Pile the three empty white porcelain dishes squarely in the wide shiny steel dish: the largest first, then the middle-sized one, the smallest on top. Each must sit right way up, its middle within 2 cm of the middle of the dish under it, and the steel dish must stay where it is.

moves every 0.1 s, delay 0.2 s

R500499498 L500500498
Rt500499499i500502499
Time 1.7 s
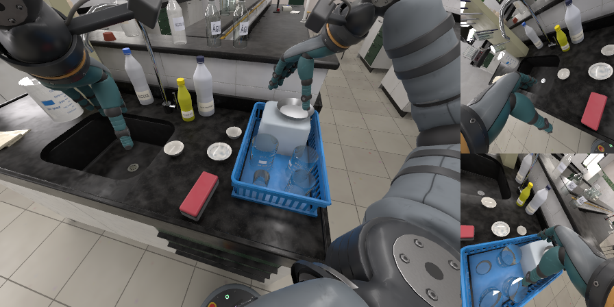C547 R534552347500600500450500587096t515488623i521606624m504606625r487607622l472604602e589547298 L448549313500600500550500413096t515512623i521394624m504394625r487393622l472396602e413513243

Rt500492497i500509496m500505498r500503499
Rt498485492i500518489m500512493r500509495l499505497
Rt500480488i500521486m500520487r500516490l499511492
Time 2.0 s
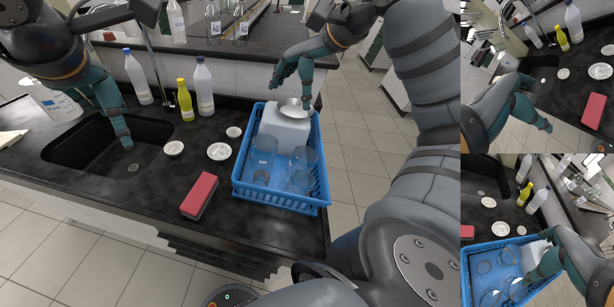C547 R535552347500600500450500587096t515488623i521606624m504606625r487607622l472604602e589547298 L448549313500600500550500413096t515512623i521394624m504394625r487393622l472396602e413513243

Rt500484487i500515488m500515488r500517488l498518484
Rt499490491i500509491m500510492r500511491l499513487
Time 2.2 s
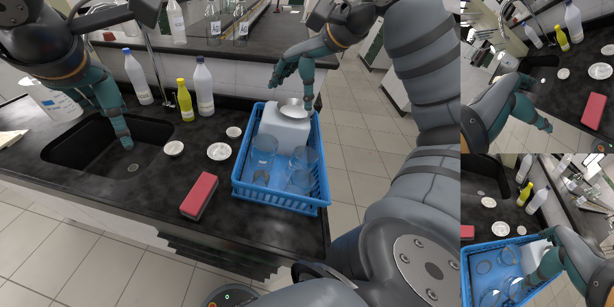C547 R535552347500600500450500587096t515481620i521613621m504611623r487610620l472605602e589547298 L448549313500600500550500413096t515512623i521394624m504394625r487393622l472396602e413513243

Rt500496494m500506494r500507494
Rr500506495l499504495
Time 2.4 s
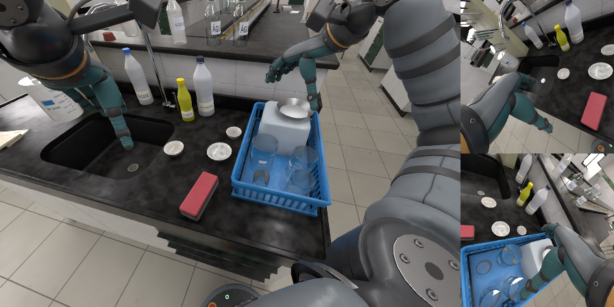C547 R535552347500600500450500587096t515468612i521625612m504624614r487622613l471615594e589547298 L448549313500600500550500413096t515512623i521394624m504394625r487393622l472396602e413513243

Rt501500500i500500501m500501500r500502499l500503497
R495504500500501500500t501506506i500494506m500492507r500492506l501497504 L499499492
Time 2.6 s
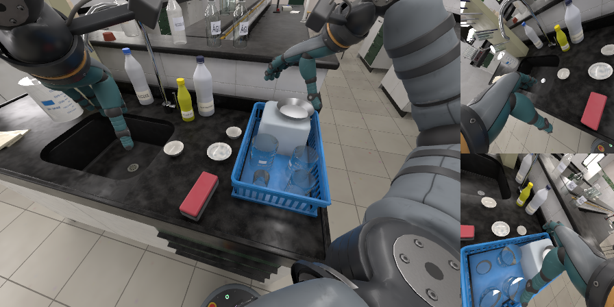C547 R535552347500600500450500587096t514464607i521629608m504628610r487627608l470622587e589547298 L448549313500600500550500413096t515512623i521394624m504394625r487393622l472396602e413513243

R489512502501503500500t500512510i500488510m500488510r500487510l502491510 L499499483
R481521504501506500500t500512509i500486510m500487509r500487509l502490510 L498499471
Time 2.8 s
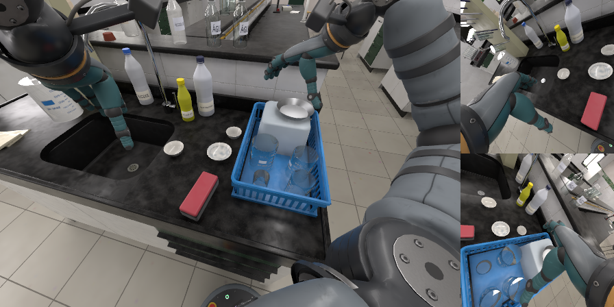C547 R535552347500600500450500587096t515464606i521630607m504630609r487630606l469624584e589547298 L448549313500600500550500413096t515512623i521394624m504394625r487393622l472396602e413513243

R474530507501509500500t500509506i500490507m500492506r500495504l501490509 L498500459
R469535508502510500500t500505503i500494504m500495503r500495503l501495504 L499500453
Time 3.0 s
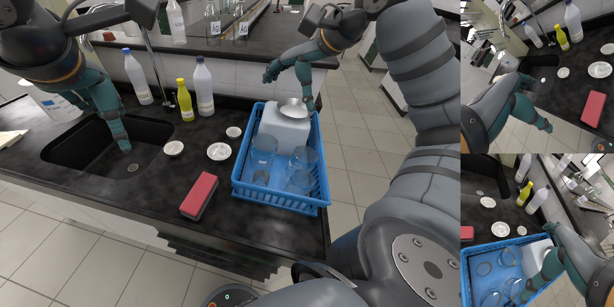C547 R532555348500600500452500588096t515469612i521624613m504623615r487622612l471620589e588547298 L448549309500600500550500413096t515512623i521394624m504394625r487393622l472396602e412513241

R468537509502511501500t500503502i500496502m500496502r500497502l500496503 L499500453
R468538510502511501500t500503502 L500500461
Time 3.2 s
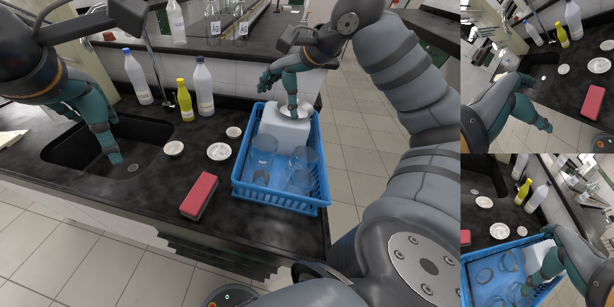C547 R527561350500600501458499591096t515476616i521616618m504616620r487616616l472614595e587548300 L448549301500600500550500413096t515512623i521394624m504394625r487393622l472396602e409512236

R468539510502511500500t500501501i500496502 L500500472
R467539510502511500500t500508502i500492503m500495502 L499500484
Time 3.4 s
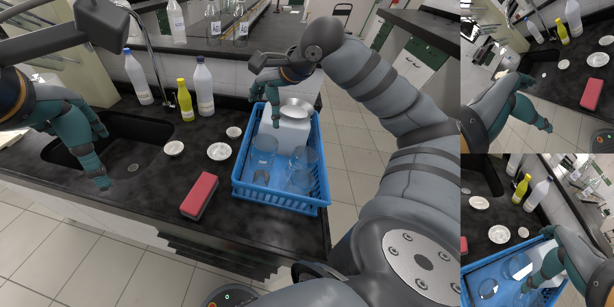C547 R520570352500600502466498594096t515479618i521613620m504614621r487614617l472611598e584550303 L448549291500600501550501413096t515512623i521394624m504394625r487393622l472396602e406512230

R467538510502511500500t500499499i500501500m500500501 L499499493
R467537510502510501500t501500500i500503499m500501500
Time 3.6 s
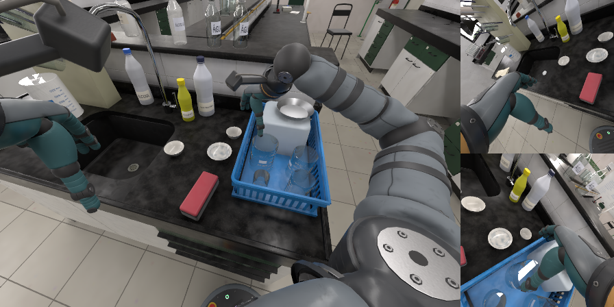C547 R513579355500600503474497596096t515480619i521611621m504612621r487613618l472610598e579553308 L448549285500600500550500413096t515512623i521394624m504394625r487393622l472396602e405513227

R468538510502510501500t500497499e466516515
R469537509502510500500e465515513
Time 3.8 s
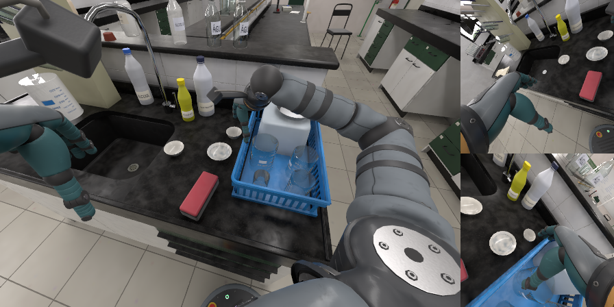C547 R505587357500600504482496598096t515484620i521607622m504610623r487613618l472610598e573557312 L448549283500600500550500413096t515512623i521394624m504394625r487393622l472396602e404513225

R470535509502508500500
R475528507502505500500
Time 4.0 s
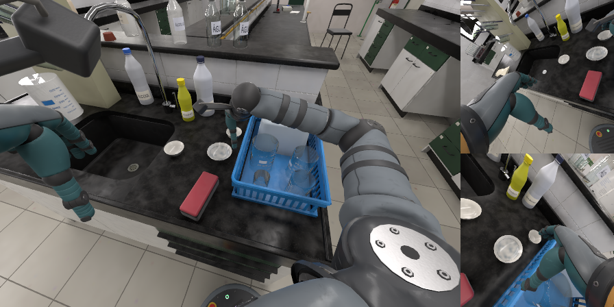C547 R498596360500600505490495599096t515482620i521612621m504612622r487613618l472610598e565561315 L448549283500600500550500413096t515512623i521394624m504394625r487393622l472396602e404512225

R483520504
R491511502
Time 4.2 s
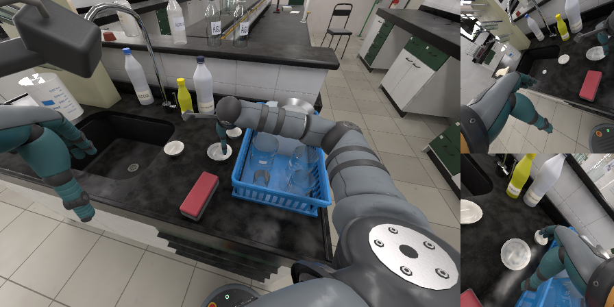C547 R491604362500600506496494600096t515482619i521612621m504612622r487613618l472610598e558564317 L448549283500600500550500413096t515512623i521394624m504394625r487393622l472396602e404512225

hold
R500500499
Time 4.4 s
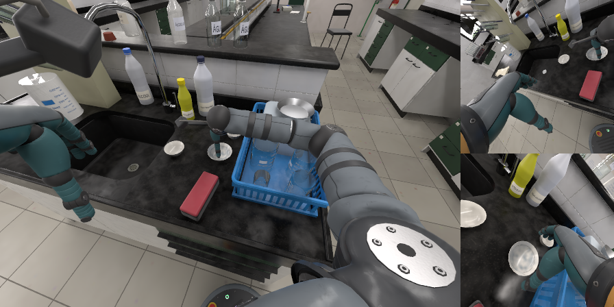C547 R487609364500600507498493600096t515482619i521612621m504612622r487613618l472610598e554567318 L448549283500600500550500413096t515512623i521394624m504394625r487393622l472396602e405512225

hold
L500500499
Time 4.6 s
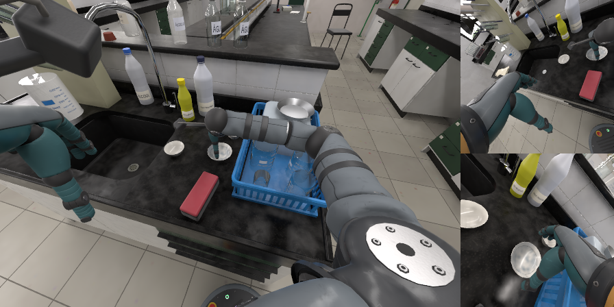C547 R486610364500600507498493600096t515482619i521612621m504612622r487613618l472610598e553567318 L448549283500600500550500413096t515512623i521394624m504394625r487393622l472396602e405512225

hold
hold
hold
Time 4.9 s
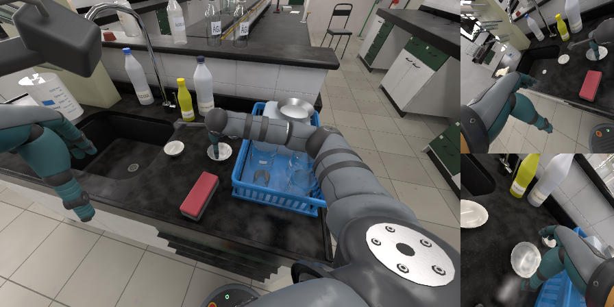C547 R486610364500600507498493600096t515482619i521612621m504612622r487613618l472610598e553567318 L448549283500600500550500413096t515512623i521394624m504394625r487393622l472396602e405512225

hold
R501498498 L501500497
hold
R500499498 L500499498
hold
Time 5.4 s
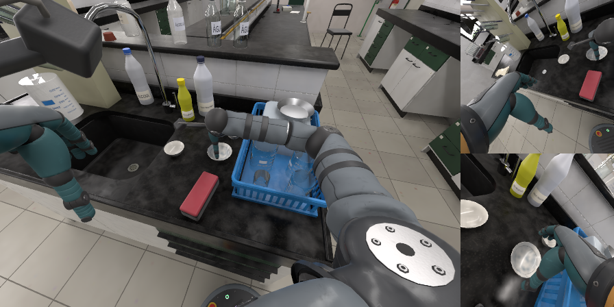C547 R487610364500600507498493600096t515482619i521612621m504612622r487613618l472610598e553567318 L448549283500600500550500413096t515512623i521394624m504394625r487393622l472396602e405512225

hold
hold
R500506498
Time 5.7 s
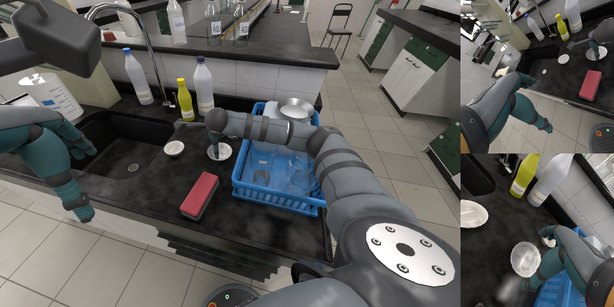C547 R486610364500600507498493600096t515482619i521612621m504612622r487613618l472610598e553567318 L448549283500600500550500413096t515512623i521394624m504394625r487393622l472396602e405512225

R500514498
R500518498
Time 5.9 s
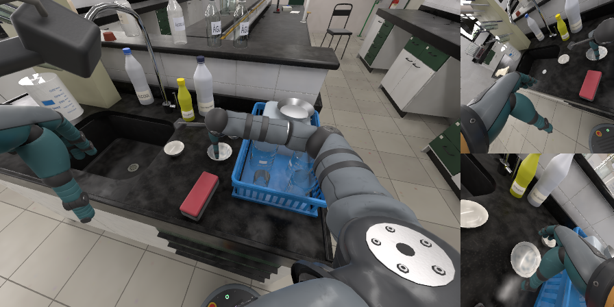C547 R486610364500600507498493600096t515482619i521612621m504612622r487613618l472610598e553567318 L448549283500600500550500413096t515512623i521394624m504394625r487393622l472396602e405512225

R501519498
R501517498
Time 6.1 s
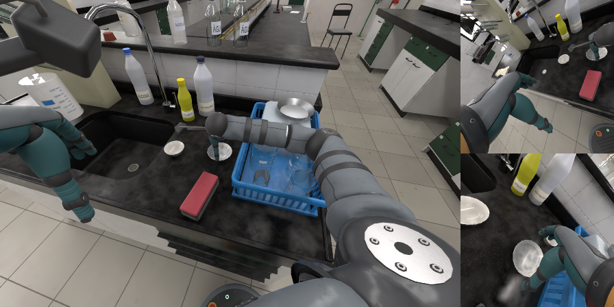C547 R486614364500600507498493600096t515482619i521612621m504612622r487613618l472610598e553569318 L448549283500600500550500413096t515512623i521394624m504394625r487393622l472396602e405512225

R500514498t500502501i500496502m500497501r500498502l500497502
R500512499i500498501m500499500r500496503l500497503
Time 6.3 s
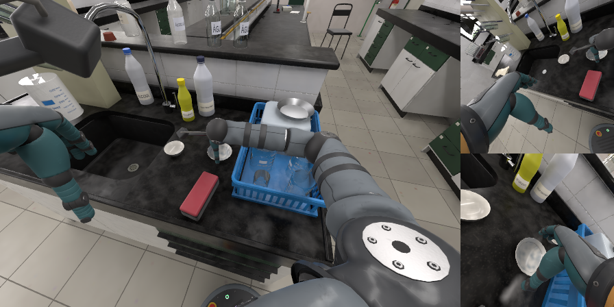C547 R487618363500600507498493600096t515482619i521612621m504612622r487613618l472610598e553571317 L448549283500600500550500413096t515512623i521394624m504394625r487393622l472396602e405512225

R500511499t500506502i500496501m500498500r500496502
R500506499t500503502i500498501m500498502
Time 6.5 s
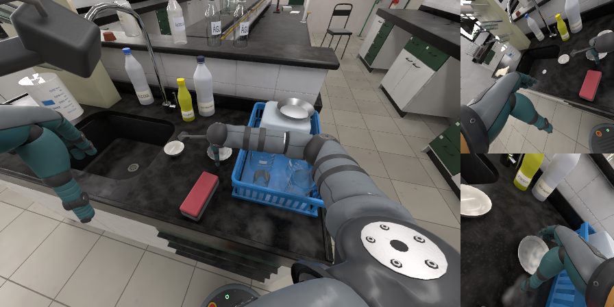C547 R486621363500600507498493600096t515482620i521610622m504611622r487612619l472608599e553572316 L448549283500600500550500413096t515512623i521394624m504394625r487393622l472396602e405512225

Rt500501501m500500501
Rt500503501i500497501m500499500
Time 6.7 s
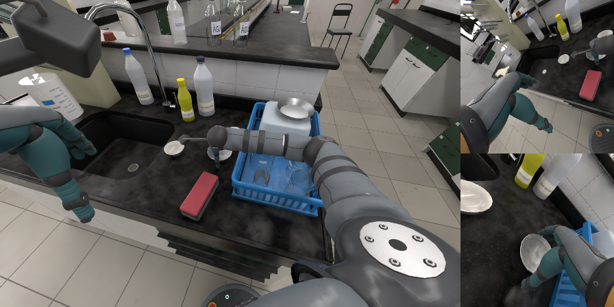C547 R486624363500600507498493600096t515485621i521608622m504610622r488609620l472607601e552573316 L448549283500600500550500413096t515512623i521394624m504394625r487393622l472396602e405512225

Rt500502502i500497502m500496502r500495501l500496503
Rt500503502i500497502
Rr500497501
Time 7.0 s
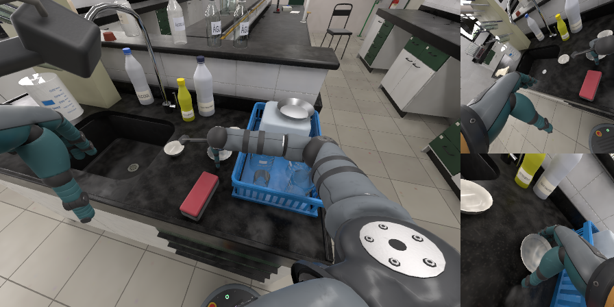C547 R486624363500600507498493600096t515486622i521607623m504610623r488609620l472607601e552573316 L448549283500600500550500413096t515512623i521394624m504394625r487393622l472396602e405512225

Rt500504502i500501500m500495501r500494500
Rt500509501m500495500
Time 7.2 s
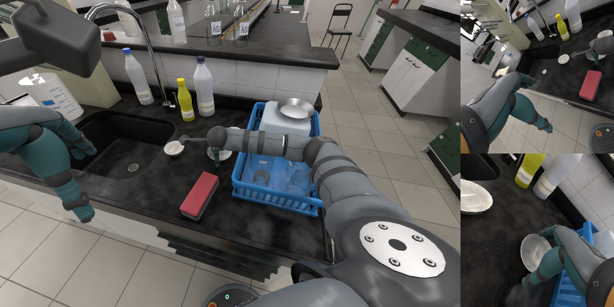C547 R486624363500600507498493600096t515488623i521606624m504607625r488605621l472603603e552573316 L448549283500600500550500413096t515512623i521394624m504394625r487393622l472396602e405512225

Rt500503501r500495500l500499500
Rt500504501m500496500r500494500
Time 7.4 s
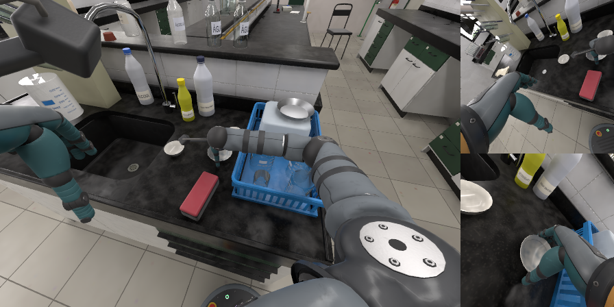C547 R486624363500600507498493600096t515489623i521604625m504605626r488603621l472602603e552573316 L448549283500600500550500413096t515512623i521394624m504394625r487393622l472396602e405512225

Rt500502501i500498501m500499500r500499501l500497502
Rt500506501i500496501
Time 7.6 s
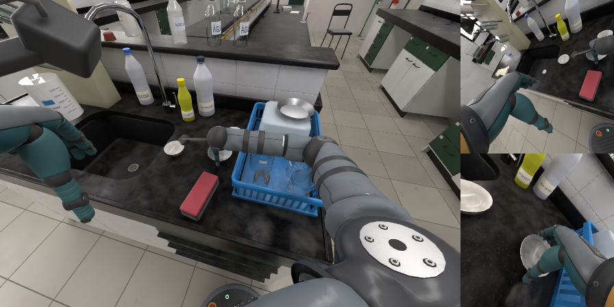C547 R486624363500600507498493600096t515492624i521607624m504602625r487600621l472602604e552573316 L448549283500600500550500413096t515512623i521394624m504394625r487393622l472396602e405512225

Rt500507501r500501500
Rt500507501i500496501m500498500l501498501
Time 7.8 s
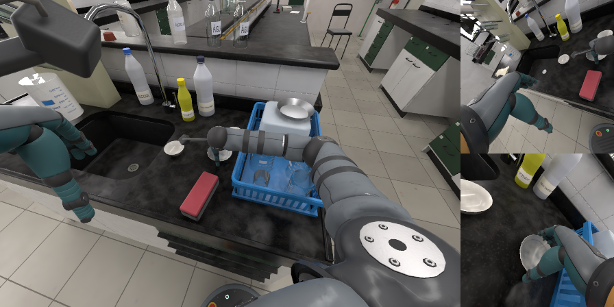C547 R486624363500600507498493600096t515493625i521607624m504601625r487598621l472601604e552573316 L448549283500600500550500413096t515512623i521394624m504394625r487393622l472396602e405512225

Ri500498501m500496500
Rr500499500
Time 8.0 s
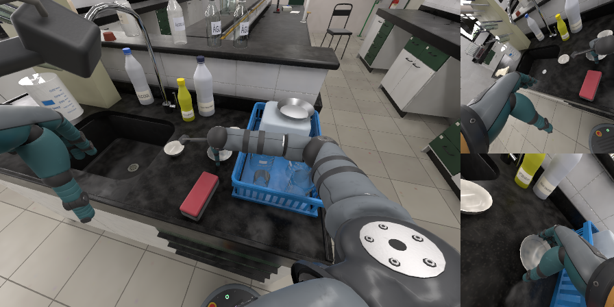C547 R486624363500600507498493600092t515495625i521603625m504601625r487599622l472599605e552573316 L448549283500600500550500413096t515512623i521394624m504394625r487393622l472396602e405512225

Rm500498500r500498500
hold
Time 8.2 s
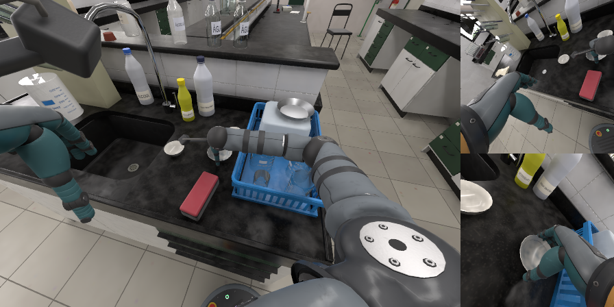C547 R486624363500600507498493600091t516496625i521602625m504600625r487599621l472598606e552573316 L448549283500600500550500413096t515512623i521394624m504394625r487393622l472396602e405512225

R501495499
R501487499
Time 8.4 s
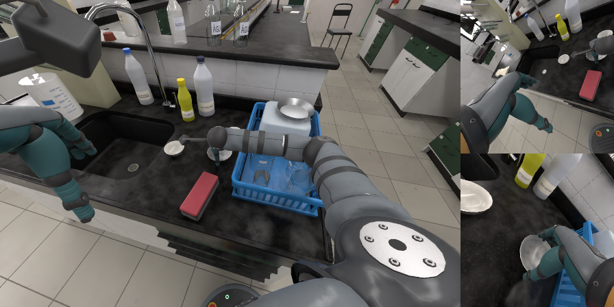C547 R486624363500600507498493600091t516496625i521603625m504600625r487599621l472598606e552573316 L448549283500600500550500413096t515512623i521394624m504394625r487393622l472396602e405512225

R502475500
R505464500e503483505
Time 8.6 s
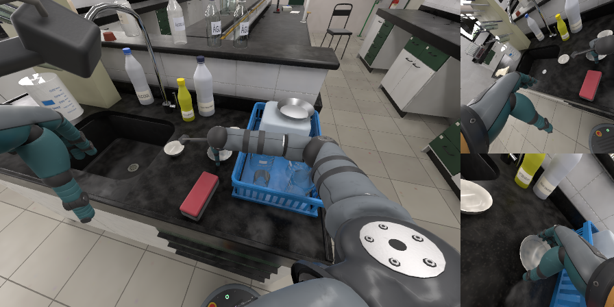C547 R487623363500600507498493600091t516496625i521603625m504600625r487598621l472598606e553573316 L448549283500600500550500413096t515512623i521394624m504394625r487393622l472396602e405512225

R509457502e505479505
R515455504499500500500e510481502
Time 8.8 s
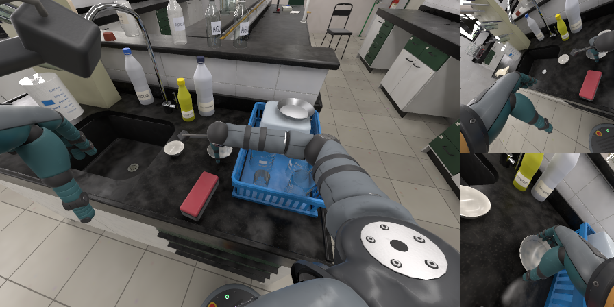C547 R487618364500600507498493600091t516496625i521603625m504600625r487598621l472598606e553571317 L448549283500600500550500413096t515512623i521394624m504394625r487393622l472396602e405512225

R520456506e513481500
R526459509
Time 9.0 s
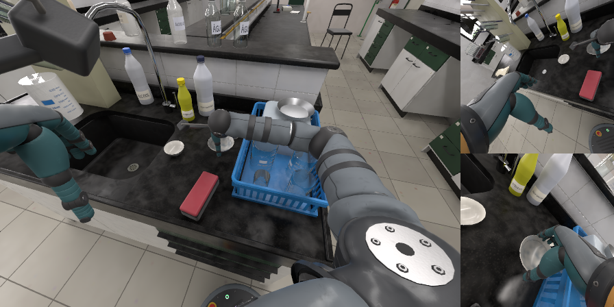C547 R489608364500600508498492600091t516496625i521603625m504600625r487598621l472598606e555566318 L448548283500600500550500413096t515512623i521394624m504394625r487393622l472396602e405512225

R531463511499500500500
R536467512
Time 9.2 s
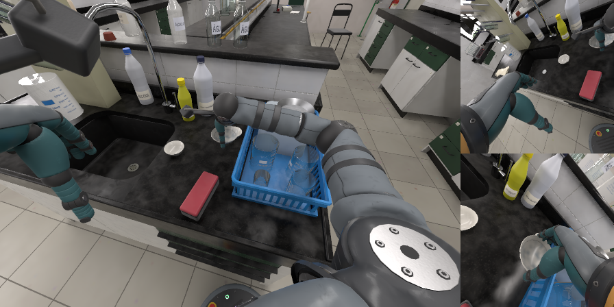C547 R493599366500600507498493600091t516496625i521603625m504600625r487598621l472598606e558562318 L448548283500600500550500413096t515512623i521394624m504394625r487393622l472396602e405512225

R539472513t499506501i500499500
R541476514
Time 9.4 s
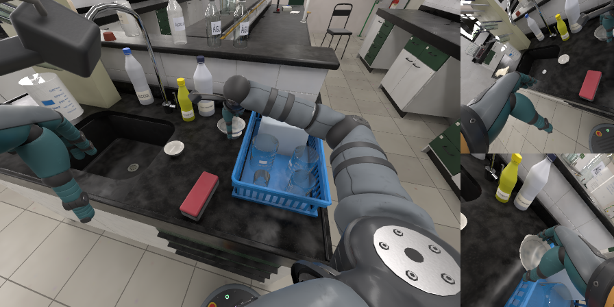C547 R500591369500600506498494600091t516496625i521603625m504600625r487598621l472598606e563559317 L448549283500600500550500413096t515512623i521394624m504394625r487393622l472396602e405512225

R543480515499501500500
R544483515
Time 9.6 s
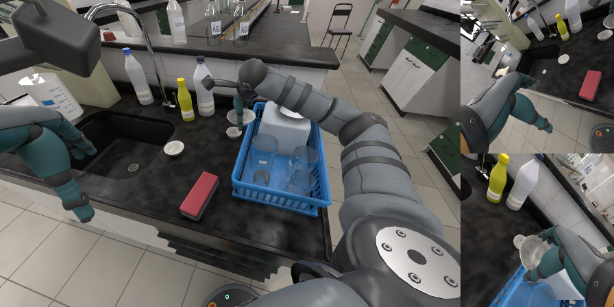C547 R509584372500600506498494600090t516496625i521602625m504600625r487598621l472598606e568556314 L448549283500600500550500413096t515512623i521394624m504394625r487393622l472396602e404512225

R545487515
R546490516
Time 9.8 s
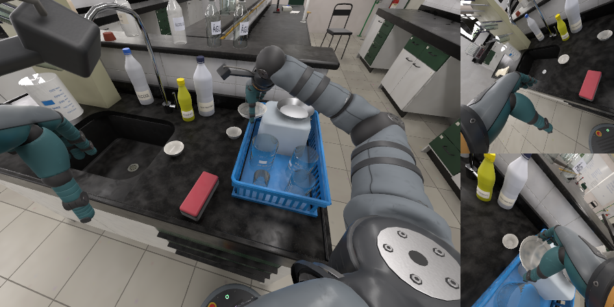C547 R518580375500600505498495600090t515496625i521602625m504600625r487598621l472598606e572554312 L448549283500600500550500413096t515512623i521394624m504394625r487393622l472396602e404512225

R546493516500500500500
R545495515
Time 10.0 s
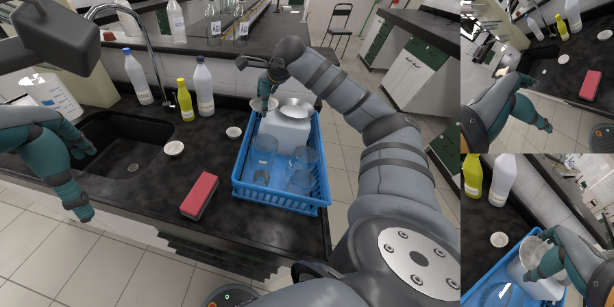C547 R528577379500600505499495600090t515496625i521602625m504600625r487598621l472598606e576553310 L448549283500600500550500413096t515512623i521394624m504394625r487393622l472396602e404512225

R544496515500500499500
R540498513500500499500
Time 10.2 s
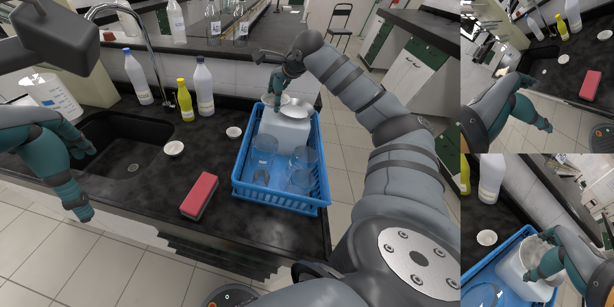C547 R539576383500600504498496600090t515496625i521602625m504600625r487598621l472598606e579552307 L448549283500600500550500413096t515512623i521394624m504394625r487393622l472396602e404512225

R532498510
R523499507e500496501
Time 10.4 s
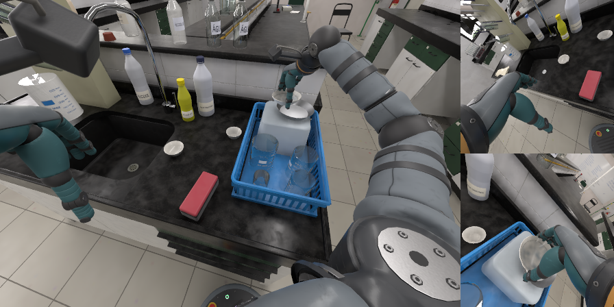C547 R548575387500600504498496600090t515496625i521602625m504600625r487598621l472598606e580552306 L448549283500600500550500413096t515512623i521394624m504394625r487393622l472396602e404512225

R513499503i500501499
hold
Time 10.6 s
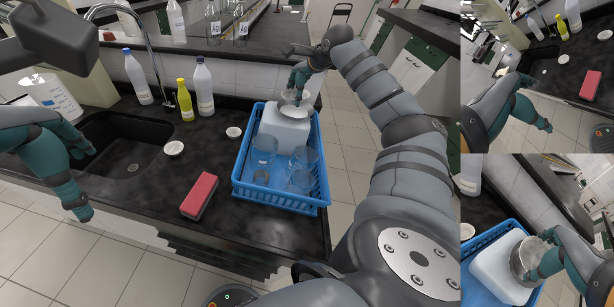C547 R556575390500600503498497600090t515496625i521602625m504600625r487598621l472598606e581552306 L448549283500600500550500413096t515512623i521394624m504394625r487393622l472396602e404513225

hold
hold
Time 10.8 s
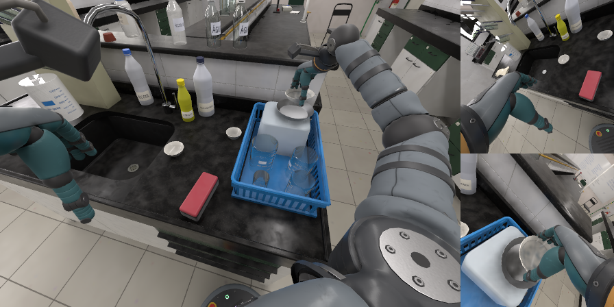C547 R559576391500600504498496600090t515496625i521602625m504600625r487598621l472598606e581551305 L448549283500600500550500413096t515512623i521394624m504394625r487393622l472396602e404513225

hold
hold
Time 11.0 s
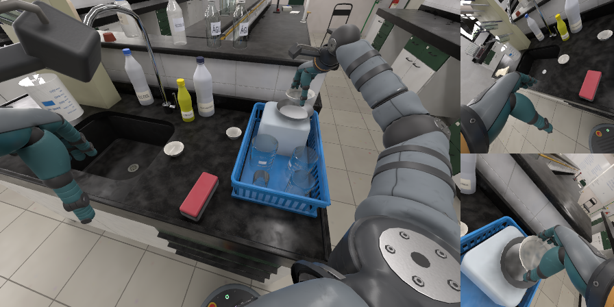C547 R560576391500600504498496600090t515496625i521602625m504600625r487598621l472598606e581551305 L448549283500600500550500413096t515512623i521394624m504394625r487393622l472396602e404513225

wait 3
R499499498
hold
hold
R498508495
R497517492
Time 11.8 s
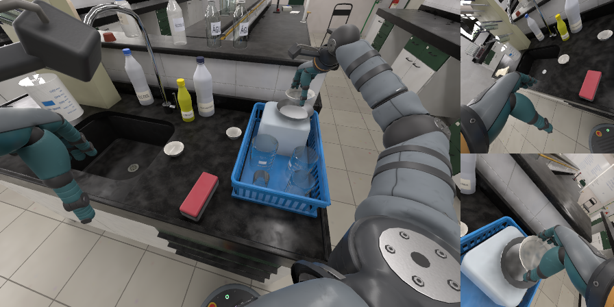C547 R560576391500600504498496600090t515496625i521602625m504600625r487598621l472598606e581551305 L448549283500600500550500413096t515512623i521394624m504394625r487393622l472396602e404513225

R498521493
R499520496
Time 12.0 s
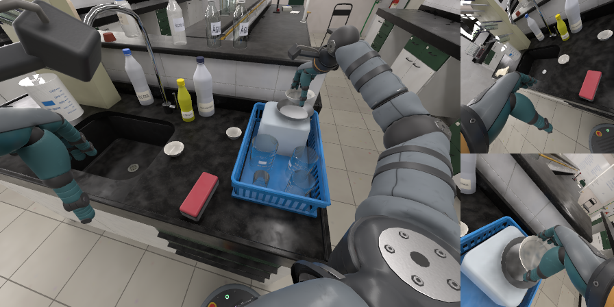C547 R559577390500600504498496600090t515496625i521602625m504600625r487598621l472598606e582552305 L448549283500600500550500413096t515512623i521394624m504394625r487393622l472396602e404513225

R499515497t501506502m500498501
R499510498
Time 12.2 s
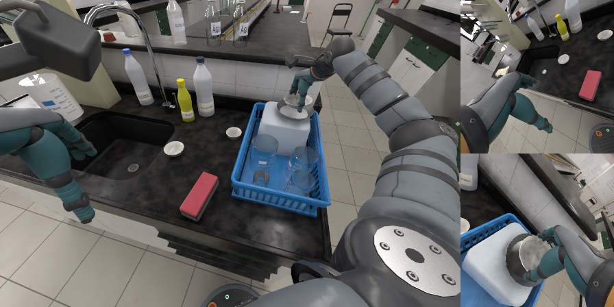C547 R559582389500600504498496600090t515496625i521602625m504600625r487598621l472598606e584553303 L448549283500600500550500413096t515512623i521394624m504394625r487393622l472396602e404513225

hold
hold
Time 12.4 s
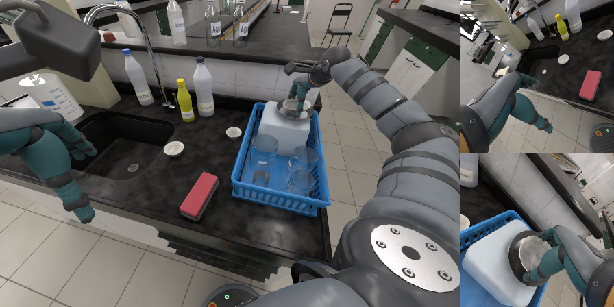C547 R559586389500600504498496600091t515495625i521602625m504600625r487598621l472598606e585553302 L448549283500600500550500413096t515512623i521394624m504394625r487393622l472396602e404513225

R500499498
hold
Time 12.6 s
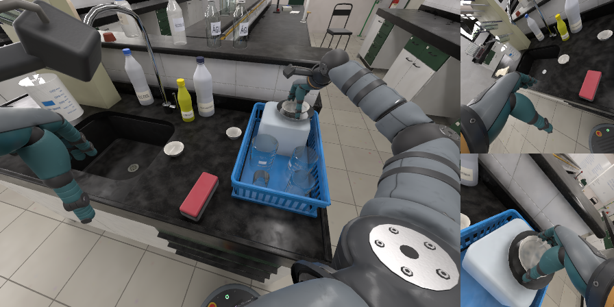C547 R559587389500600504498496600092t516494625i521602625m504600626r487598621l472598606e585553302 L448549283500600500550500413096t515512623i521394624m504394625r487393622l472396602e404513225

Rt500506501m500498500
R500498498t500502500m500499500
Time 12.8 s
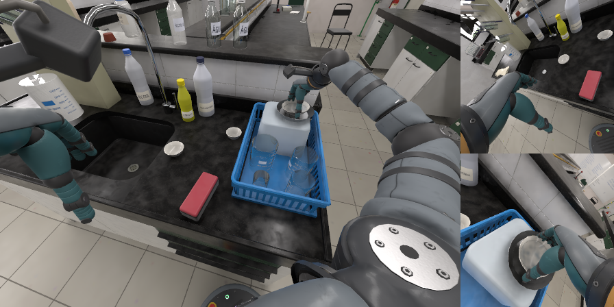C547 R559587389500600504498496600092t516494625i521602625m504600626r487598621l472598606e585553302 L448549283500600500550500413096t515512623i521394624m504394625r487393622l472396602e404513225

R500497498t500499500m500501500r500501500
R499495499t500498499i500502499m500502500r500502500l500501499
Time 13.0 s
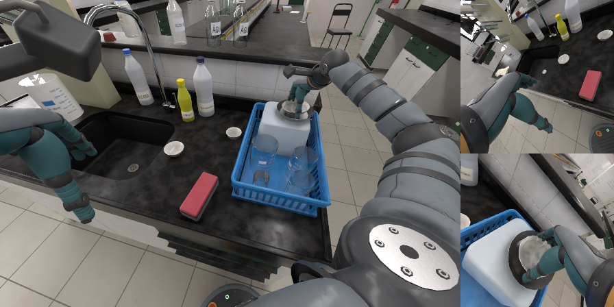C547 R559587389500600504498496600092t516494625i521602625m504600626r487598621l472598606e585553302 L448549283500600500550500413096t515512623i521394624m504394625r487393622l472396602e404513225

R499495499t500498500i500504499m500503500r500503500l500502499
R499495498t500498500i500506498m500503500r500503500l500503498
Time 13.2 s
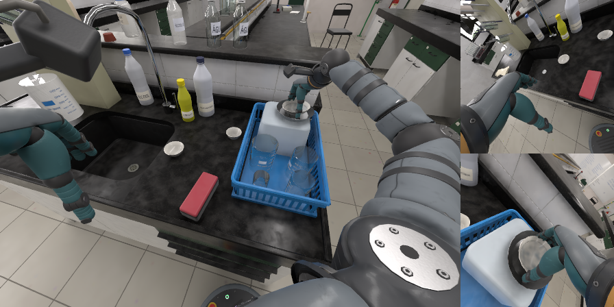C547 R559587389500600504498496600093t516493624i521601626m504601626r487598621l472598606e585553302 L448549283500600500550500413096t515512623i521394624m504394625r487393622l472396602e404513225

R500496498t500497499i500506498m500504499r500504500l499505497
R500496498t499497499i500503499r500507500l500506497
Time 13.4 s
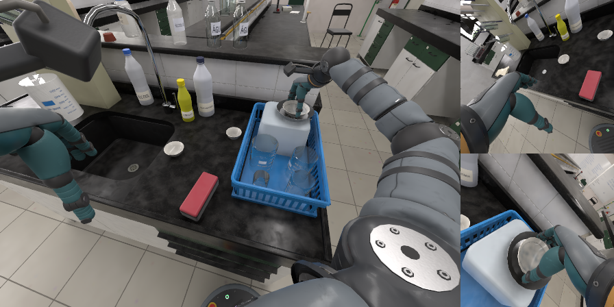C547 R559586389500600504498496600096t516492624i521602626m504603626r487600621l473598606e585553302 L448549283500600500550500413096t515512623i521394624m504394625r487393622l472396602e404513225

R499494498t499497499m500503499l499507496
R498488498i500502499l499505497
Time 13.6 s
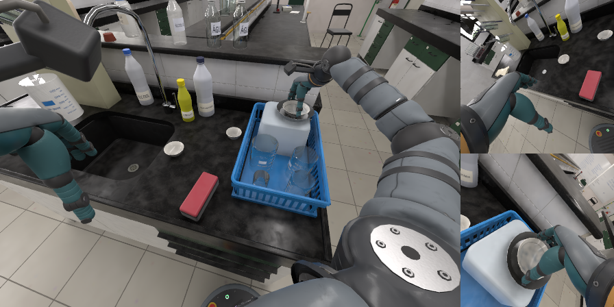C547 R559585389500600504498496600096t516489624i521604625m504605626r487603621l473599605e585553302 L448549283500600500550500413096t515512623i521394624m504394625r487393622l472396602e404513225

R493482497t500504501i500497501m500497500r500496500l499499501
R478485494i500496501m500495500r500495500
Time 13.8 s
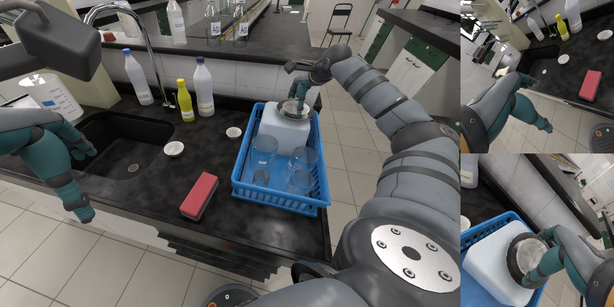C547 R559583389500600504498496600096t515488623i521606624m504606625r487607621l473603603e585553302 L448549283500600500550500413096t515512623i521394624m504394625r487393622l472396602e404513225

R462491492t500504501r500495500
R454499491500499500500t500504501i500501500m500499501
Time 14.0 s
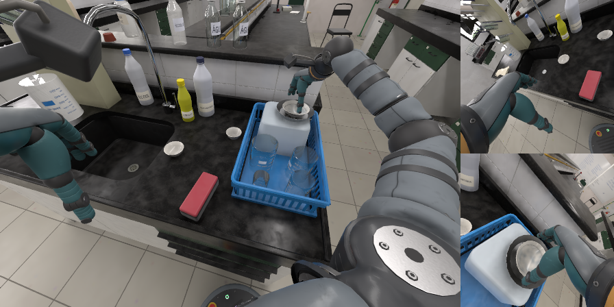C547 R556580388500600504499496600096t515490624i521602625m504605625r487605621l472601604e584553303 L448549283500600500550500413096t515512623i521394624m504394625r487393622l472396602e404513225

R451504490500498500500t499500500i500505498m500499500
R451508490499497500500m500499500e483502513
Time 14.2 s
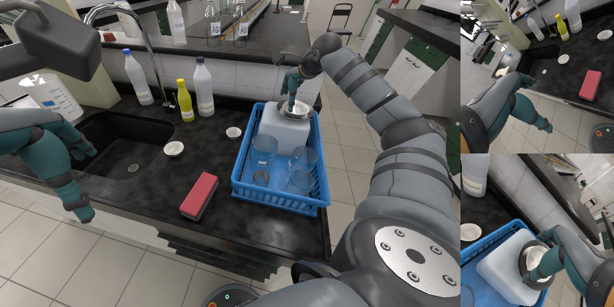C547 R547578387500600504498496600093t515492624i521598627m504602625r487602621l472601604e581553305 L448549283500600500550500413096t515512623i521394624m504394625r487393622l472396602e404513225

R452510490499495500500t500499500
R452510490500495500500
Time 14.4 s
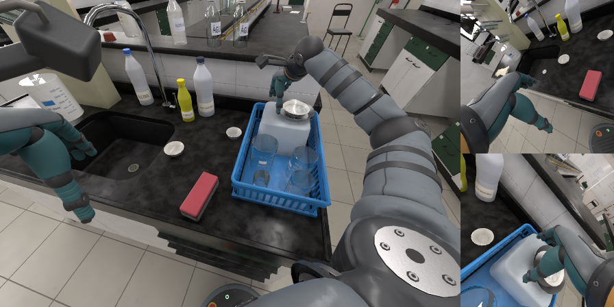C547 R536580385500600504496496600093t515493624i521600626m504602625r487602621l472601604e578554308 L448549283500600500550500413096t515512623i521394624m504394625r487393622l472396602e404513225

R452511490500495500500
R452512490500495500500
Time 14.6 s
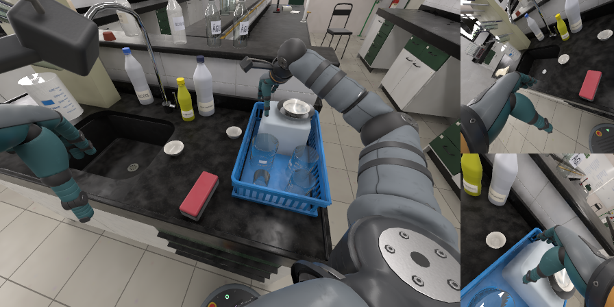C547 R525582383500600503493497600093t515492624i521599626m504601625r487602621l472601604e574553311 L448548283500600500550500413096t515512623i521394624m504394625r487393622l472396602e404512225

R453513490500495500500
R453513490500495500500 L500500498
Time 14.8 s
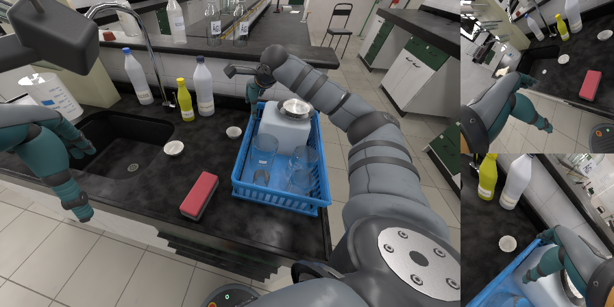C547 R515584381500600503489497599093t515493624i521599626m504601625r487602621l472601604e570555313 L448548283500600500550500413096t515512623i521394624m504394625r487393622l472396602e404512225

R453513490500495500500
R453514490500495500500
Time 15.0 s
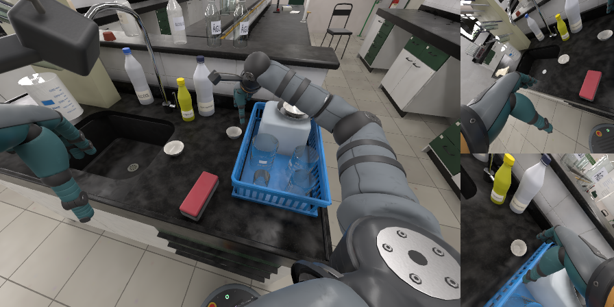C547 R504587379500600503485497599093t515493624i520599626m504601625r487602621l472601604e564556316 L448548283500600500550500413096t515512623i521394624m504394625r487393622l472396602e404512225

R453514490500495501500e466504508
R453514490500495500500
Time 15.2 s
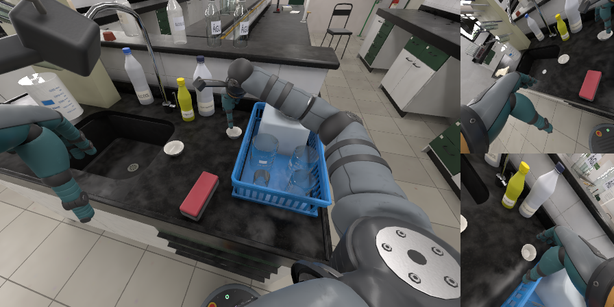C547 R494591378500600503481497598093t515493625i520599626m504601625r487602621l472601604e557558318 L448548283500600500550500413096t515512623i521394624m504394625r487393622l472396602e405512225

R453513490500495500500
R453514490500495500500
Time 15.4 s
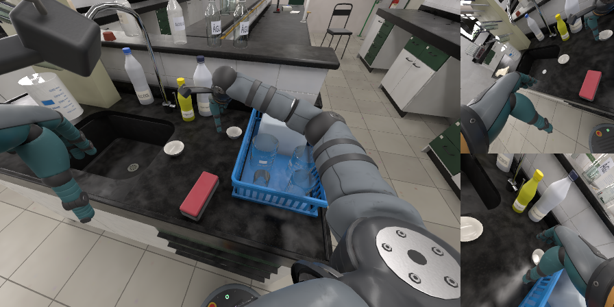C547 R483594376500600502478498597093t515493625i521599626m504601625r487602621l472601604e551559320 L448548283500600500550500413096t515512623i521394624m504394625r487393622l472396602e405512225

R454515490500495501500
R454515490500495501500
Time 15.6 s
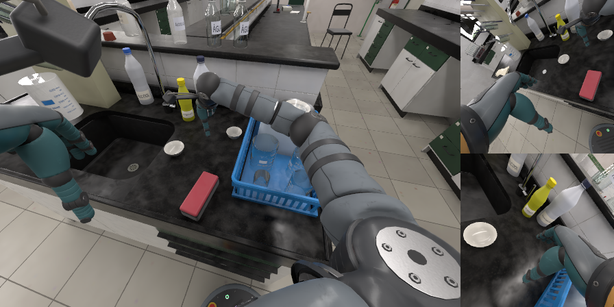C547 R473597374500600502474498596093t515493625i520599626m504601625r487602621l472601604e542560321 L448549283500600500550500413096t515512623i521394624m504394625r487393622l472396602e405512225

R455515490500495500500
R457514491501496500500
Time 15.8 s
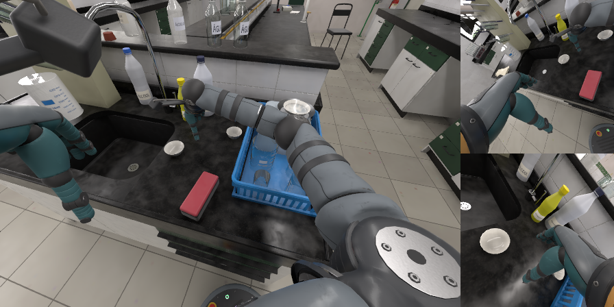C547 R462601372500600501470499595093t515493625i520599626m504601625r487602621l472601604e534562321 L448549283500600500550500413096t515512623i521394624m504394625r487393622l472396602e405512225

R460513492
R470509493
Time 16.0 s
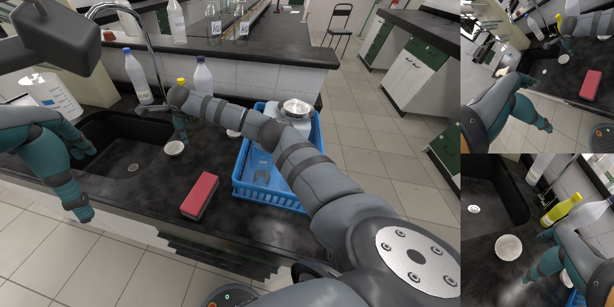C547 R452604370500600501467499594093t515493625i520599626m504601625r487602621l472601604e525563319 L448549283500600500550500413096t515512623i521394624m504394625r487393622l472396602e405512225

R481505495
R492503497
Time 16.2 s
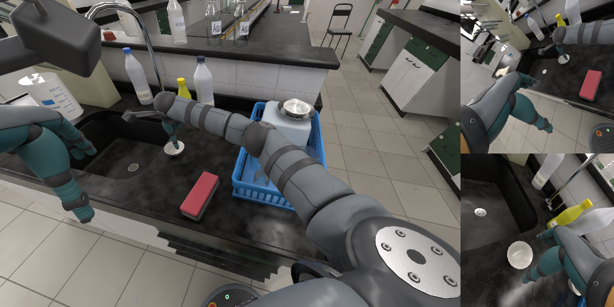C547 R444607368500600501466499594093t515493625i520599626m504601625r487602621l472601604e516563317 L448549283500600500550500413096t515512623i521394624m504394625r487393622l472396602e405512225

hold
R502500499
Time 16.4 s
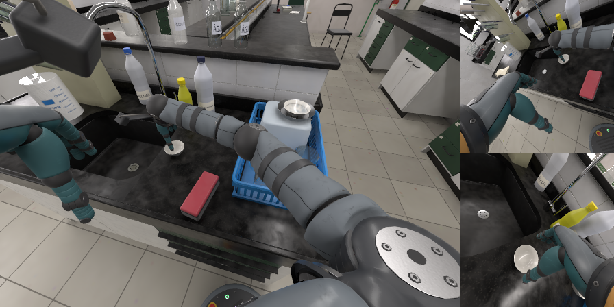C547 R440608368500600501466499594093t515493625i520599626m504601625r487602621l472601604e511563315 L448549283500600500550500413096t515512623i521394624m504394625r487393622l472396602e405512225

hold
hold
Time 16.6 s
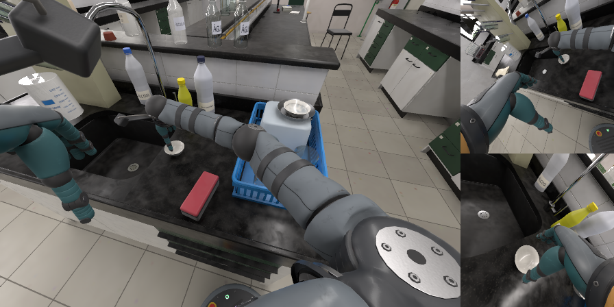C547 R440609368500600502466498594093t515493625i520599626m504601625r487602621l472601604e510563314 L448548283500600500550500413096t515512623i521394624m504394625r487393622l472396602e405512225

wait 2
R502499499
R503499499
R503499499
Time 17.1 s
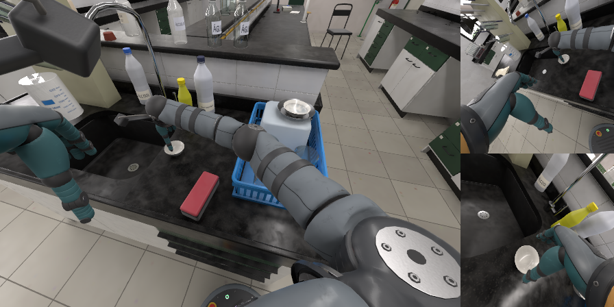C547 R440609368499600502466498594093t515493625i520599626m504601625r487602621l472601604e510563314 L448549283500600500550500413096t515512623i521394624m504394625r487393622l472396602e405512225

hold
R502500499
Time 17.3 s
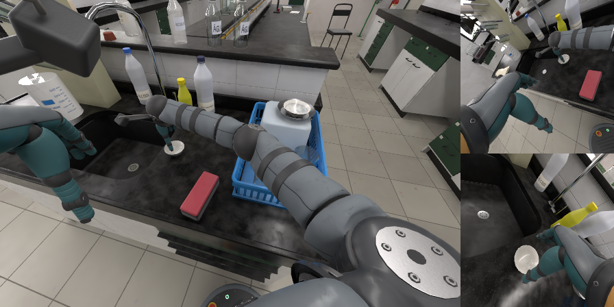C547 R440608368499600502466498594093t515493625i520599626m504601625r487602621l472601604e511563315 L448549283500600500550500413096t515512623i521394624m504394625r487393622l472396602e405512225

hold
R502501499
R501509498e497499499
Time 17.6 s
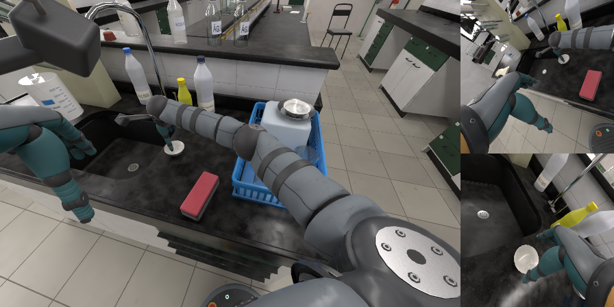C547 R440609368499600502466498594093t515493625i520599626m504601625r487602621l472601604e511564315 L448549283500600500550500413096t515512623i521394624m504394625r487393622l472396602e405512225

R501517497e497504498
R502520498
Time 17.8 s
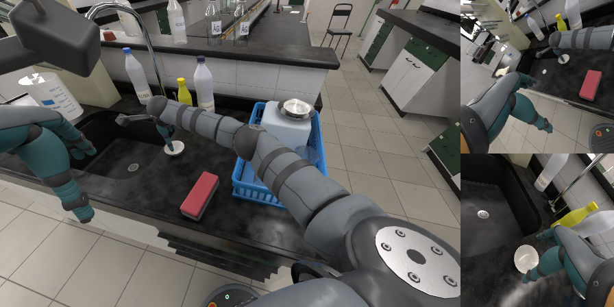C547 R440609368499600502466498594093t515493625i520599626m504601625r487602621l472601604e511564315 L448549283500600500550500413096t515512623i521394624m504394625r487393622l472396602e405512225

R502520498t500502500i501502499m500497500r500496500l500499500
R501517498t500504500i501500499m500496500l500498501
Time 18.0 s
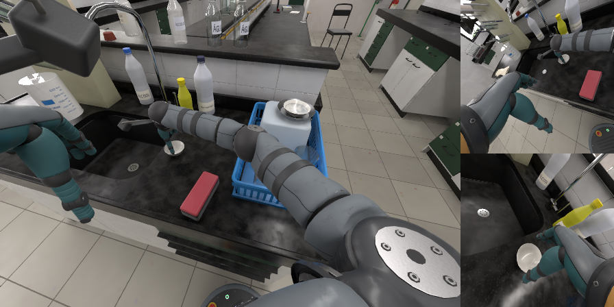C547 R440614368500600502466498594093t515493625i520599626m504601625r487602621l472601604e511564315 L448548283500600500550500413096t515512623i521394624m504394625r487393622l472396602e405512225

R501514498t500503500l500501499
R501507498i500502499l500498501
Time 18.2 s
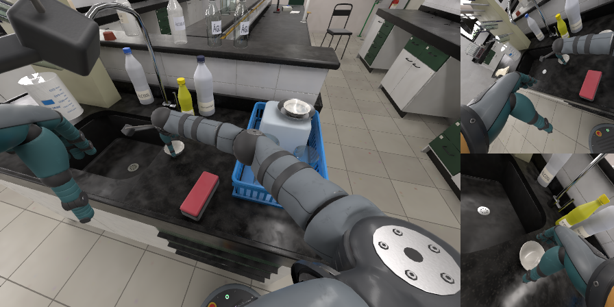C547 R441618368500600502466498594090t515494625i521598626m504600625r487600621l472600604e511566314 L448548283500600500550500413096t515512623i521394624m504394625r487393622l472396602e405512225

hold
Ri500504498
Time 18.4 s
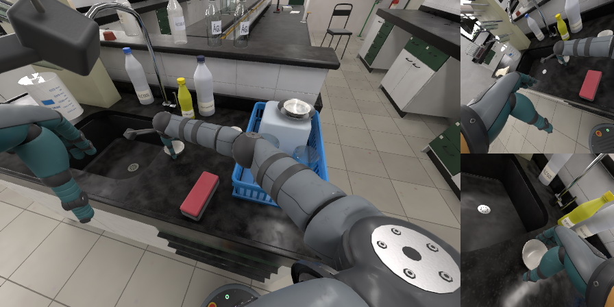C547 R441621367500600502466498594085t515496625i521595627m504598625r487598621l472600604e510568313 L448548283500600500550500413096t515512623i521394624m504394625r487393622l472396602e405512225

R502499499t500501500i500508498m500499500r500497500l500497502
Rt500505500i500506498m500498500
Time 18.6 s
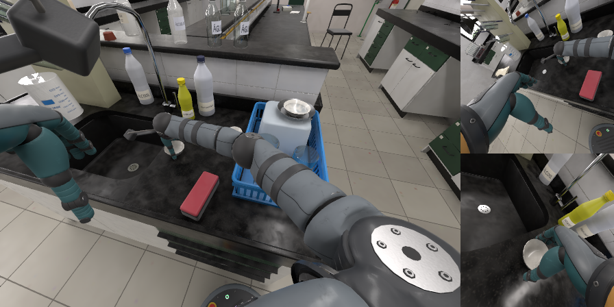C547 R440621367500600502466498594085t515496625i521595627m504598625r487598621l472598605e510568313 L448548283500600500550500413096t515512623i521394624m504394625r487393622l472396602e405512225

Rt500504500i500503498m500495500r500495500l500505498
Rt500504499i500498499m500495500r500494500l500502499
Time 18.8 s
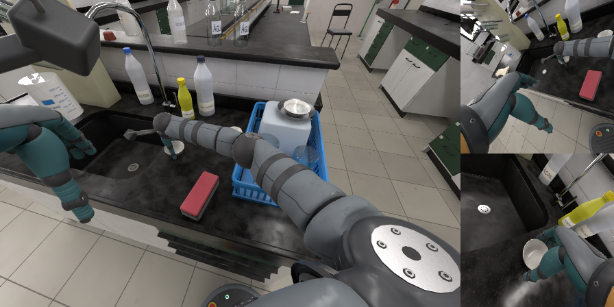C547 R441621368500600502466498594086t515497625i521599626m504597625r487596621l472597606e510568313 L448548283500600500550500413096t515512623i521394624m504394625r487393622l472396602e405512225

Rt500503500i500496500m500495500r500494500l501496502
Rt500504500i500495500m500495500r500494500l500495502
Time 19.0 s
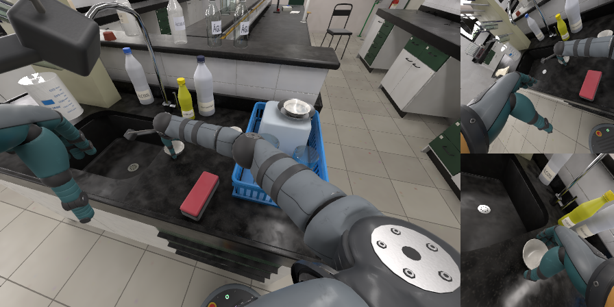C547 R441621368499600502466498594081t515501625i521599625m504594625r487594621l472599605e510568313 L448548283500600500550500413096t515512623i521394624m504394625r487393622l472396602e405512225

Rt500506500i500494500m500495500r500494500l500496502
Ri500495500m500495500r500495500l500498501
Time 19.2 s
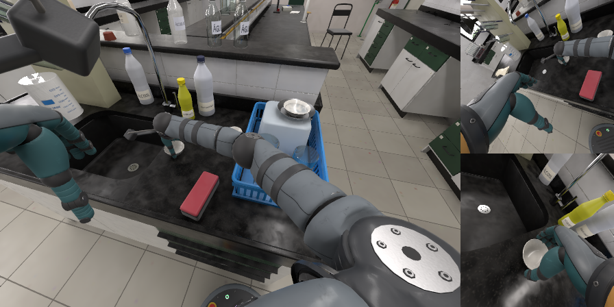C547 R441621368499600502466498594077t515502624i521597625m504592625r487590621l472596607e510568313 L448548283500600500550500413096t515512623i521394624m504394625r487393622l472396602e405512225

Rt500499500i500495500m500501500r500495500l500493502
Ri500495500m500501500r500499500l500496501
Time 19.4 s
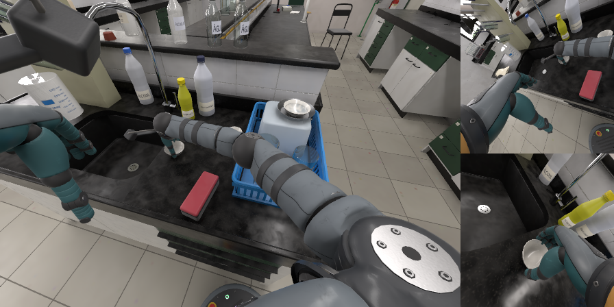C547 R441621368499600502466498594072t516505624i521593625m504590625r487586621l472594608e510568313 L448548283500600500550500413096t515512623i521394624m504394625r487393622l472396602e405512225

Rt499499500i500495500l500496501
Ri500495500l500495500
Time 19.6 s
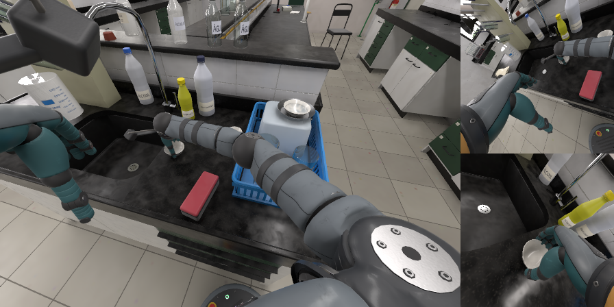C547 R441621368499600502466498594072t516503624i521590625m504590625r487584621l472589609e510568313 L448548283500600500550500413096t515512623i521394624m504394625r487393622l472396602e405512225

Rt500503500i500499500m500499500l500497500
Rt500507500i500499500m500498500r500499500
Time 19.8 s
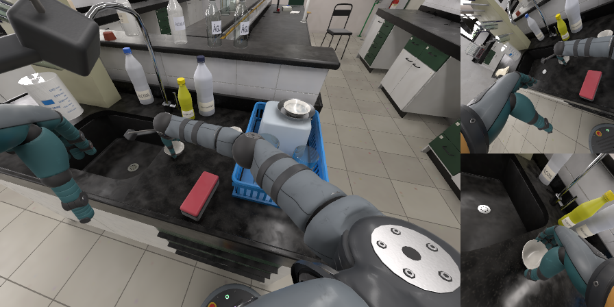C547 R441621368499600502466498594072t515502624i521588625m504590625r487584621l472588609e510568313 L448548283500600500550500413096t515512623i521394624m504394625r487393622l472396602e405512225

hold
Rt500507500i500496500m500498500l500499500
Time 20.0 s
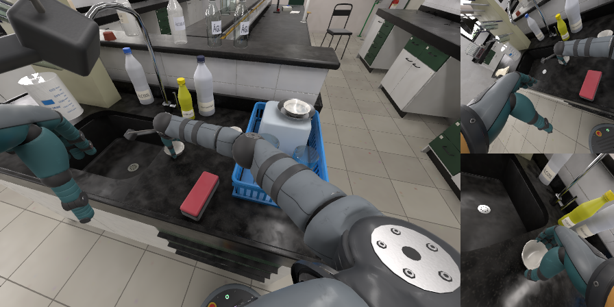C547 R441621368499600502466498594071t515503624i521587625m504590625r487584621l472585609e510568313 L448548283500600500550500413096t515512623i521394624m504394625r487393622l472396602e405512225

hold
hold
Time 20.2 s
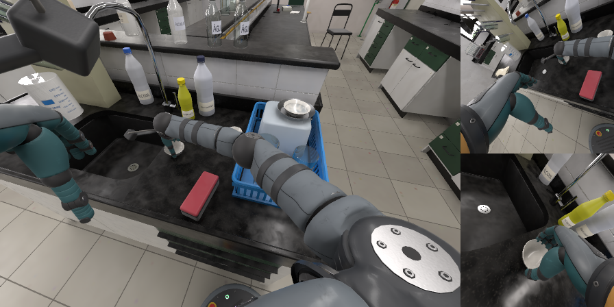C547 R441621368499600502466498594069t515504624i521588625m504590625r487584621l472585609e510568313 L448548283500600500550500413096t515512623i521394624m504394625r487393622l472396602e405512225

R505491499m500498500
R511482500
R523475503
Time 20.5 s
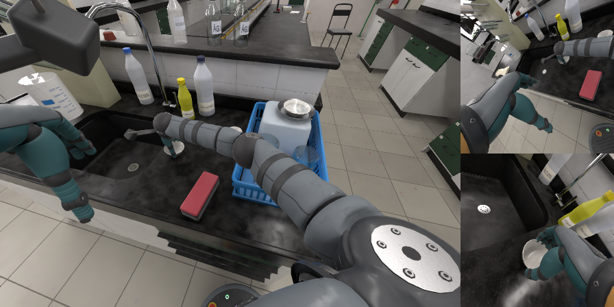C547 R441621368499600502466498594069t515505624i521588625m504589625r487584621l472584609e510568313 L448548283500600500550500413096t515512623i521394624m504394625r487393622l472396602e405512225

R533472504
R540471506500501500500
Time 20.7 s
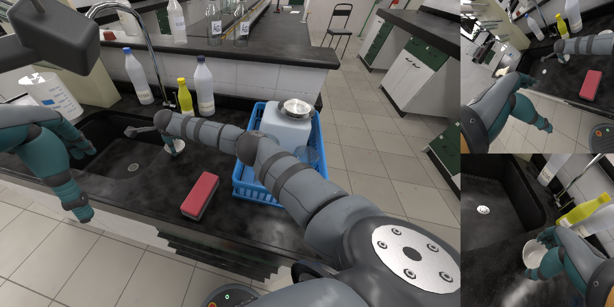C547 R443617368499600502466498594069t515504624i521587625m504589625r487584621l472584609e513567315 L448548283500600500550500413096t515512623i521394624m504394625r487393622l472396602e405512225

R544472507499502500500
R546473507499504500500e536488507
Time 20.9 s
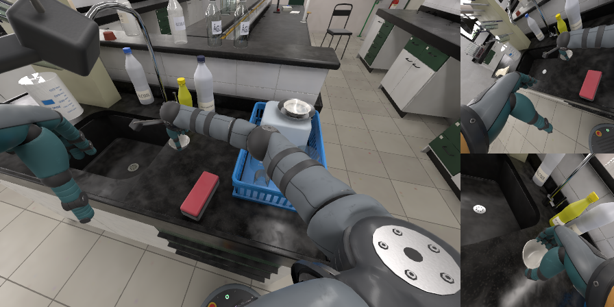C547 R449611369499600502466498594069t515504624i521587625m504589625r487584621l472584609e521566318 L448548283500600500550500413096t515512623i521394624m504394625r487393622l472396602e405512225

R547475507500505500500
R547476508500504499500
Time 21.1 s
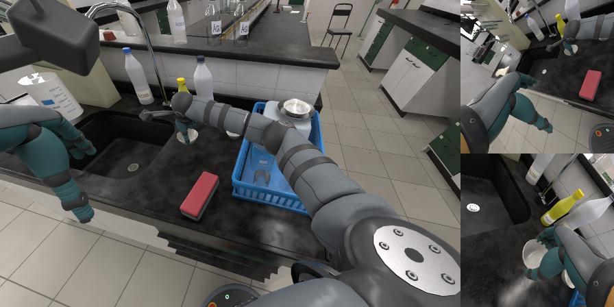C547 R459605371499600502467498594069t515504624i521587625m504589625r487584621l472584609e530564320 L448548283500600500550500413096t515512623i521394624m504394625r487393622l472396602e405512225

R548477508499504499500
R547478507499505500500
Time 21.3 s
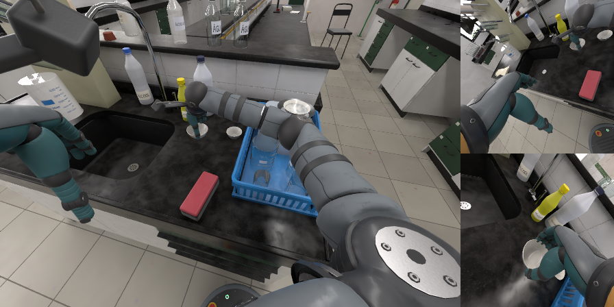C547 R469600373499600503471497596069t515504624i521587625m504589625r487584621l472584609e538562321 L448548283500600500550500413096t515512623i521394624m504394625r487393622l472396602e405512225

R547479507500505500500
R548480508500504500500
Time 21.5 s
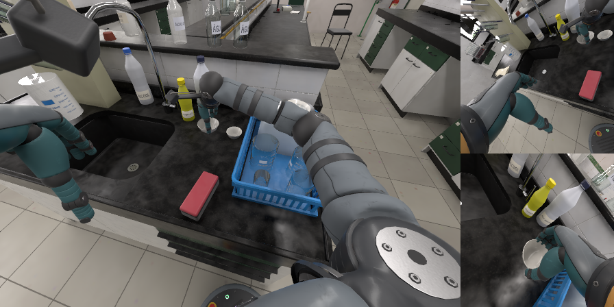C547 R479595375500600502474498596069t515504624i521587625m504589625r487584621l472584609e546560320 L448548283500600500550500413096t515512623i521394624m504394625r487393622l472396602e405512225

R548480508499504500500
R548480508500505500500e527489491
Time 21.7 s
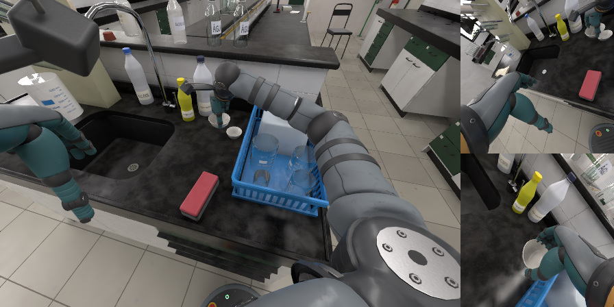C547 R490590377500600502478498597069t515504624i521587625m504589625r487584621l472584609e553558319 L448548283500600500550500413096t515512623i521394624m504394625r487393622l472396602e405512225

R548482507500505500500
R549483507500505499500
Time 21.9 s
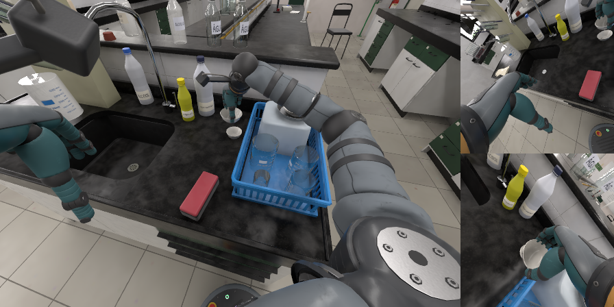C547 R501586379499600502481498598069t515504624i521587625m504589625r487584621l472584609e560557318 L448548283500600500550500413096t515512623i521394624m504394625r487393622l472396602e404512225

R549483508500505499500
R548484508500504500500
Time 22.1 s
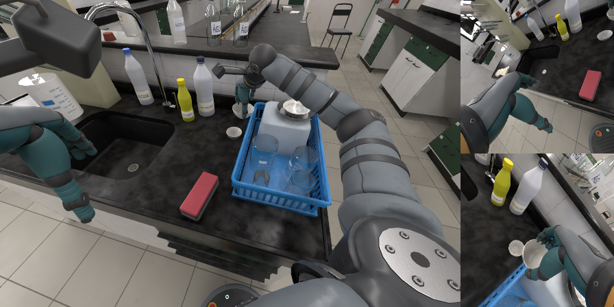C547 R511582381499600502484498599069t515504624i521587625m504589625r487584621l472584609e566555315 L448549283500600500550500413096t515512623i521394624m504394625r487393622l472396602e404512225

R549485508500504500500
R550486507500505499500
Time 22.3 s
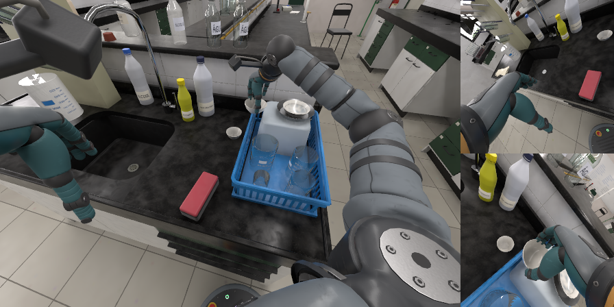C547 R522579383500600502488498599069t515504624i521587625m504589625r487584621l472584609e571553313 L448549283500600500550500413096t515512623i521394624m504394625r487393622l472396602e404512225

R549488507500505499500
R546491507
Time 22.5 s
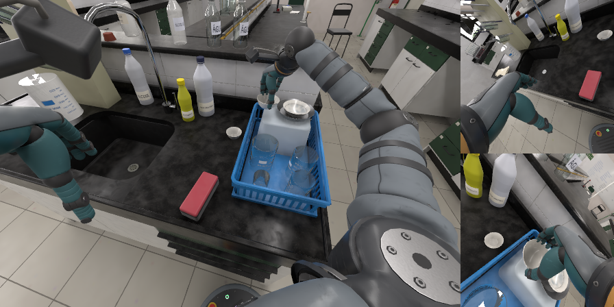C547 R533576385500600502491498600069t515504624i521587625m504589625r487584621l472584609e575552310 L448549283500600500550500413096t515512623i521394624m504394625r487393622l472396602e404512225

R542495506t501506501
R531498504
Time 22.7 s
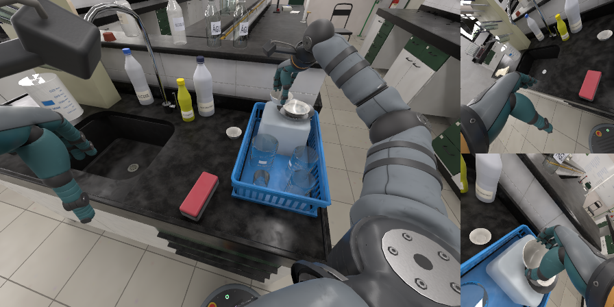C547 R544573387500600502495498600069t515504624i521587625m504589625r487584621l472584609e577551309 L448549283500600500550500413096t515512623i521394624m504394625r487393622l472396602e404512225

R520500502
R509501500
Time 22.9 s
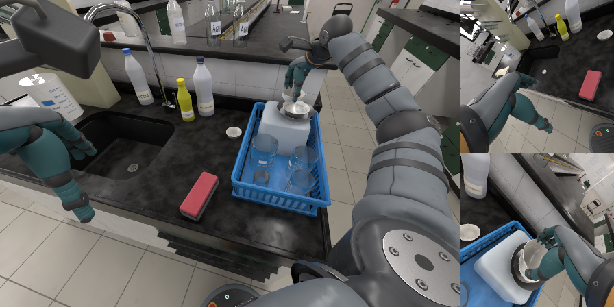C547 R554572389500600501495499600069t515504624i521587625m504589625r487584621l472584609e579551307 L448549283500600500550500413096t515512623i521394624m504394625r487393622l472396602e404513225

R502500499
hold
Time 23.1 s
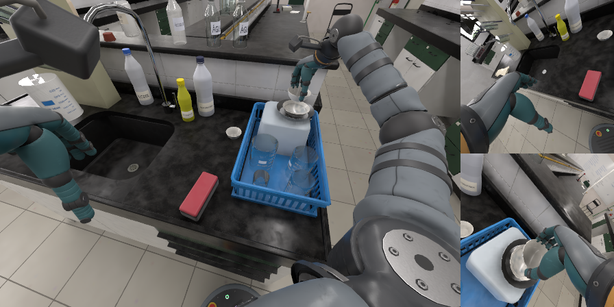C547 R559572390500600502495498600069t516504625i521587625m504589625r487584621l472584609e580550307 L448549283500600500550500413096t515512623i521394624m504394625r487393622l472396602e404513225

hold
hold
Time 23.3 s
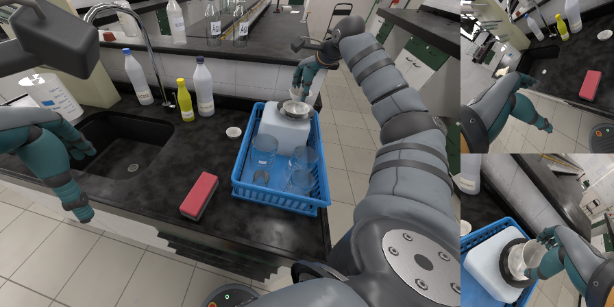C547 R560572390500600502495498600069t516504625i521587625m504589625r487584621l472584609e580550306 L448549283500600500550500413096t515512623i521394624m504394625r487393622l472396602e404513225

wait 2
R498499498
hold
Rt499506500r501499500
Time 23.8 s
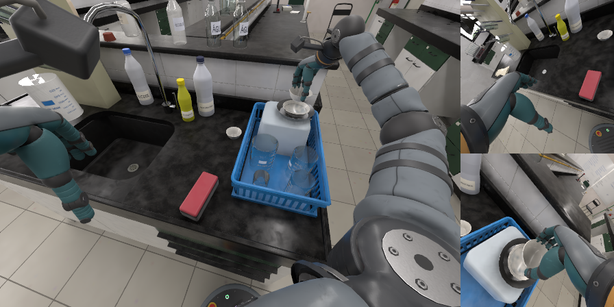C547 R560572390501600502495498600069t516504625i521587625m504589625r487584621l472584609e580550306 L448549283500600500550500413096t515512623i521394624m504394625r487393622l472396602e404513225

R499499498
hold
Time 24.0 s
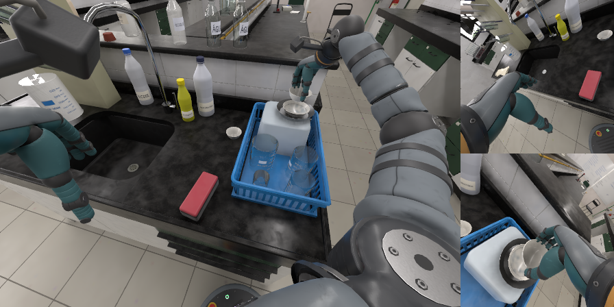C547 R559572390501600502495498600069t516504625i521587625m504589625r487584621l472584609e580550307 L448549283500600500550500413096t515512623i521394624m504394625r487393622l472396602e404513225

R499500497
R500507495
R501515494
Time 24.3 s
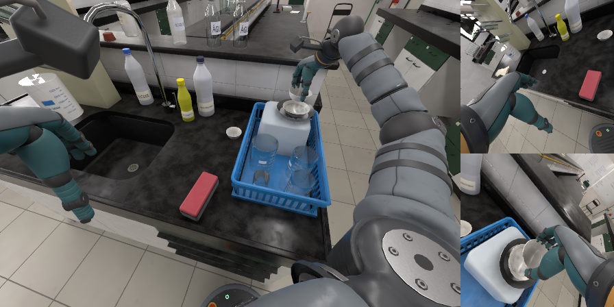C547 R559572390501600502495498600069t516504625i521587625m504589625r488584621l472584609e580550307 L448549283500600500550500413096t515512623i521394624m504394625r487393622l472396602e404513225

R500519494500500501500
R500519496
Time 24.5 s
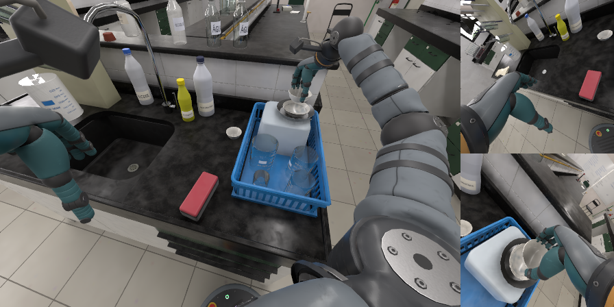C547 R559574389501600502495498600069t516504625i521587625m504589625r488584621l472584609e581551306 L448549283500600500550500413096t515512623i521394624m504394625r487393622l472396602e404513225

R499514498
R499509498t500505500r500499500
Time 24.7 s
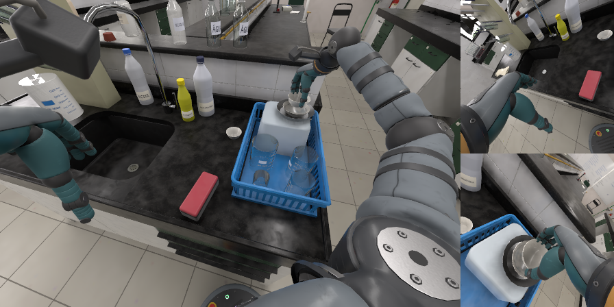C547 R559578389500600502495498600069t516504625i521587625m504589625r488584621l472584609e583552304 L448549283500600500550500413096t515512623i521394624m504394625r487393622l472396602e404513225

R500505498t500502500i500499500m500499500
Rt500499500i500501500m500501500r500501500
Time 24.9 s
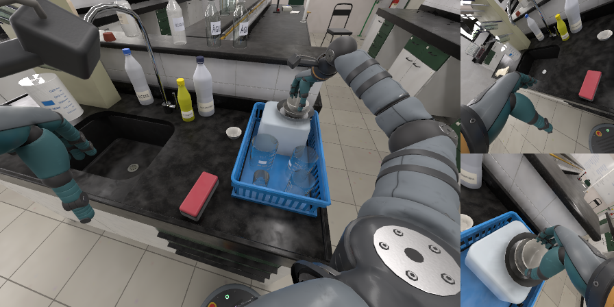C547 R559582388500600502495498600069t516504625i521587625m504589625r488584621l472584609e584553303 L448549283500600500550500413096t515512623i521394624m504394625r487393622l472396602e404513225

Rt500499500m500502500r500502500l500502500
Rt500498500i500502500m500502500r500503500l500503500
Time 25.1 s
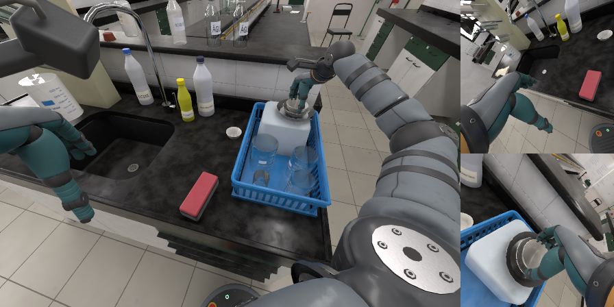C547 R559583388500600502495498600069t516504624i521587625m504589625r488584621l472584609e584553303 L448549283500600500550500413096t515512623i521394624m504394625r487393622l472396602e404513225

Rt500498500i500503500m500503500r500503500
Rt500495500i500506500m500505500r500506500l500506499
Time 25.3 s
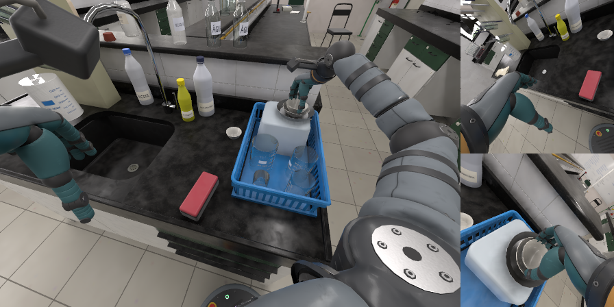C547 R559583388500600502495498600072t516503624i521589625m504590625r488585621l472585609e584553303 L448549283500600500550500413096t515512623i521394624m504394625r487393622l472396602e404513225

Rt500495500i500507500m500505500r500510500l500510497
R499499498t500497500i500505500m500505500l500509497
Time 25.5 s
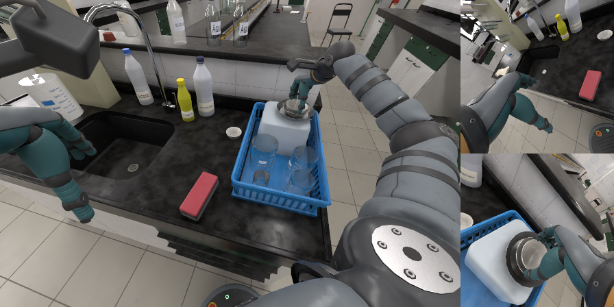C547 R559583388500600502495498600074t516502624i521590625m504591625r488587621l472587609e584553303 L448549283500600500550500413096t515512623i521394624m504394625r487393622l472396602e404513225

Ri500502500l500505498
Rm500501500
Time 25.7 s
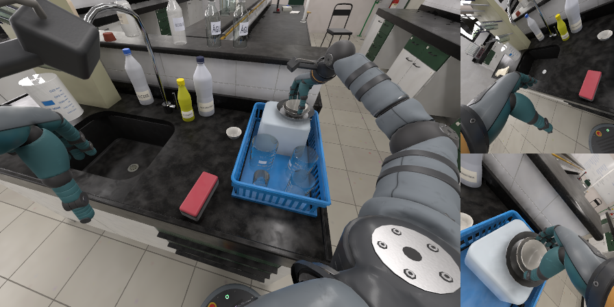C547 R559583388500600502495498600081t516498624i521595625m504594625r488592622l472592608e584553303 L448549283500600500550500413096t515512623i521394624m504394625r487393622l472396602e404513225

hold
hold
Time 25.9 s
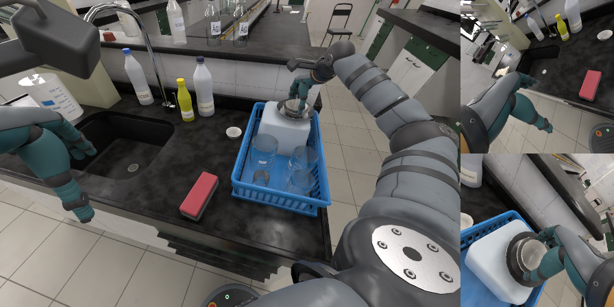C547 R559583388500600502495498600085t515497624i521597625m504597625r487597621l472597606e584553303 L448549283500600500550500413096t515512623i521394624m504394625r487393622l472396602e404513225

R499489498
R495479499
R479477500
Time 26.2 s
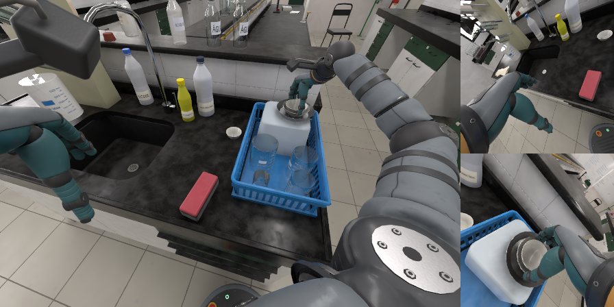C547 R559583388500600501495499600085t515497624i521597625m504597625r487597621l472597606e584553303 L448549283500600500550500413096t515512623i521394624m504394625r487393622l472396602e404513225

R463482501e481496517
R453493502500499500500e478497517
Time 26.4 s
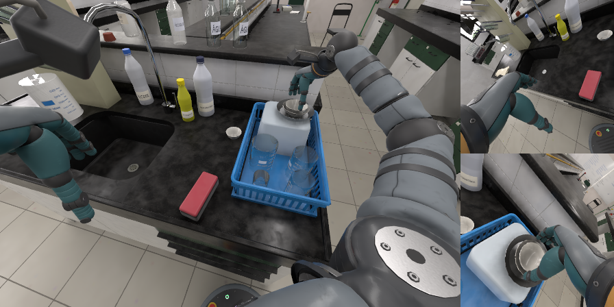C547 R557578389500600502496498600085t515497624i521597625m504597625r487597621l472597606e583552304 L448549283500600500550500413096t515512623i521394624m504394625r487393622l472396602e404513225

R450505503500498499500
R450514503500497499500
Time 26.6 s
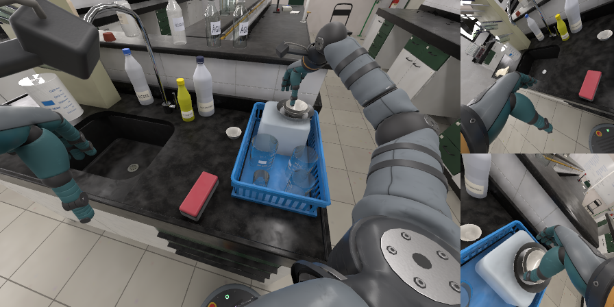C547 R548575389500600502495498600085t515497624i521597625m504597625r487597621l472597606e579551308 L448549283500600500550500413096t515512623i521394624m504394625r487393622l472396602e404513225

R452519502501497500500
R455523502501498501500
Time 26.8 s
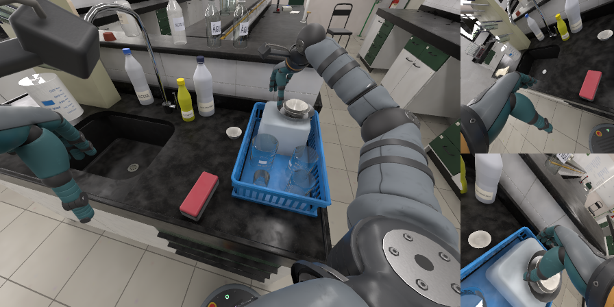C547 R537577390500600501493499600085t515497624i521597625m504597625r487597621l472597606e574551311 L448549283500600500550500413096t515512623i521394624m504394625r487393622l472396602e404513225

R457527502500498501500
R459532501500497500500
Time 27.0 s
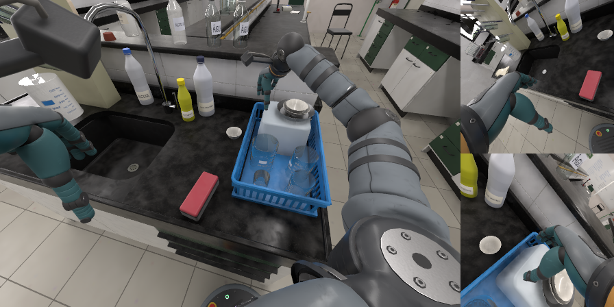C547 R526582391500600502491498600085t516497624i521597625m504597625r487597621l472597606e569553314 L448549283500600500550500413096t515512623i521394624m504394625r487393622l472396602e404512225

R462535501501497500500
R468537501501498500500
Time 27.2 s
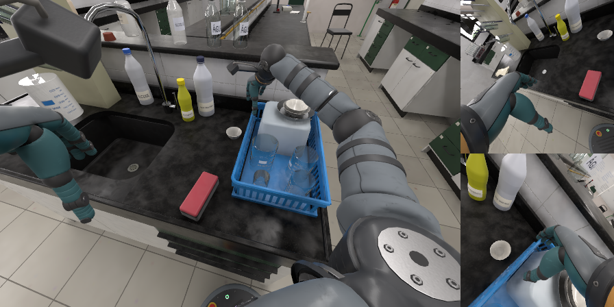C547 R517588392500600501489499599085t516497624i521597625m504597625r487597621l472597606e564556316 L448549283500600500550500413096t515512623i521394624m504394625r487393622l472396602e404512225

R475537500500498500500e480513504
R484530499e486509502
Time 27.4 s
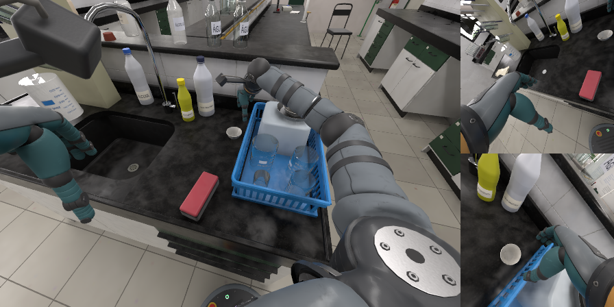C547 R509597393500600502487498599085t516497624i521597625m504597625r487597621l472597606e559559318 L448549283500600500550500413096t515512623i521394624m504394625r487393622l472396602e404512225

R491520499
R496510499
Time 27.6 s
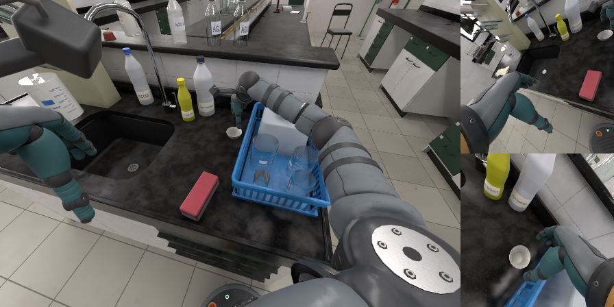C547 R504605393500600501486499599085t516497624i521597625m504597625r487597621l472597606e555562318 L448549283500600500550500413096t515512623i521394624m504394625r487393622l472396602e405512225

R499502498
hold
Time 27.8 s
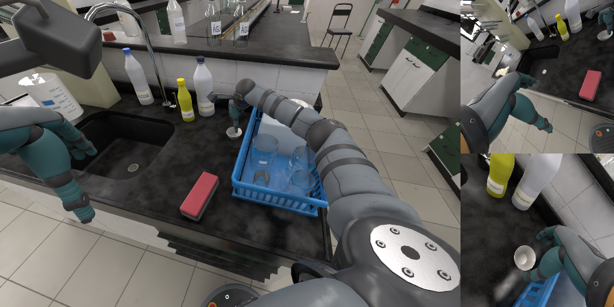C547 R502609393500600501486499599085t516497624i521597625m504597625r487597621l472597606e553563319 L448549283500600500550500413096t515512623i521394624m504394625r487393622l472396602e405512225

hold
hold
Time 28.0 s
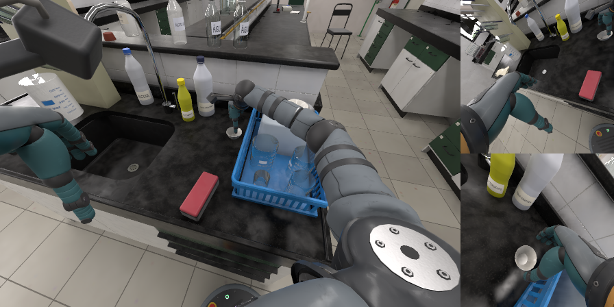C547 R502609393500600501486499599085t516497624i521597625m504597625r487597621l472597606e553564319 L448549283500600500550500413096t515512623i521394624m504394625r487393622l472396602e405512225

hold
hold
R501499499
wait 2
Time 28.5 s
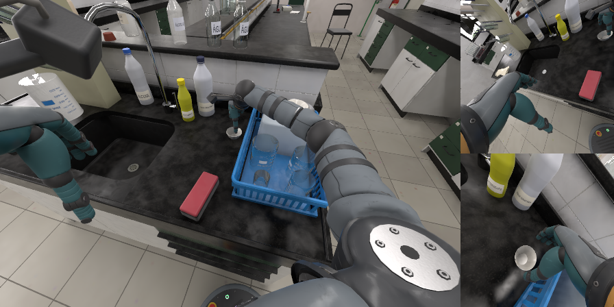C547 R502609393500600502486498599085t516497624i521597625m504597625r487597621l472597606e553564319 L448549283500600500550500413096t515512623i521394624m504394625r487393622l472396602e404512225

hold
R498508498
R497518497
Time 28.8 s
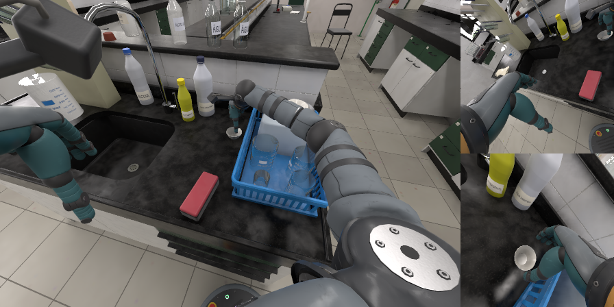C547 R503609393500600501486499599085t516497624i521597625m504597625r487597621l472597606e553564319 L448549283500600500550500413096t515512623i521394624m504394625r487393622l472396602e404512225

R498521497
R498520498t499503500i500496500m500497500r500497500
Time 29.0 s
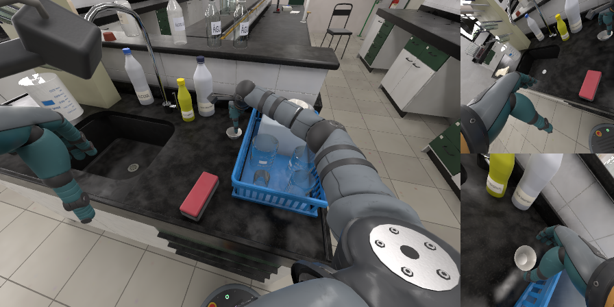C547 R502610393500600502486498599085t516497624i521597625m504597625r487597621l472597606e552564319 L448549283500600500550500413096t515512623i521394624m504394625r487393622l472396602e404512225

R499517498i500498500m500499500r500496500l500497501
R500514498t500506501i500497501m500499500
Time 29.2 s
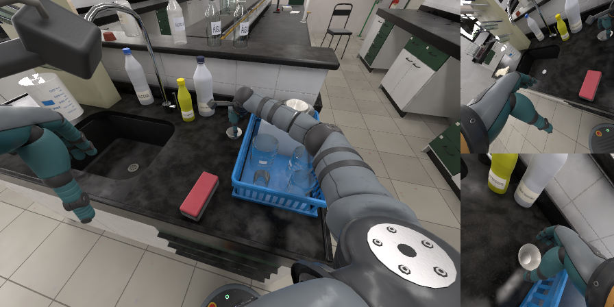C547 R502615393500600501486499599085t516497624i521597625m504597625r487597621l472597606e552566318 L448549283500600500550500413096t515512623i521394624m504394625r487393622l472396602e405512225

R500507498t500501500i500499500l500499500
Rt500504500i500496500m500498500l500499501
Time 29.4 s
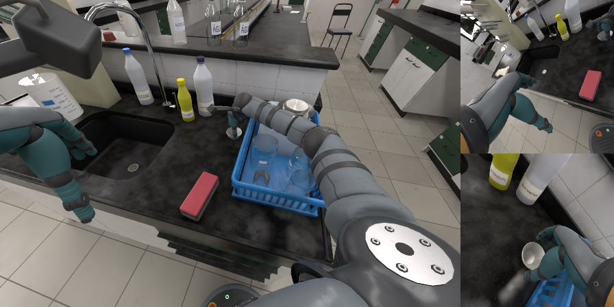C547 R502619393500600501486499599080t515499624i521594625m504595625r488595621l472596606e551568318 L448549283500600500550500413096t515512623i521394624m504394625r487393622l472396602e405512225

Rt500503500
Rt500502500m500495500r500497500l501497502
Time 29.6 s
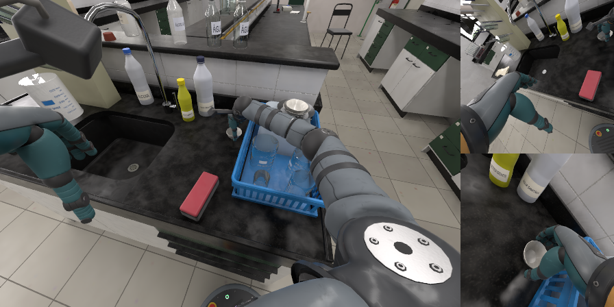C547 R502621393500600501486499599077t515502625i521593626m504595625r488593621l472594607e551569318 L448549283500600500550500413096t515512623i521394624m504394625r487393622l472396602e404512225

Rt500503500i500495500m500495500r500495500
Rm500495500r500495500l500495502
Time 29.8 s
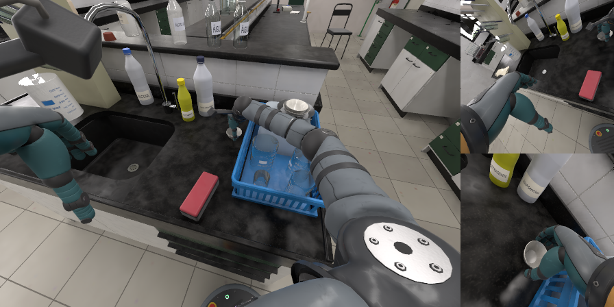C547 R502621393500600502486498599074t515504625i521591625m504594625r488593621l472595607e551569318 L448549283500600500550500413096t515512623i521394624m504394625r487393622l472396602e404512225

Rt500503500i500495500m500495500r500495500l500495501
Rt500503500i500495500m500495500r500495500
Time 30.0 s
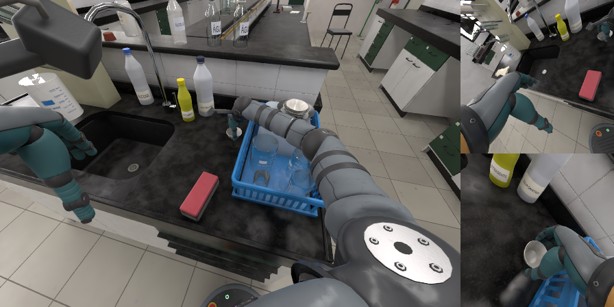C547 R502621393500600501486498599071t515505625i521589625m504591625r488591621l473591609e551569318 L448549283500600500550500413096t515512623i521394624m504394625r487393622l472396602e404512225

Rt500503500i500495500m500495500r500495500l500497500
Rt500503500i500495500m500495500r500495500l500497499
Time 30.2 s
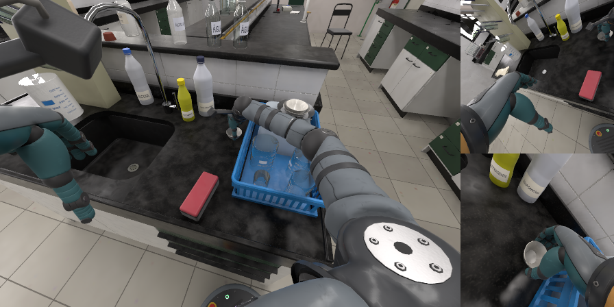C547 R502621393500600501486499599066t515506625i521586625m504588625r488588621l473588610e551569318 L448549283500600500550500413096t515512623i521394624m504394625r487393622l472396602e405512225

Rt500498500i500501500m500495500r500495500l500497500
Rm500495500r500495500l500496500
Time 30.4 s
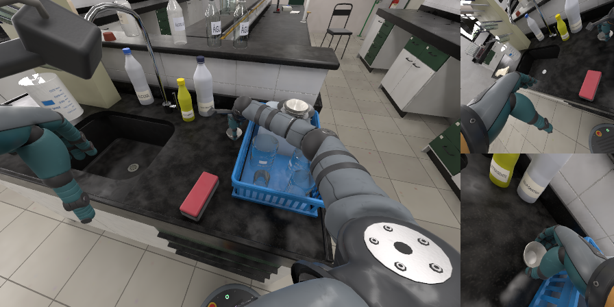C547 R502621393500600501486499599062t515508625i521584625m504585625r488584621l473586610e551569318 L448549283500600500550500413096t515512623i521394624m504394625r487393622l472396602e405512225

Rt500499500i500499500m500500499r500496500l500496500
Rt500506500i500497500
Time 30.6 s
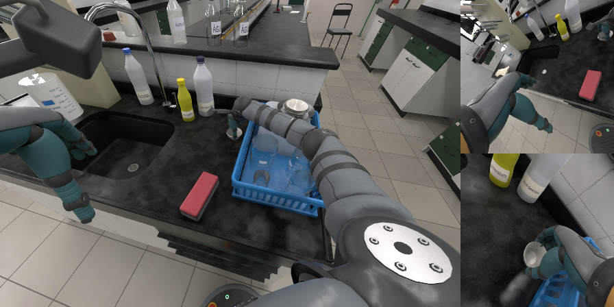C547 R502621393500600501486499599061t515507625i521583625m504582625r488581621l473583609e551569318 L448549283500600500550500413096t515512623i521394624m504394625r487393622l472396602e404512225

Rt500508500i500496500m500501500
Rt500506500m500499500
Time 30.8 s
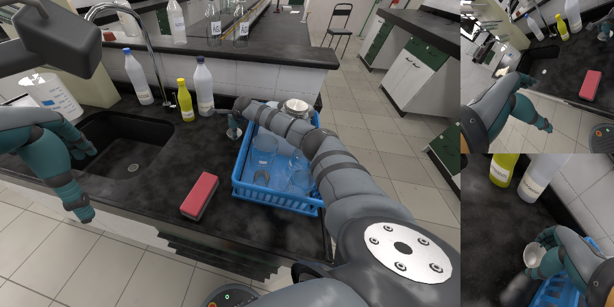C547 R502621393500600501486499599062t515505625i521583625m504581625r488578621l473580609e551569318 L448549283500600500550500413096t515512623i521394624m504394625r487393622l472396602e404512225

Rt500504500i500497500m500497500
hold
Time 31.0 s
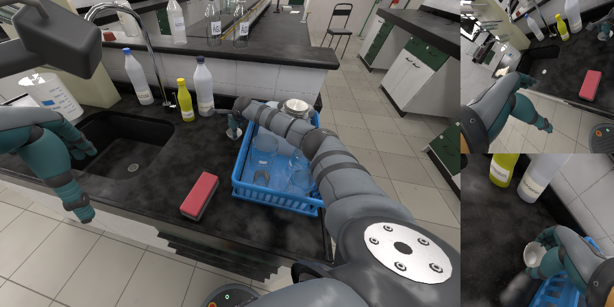C547 R502621393500600501486499599060t515508625i521583625m504582625r488578621l473579609e551569318 L448549283500600500550500413096t515512623i521394624m504394625r487393622l472396602e404512225

Rm500498500
Rr500499500
R500498498
R500490498
R500480498
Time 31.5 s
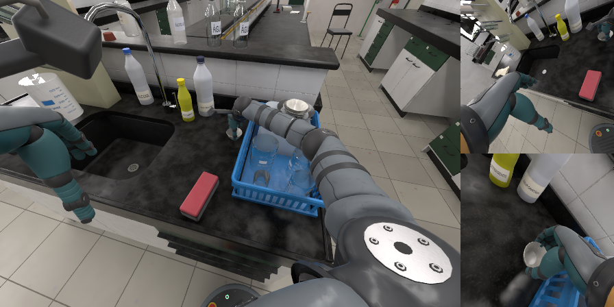C547 R502621393500600501486499599059t515507625i521582625m504581625r488578621l473579609e551569318 L448549283500600500550500413096t515512623i521394624m504394625r487393622l472396602e404512225

R501469499
R502459498
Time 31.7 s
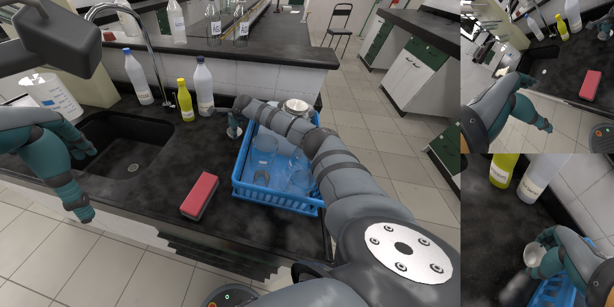C547 R502619393500600502486498599059t515507625i521582625m504581625r487578622l473579609e551569318 L448549283500600500550500413096t515512623i521394624m504394625r487393622l472396602e405512225

R504453497500501500500
R507451497500502500500e502479503
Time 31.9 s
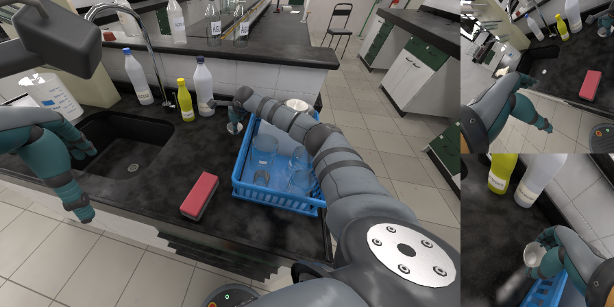C547 R502611393500600502486498599059t515507625i521582625m504581625r487578622l473579609e552566318 L448549283500600500550500413096t515512623i521394624m504394625r487393622l472396602e405512225

R512451498500502500500e503476503
R517452497500502500500e505479501
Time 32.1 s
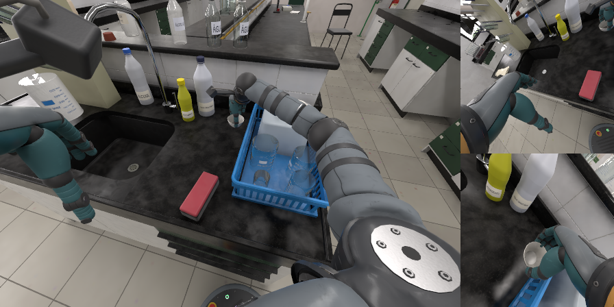C547 R503601393499600502487498599059t515507625i521582625m504581625r487578622l473579609e553563319 L448549283500600500550500413096t515512623i521394624m504394625r487393622l472396602e404512225

R524456496500502500500
R530461496
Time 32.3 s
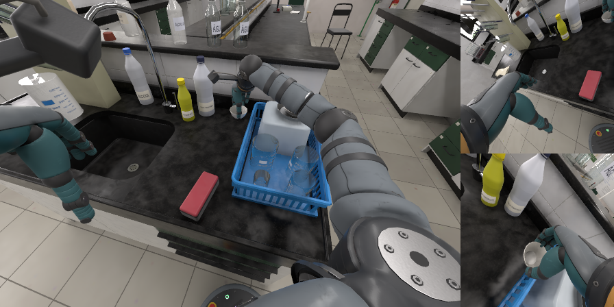C547 R506590393500600502489498599059t515507625i521582625m504581625r487578622l473579609e555557319 L448549283500600500550500413096t515512623i521394624m504394625r487393622l472396602e405512225

R537467496500502500500
R542474496
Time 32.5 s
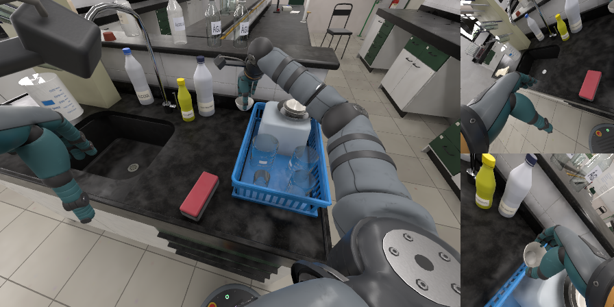C547 R512581392500600502490498599059t515507625i521582625m504581625r487578622l473579609e557553319 L448549283500600500550500413096t515512623i521394624m504394625r487393622l472396602e405512225

R546481495500502500500
R548487494500502500500
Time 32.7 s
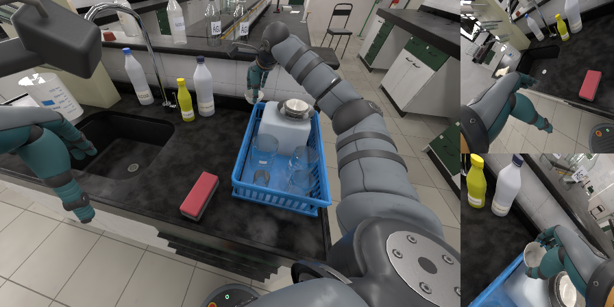C547 R521574392500600502492498600059t515507625i521582625m504581625r487578622l473579609e562551317 L448549283500600500550500413096t515512623i521394624m504394625r487393622l472396602e404512225

R548492494500502500500
R548496495499502499500
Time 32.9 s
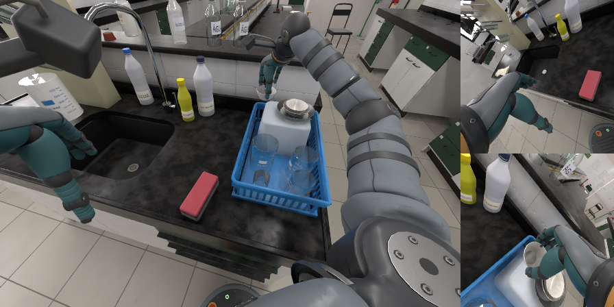C547 R532571391500600502493498600059t515507625i521582625m504581625r487578622l473579609e567550315 L448549283500600500550500413096t515512623i521394624m504394625r487393622l472396602e404512225

R545499496
R539501496500501500500
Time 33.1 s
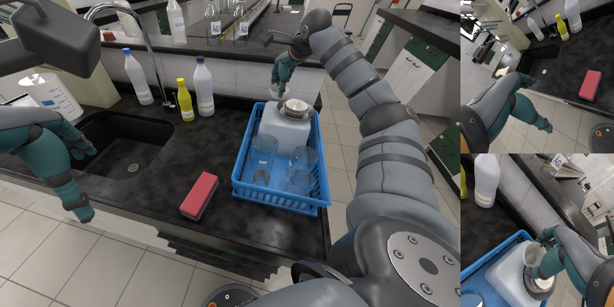C547 R542569390500600502495498600059t515507625i521582625m504581625r487578622l473579609e572550312 L448549283500600500550500413096t515512623i521394624m504394625r487393622l472396602e404512225

R530502496
R519501496
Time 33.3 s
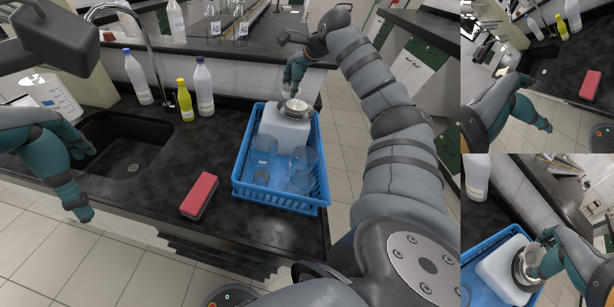C547 R552569390500600501495499600059t515507625i521582625m504581625r487578622l473579609e576549309 L448549283500600500550500413096t515512623i521394624m504394625r487393622l472396602e404512225

R509500497
hold
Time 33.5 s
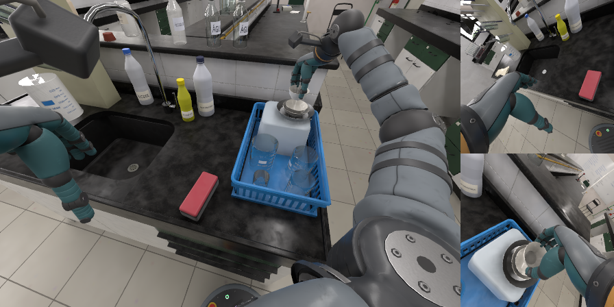C547 R558570389500600502496498600059t515507625i521582625m504581625r487578622l473579609e579550307 L448549283500600500550500413096t515512623i521394624m504394625r487393622l472396602e404513225

hold
hold
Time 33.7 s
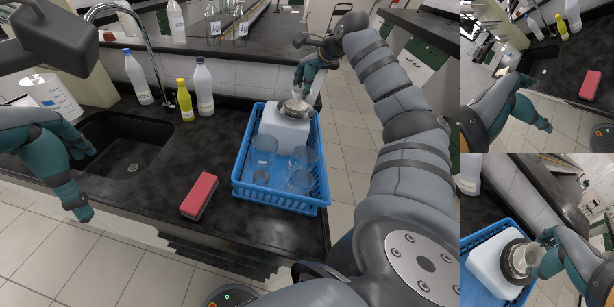C547 R559570389500600502496498600059t515507625i521582625m504581625r487578622l473579609e580550306 L448549283500600500550500413096t515512623i521394624m504394625r487393622l472396602e404513225

hold
R499508498
R499517499
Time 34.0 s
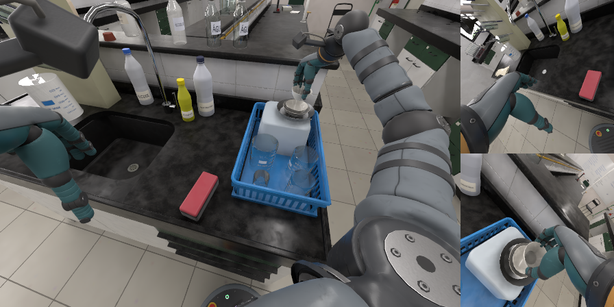C547 R560570389500600502496498600059t515507625i521582625m504581625r487578622l473579609e581550306 L448549283500600500550500413096t515512623i521394624m504394625r487393622l472396602e404513225

R499519499
R499518498
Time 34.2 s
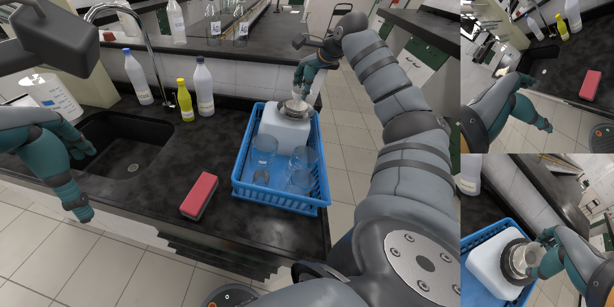C547 R559572389500600502496498600059t515507625i521582625m504581625r487578622l473579609e581550306 L448549283500600500550500413096t515512623i521394624m504394625r487393622l472396602e404513225

R500514498
R500509498t499503500
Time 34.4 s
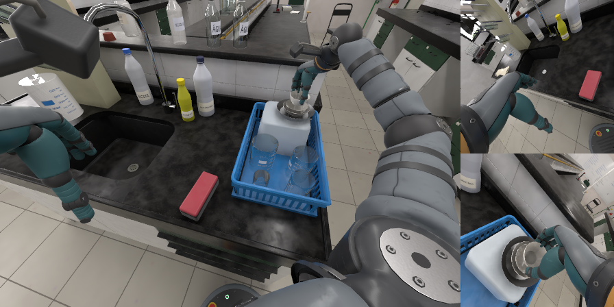C547 R559576389500600502496498600059t515507625i521582625m504581625r487578622l473579609e582551305 L448549283500600500550500413096t515512623i521394624m504394625r487393622l472396602e404513225

R499504498t500501500i500499500m500499500
Rt500499500i500501500m500501500r500501500
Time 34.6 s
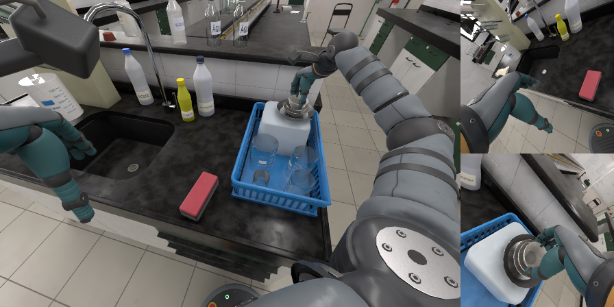C547 R559580389500600502496498600059t515507625i521582625m504581625r487578622l473579609e583552304 L448549283500600500550500413096t515512623i521394624m504394625r487393622l472396602e404513225

Rt500499500i500502500m500502500r500502500l500502500
Rt500498500i500503500m500503500r500503500l500503500
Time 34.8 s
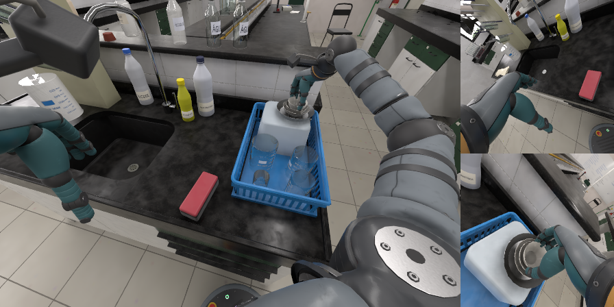C547 R559581389500600502496498600060t515507625i521582625m504581625r487578622l473579609e583552304 L448549283500600500550500413096t515512623i521394624m504394625r487393622l472396602e404513225

Rt500497500i500503500m500503500r500503500l500504500
Rt500494500i500507500m500508500r500507500l500507500
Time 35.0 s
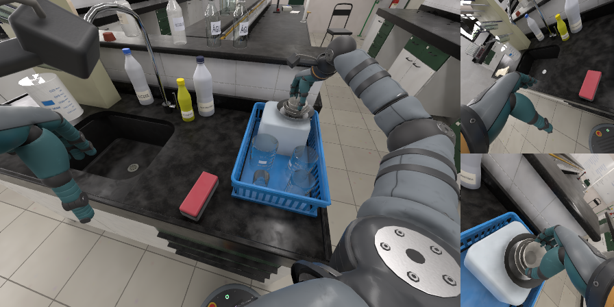C547 R559581389500600502496498600062t515506625i521583626m504582625r487579622l473580609e583552304 L448549283500600500550500413096t515512623i521394624m504394625r487393622l472396602e404513225

Rt500496500m500508500r500512500l500508499
Rt500499500i500505500l500506499
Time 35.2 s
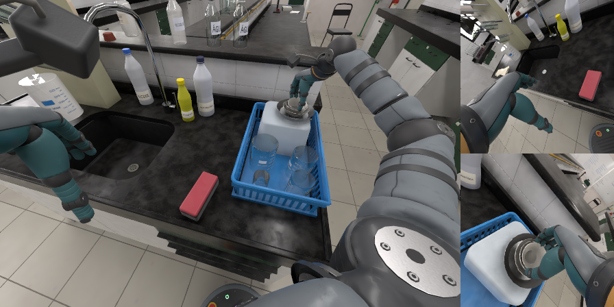C547 R559581389500600502496498600065t515505625i521585626m504584625r487580622l473582609e583552304 L448549283500600500550500413096t515512623i521394624m504394625r487393622l472396602e404513225

hold
Rl500502500
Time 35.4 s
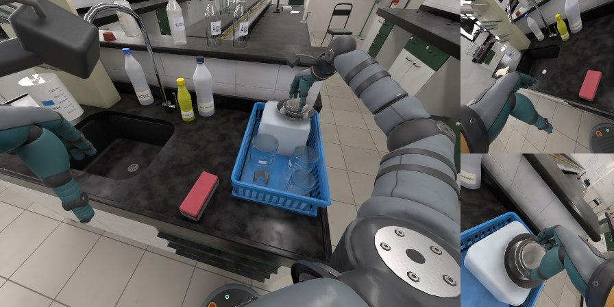C547 R559581389500600502496498600074t515501625i521590626m504589625r487586622l473588609e583552304 L448549283500600500550500413096t515512623i521394624m504394625r487393622l472396602e404513225

hold
Rl500502500
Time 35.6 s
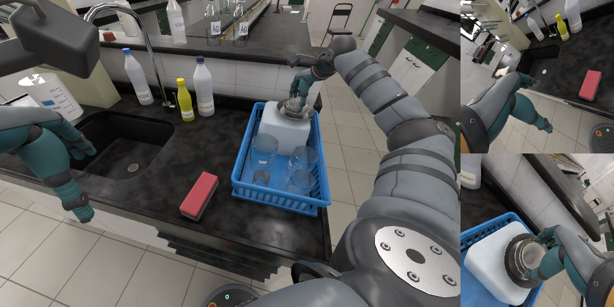C547 R559581389500600502496498600075t515502625i521592626m504592625r487592622l473590608e583552304 L448549283500600500550500413096t515512623i521394624m504394625r487393622l472396602e404513225

Rl500502499
hold
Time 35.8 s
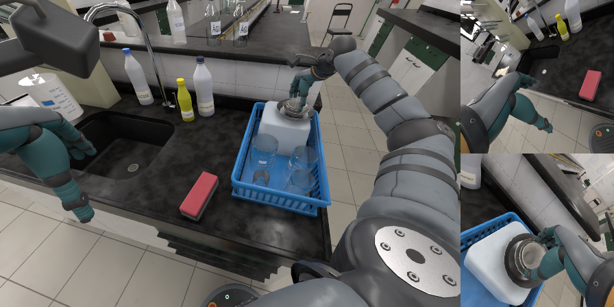C547 R559581389500600502496498600075t515502625i521592626m504592625r487592622l472592608e583552304 L448549283500600500550500413096t515512623i521394624m504394625r487393622l472396602e404513225

R500498498t500496500i500503500m500504500r500504500l500505498
R500490498t500492500i500508500m500508500r500508500l499509496
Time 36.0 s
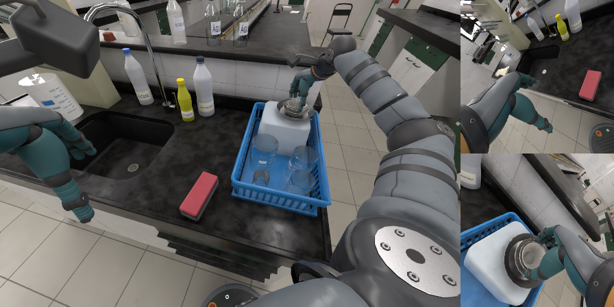C547 R559581389500600502496498600075t515502625i521592626m504592625r487592622l473591608e583552304 L448549283500600500550500413096t515512623i521394624m504394625r487393622l472396602e404513225

R500480498l499507497
R499468496l499505498
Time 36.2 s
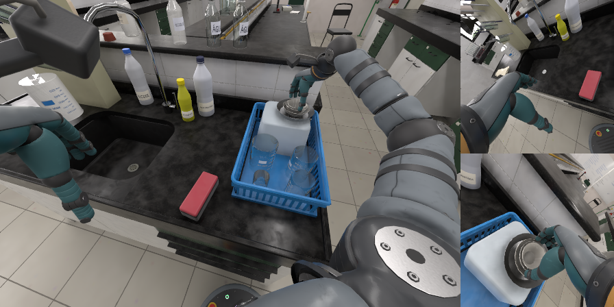C547 R559581389500600502496498600076t515501625i521593626m504593625r487593622l473592608e583552304 L448549283500600500550500413096t515512623i521394624m504394625r487393622l472396602e404513225

R499460492
R500462482e499488500
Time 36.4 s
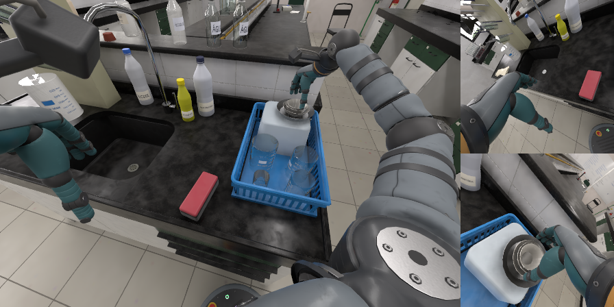C547 R559577389500600502496498600089t515495625i522599626m504599625r487599622l473596606e582552305 L448549283500600500550500413096t515512623i521394624m504394625r487393622l472396602e404513225

R500468473
R501477475
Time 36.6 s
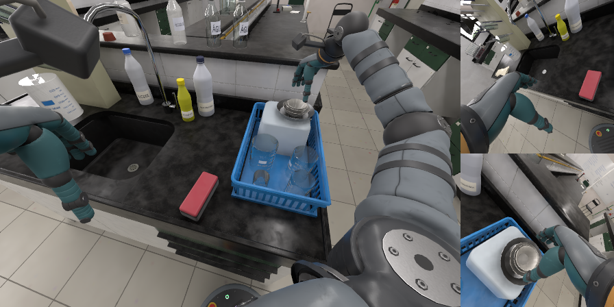C547 R559568388500600502496498600091t515494625i521600626m504600625r487600622l472599605e581550306 L448549283500600500550500413096t515512623i521394624m504394625r487393622l472396602e404513225

R501486482
R500494490
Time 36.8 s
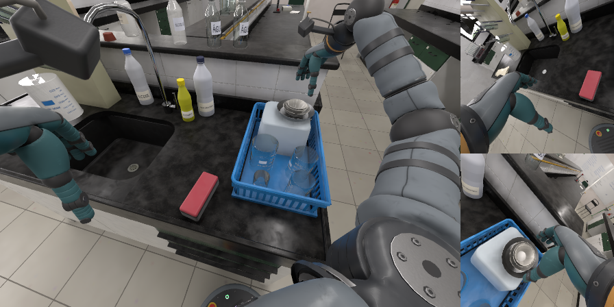C547 R560561382500600502496498600091t515494625i521600626m504600625r487600622l472599605e583548304 L448549283500600500550500413096t515512623i521394624m504394625r487393622l472396602e404513225

hold
hold
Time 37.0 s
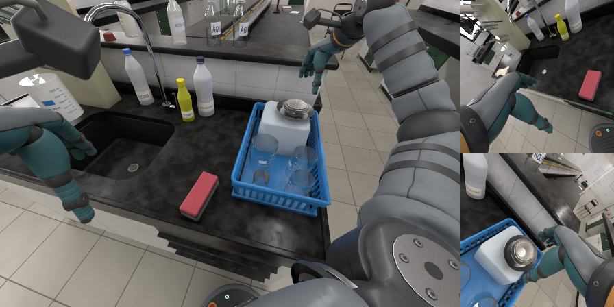C547 R560558379500600502496498600091t515494625i521600626m504600625r487600622l472600605e584547303 L448549283500600500550500413096t515512623i521394624m504394625r487393622l472396602e404513225

hold
hold
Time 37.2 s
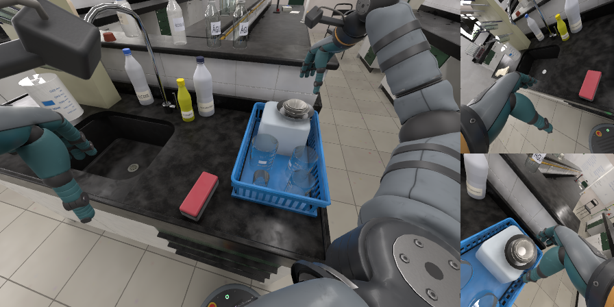C547 R560558378500600502496498600091t515494625i521600626m504600625r487600622l472600605e584547303 L448549283500600500550500413096t515512623i521394624m504394625r487393622l472396602e404513225

hold
hold
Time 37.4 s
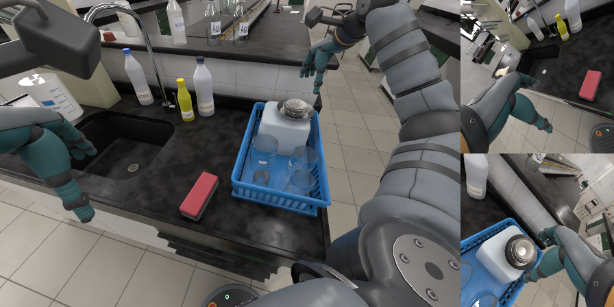C547 R560558378500600502496498600091t515494625i521600626m504600625r487600622l472600605e584547303 L448549283500600500550500413096t515512623i521394624m504394625r487393622l472396602e404513225

hold
hold
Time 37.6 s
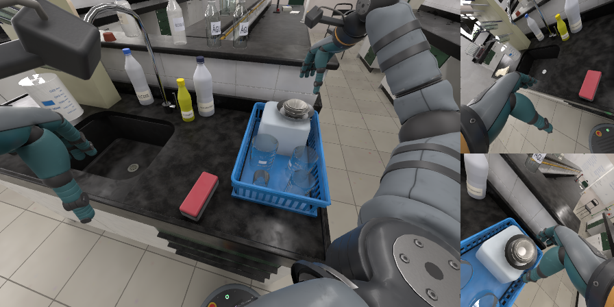C547 R560558378500600502496498600091t515494625i521600626m504600625r487600622l472600605e584547303 L448549283500600500550500413096t515512623i521394624m504394625r487393622l472396602e404513225

hold
hold
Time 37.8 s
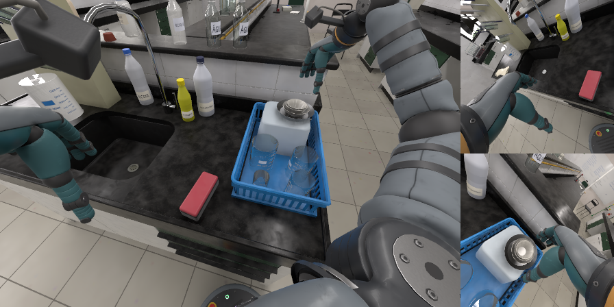C547 R560558378500600502496498600091t515494625i521600626m504600625r487600622l472600605e584547303 L448549283500600500550500413096t515512623i521394624m504394625r487393622l472396602e404513225

hold
hold
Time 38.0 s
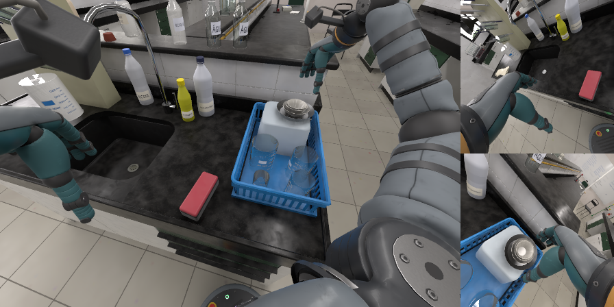C547 R560558378500600502496498600091t515494625i521600626m504600625r487600622l472600605e584547303 L448549283500600500550500413096t515512623i521394624m504394625r487393622l472396602e404513225

done
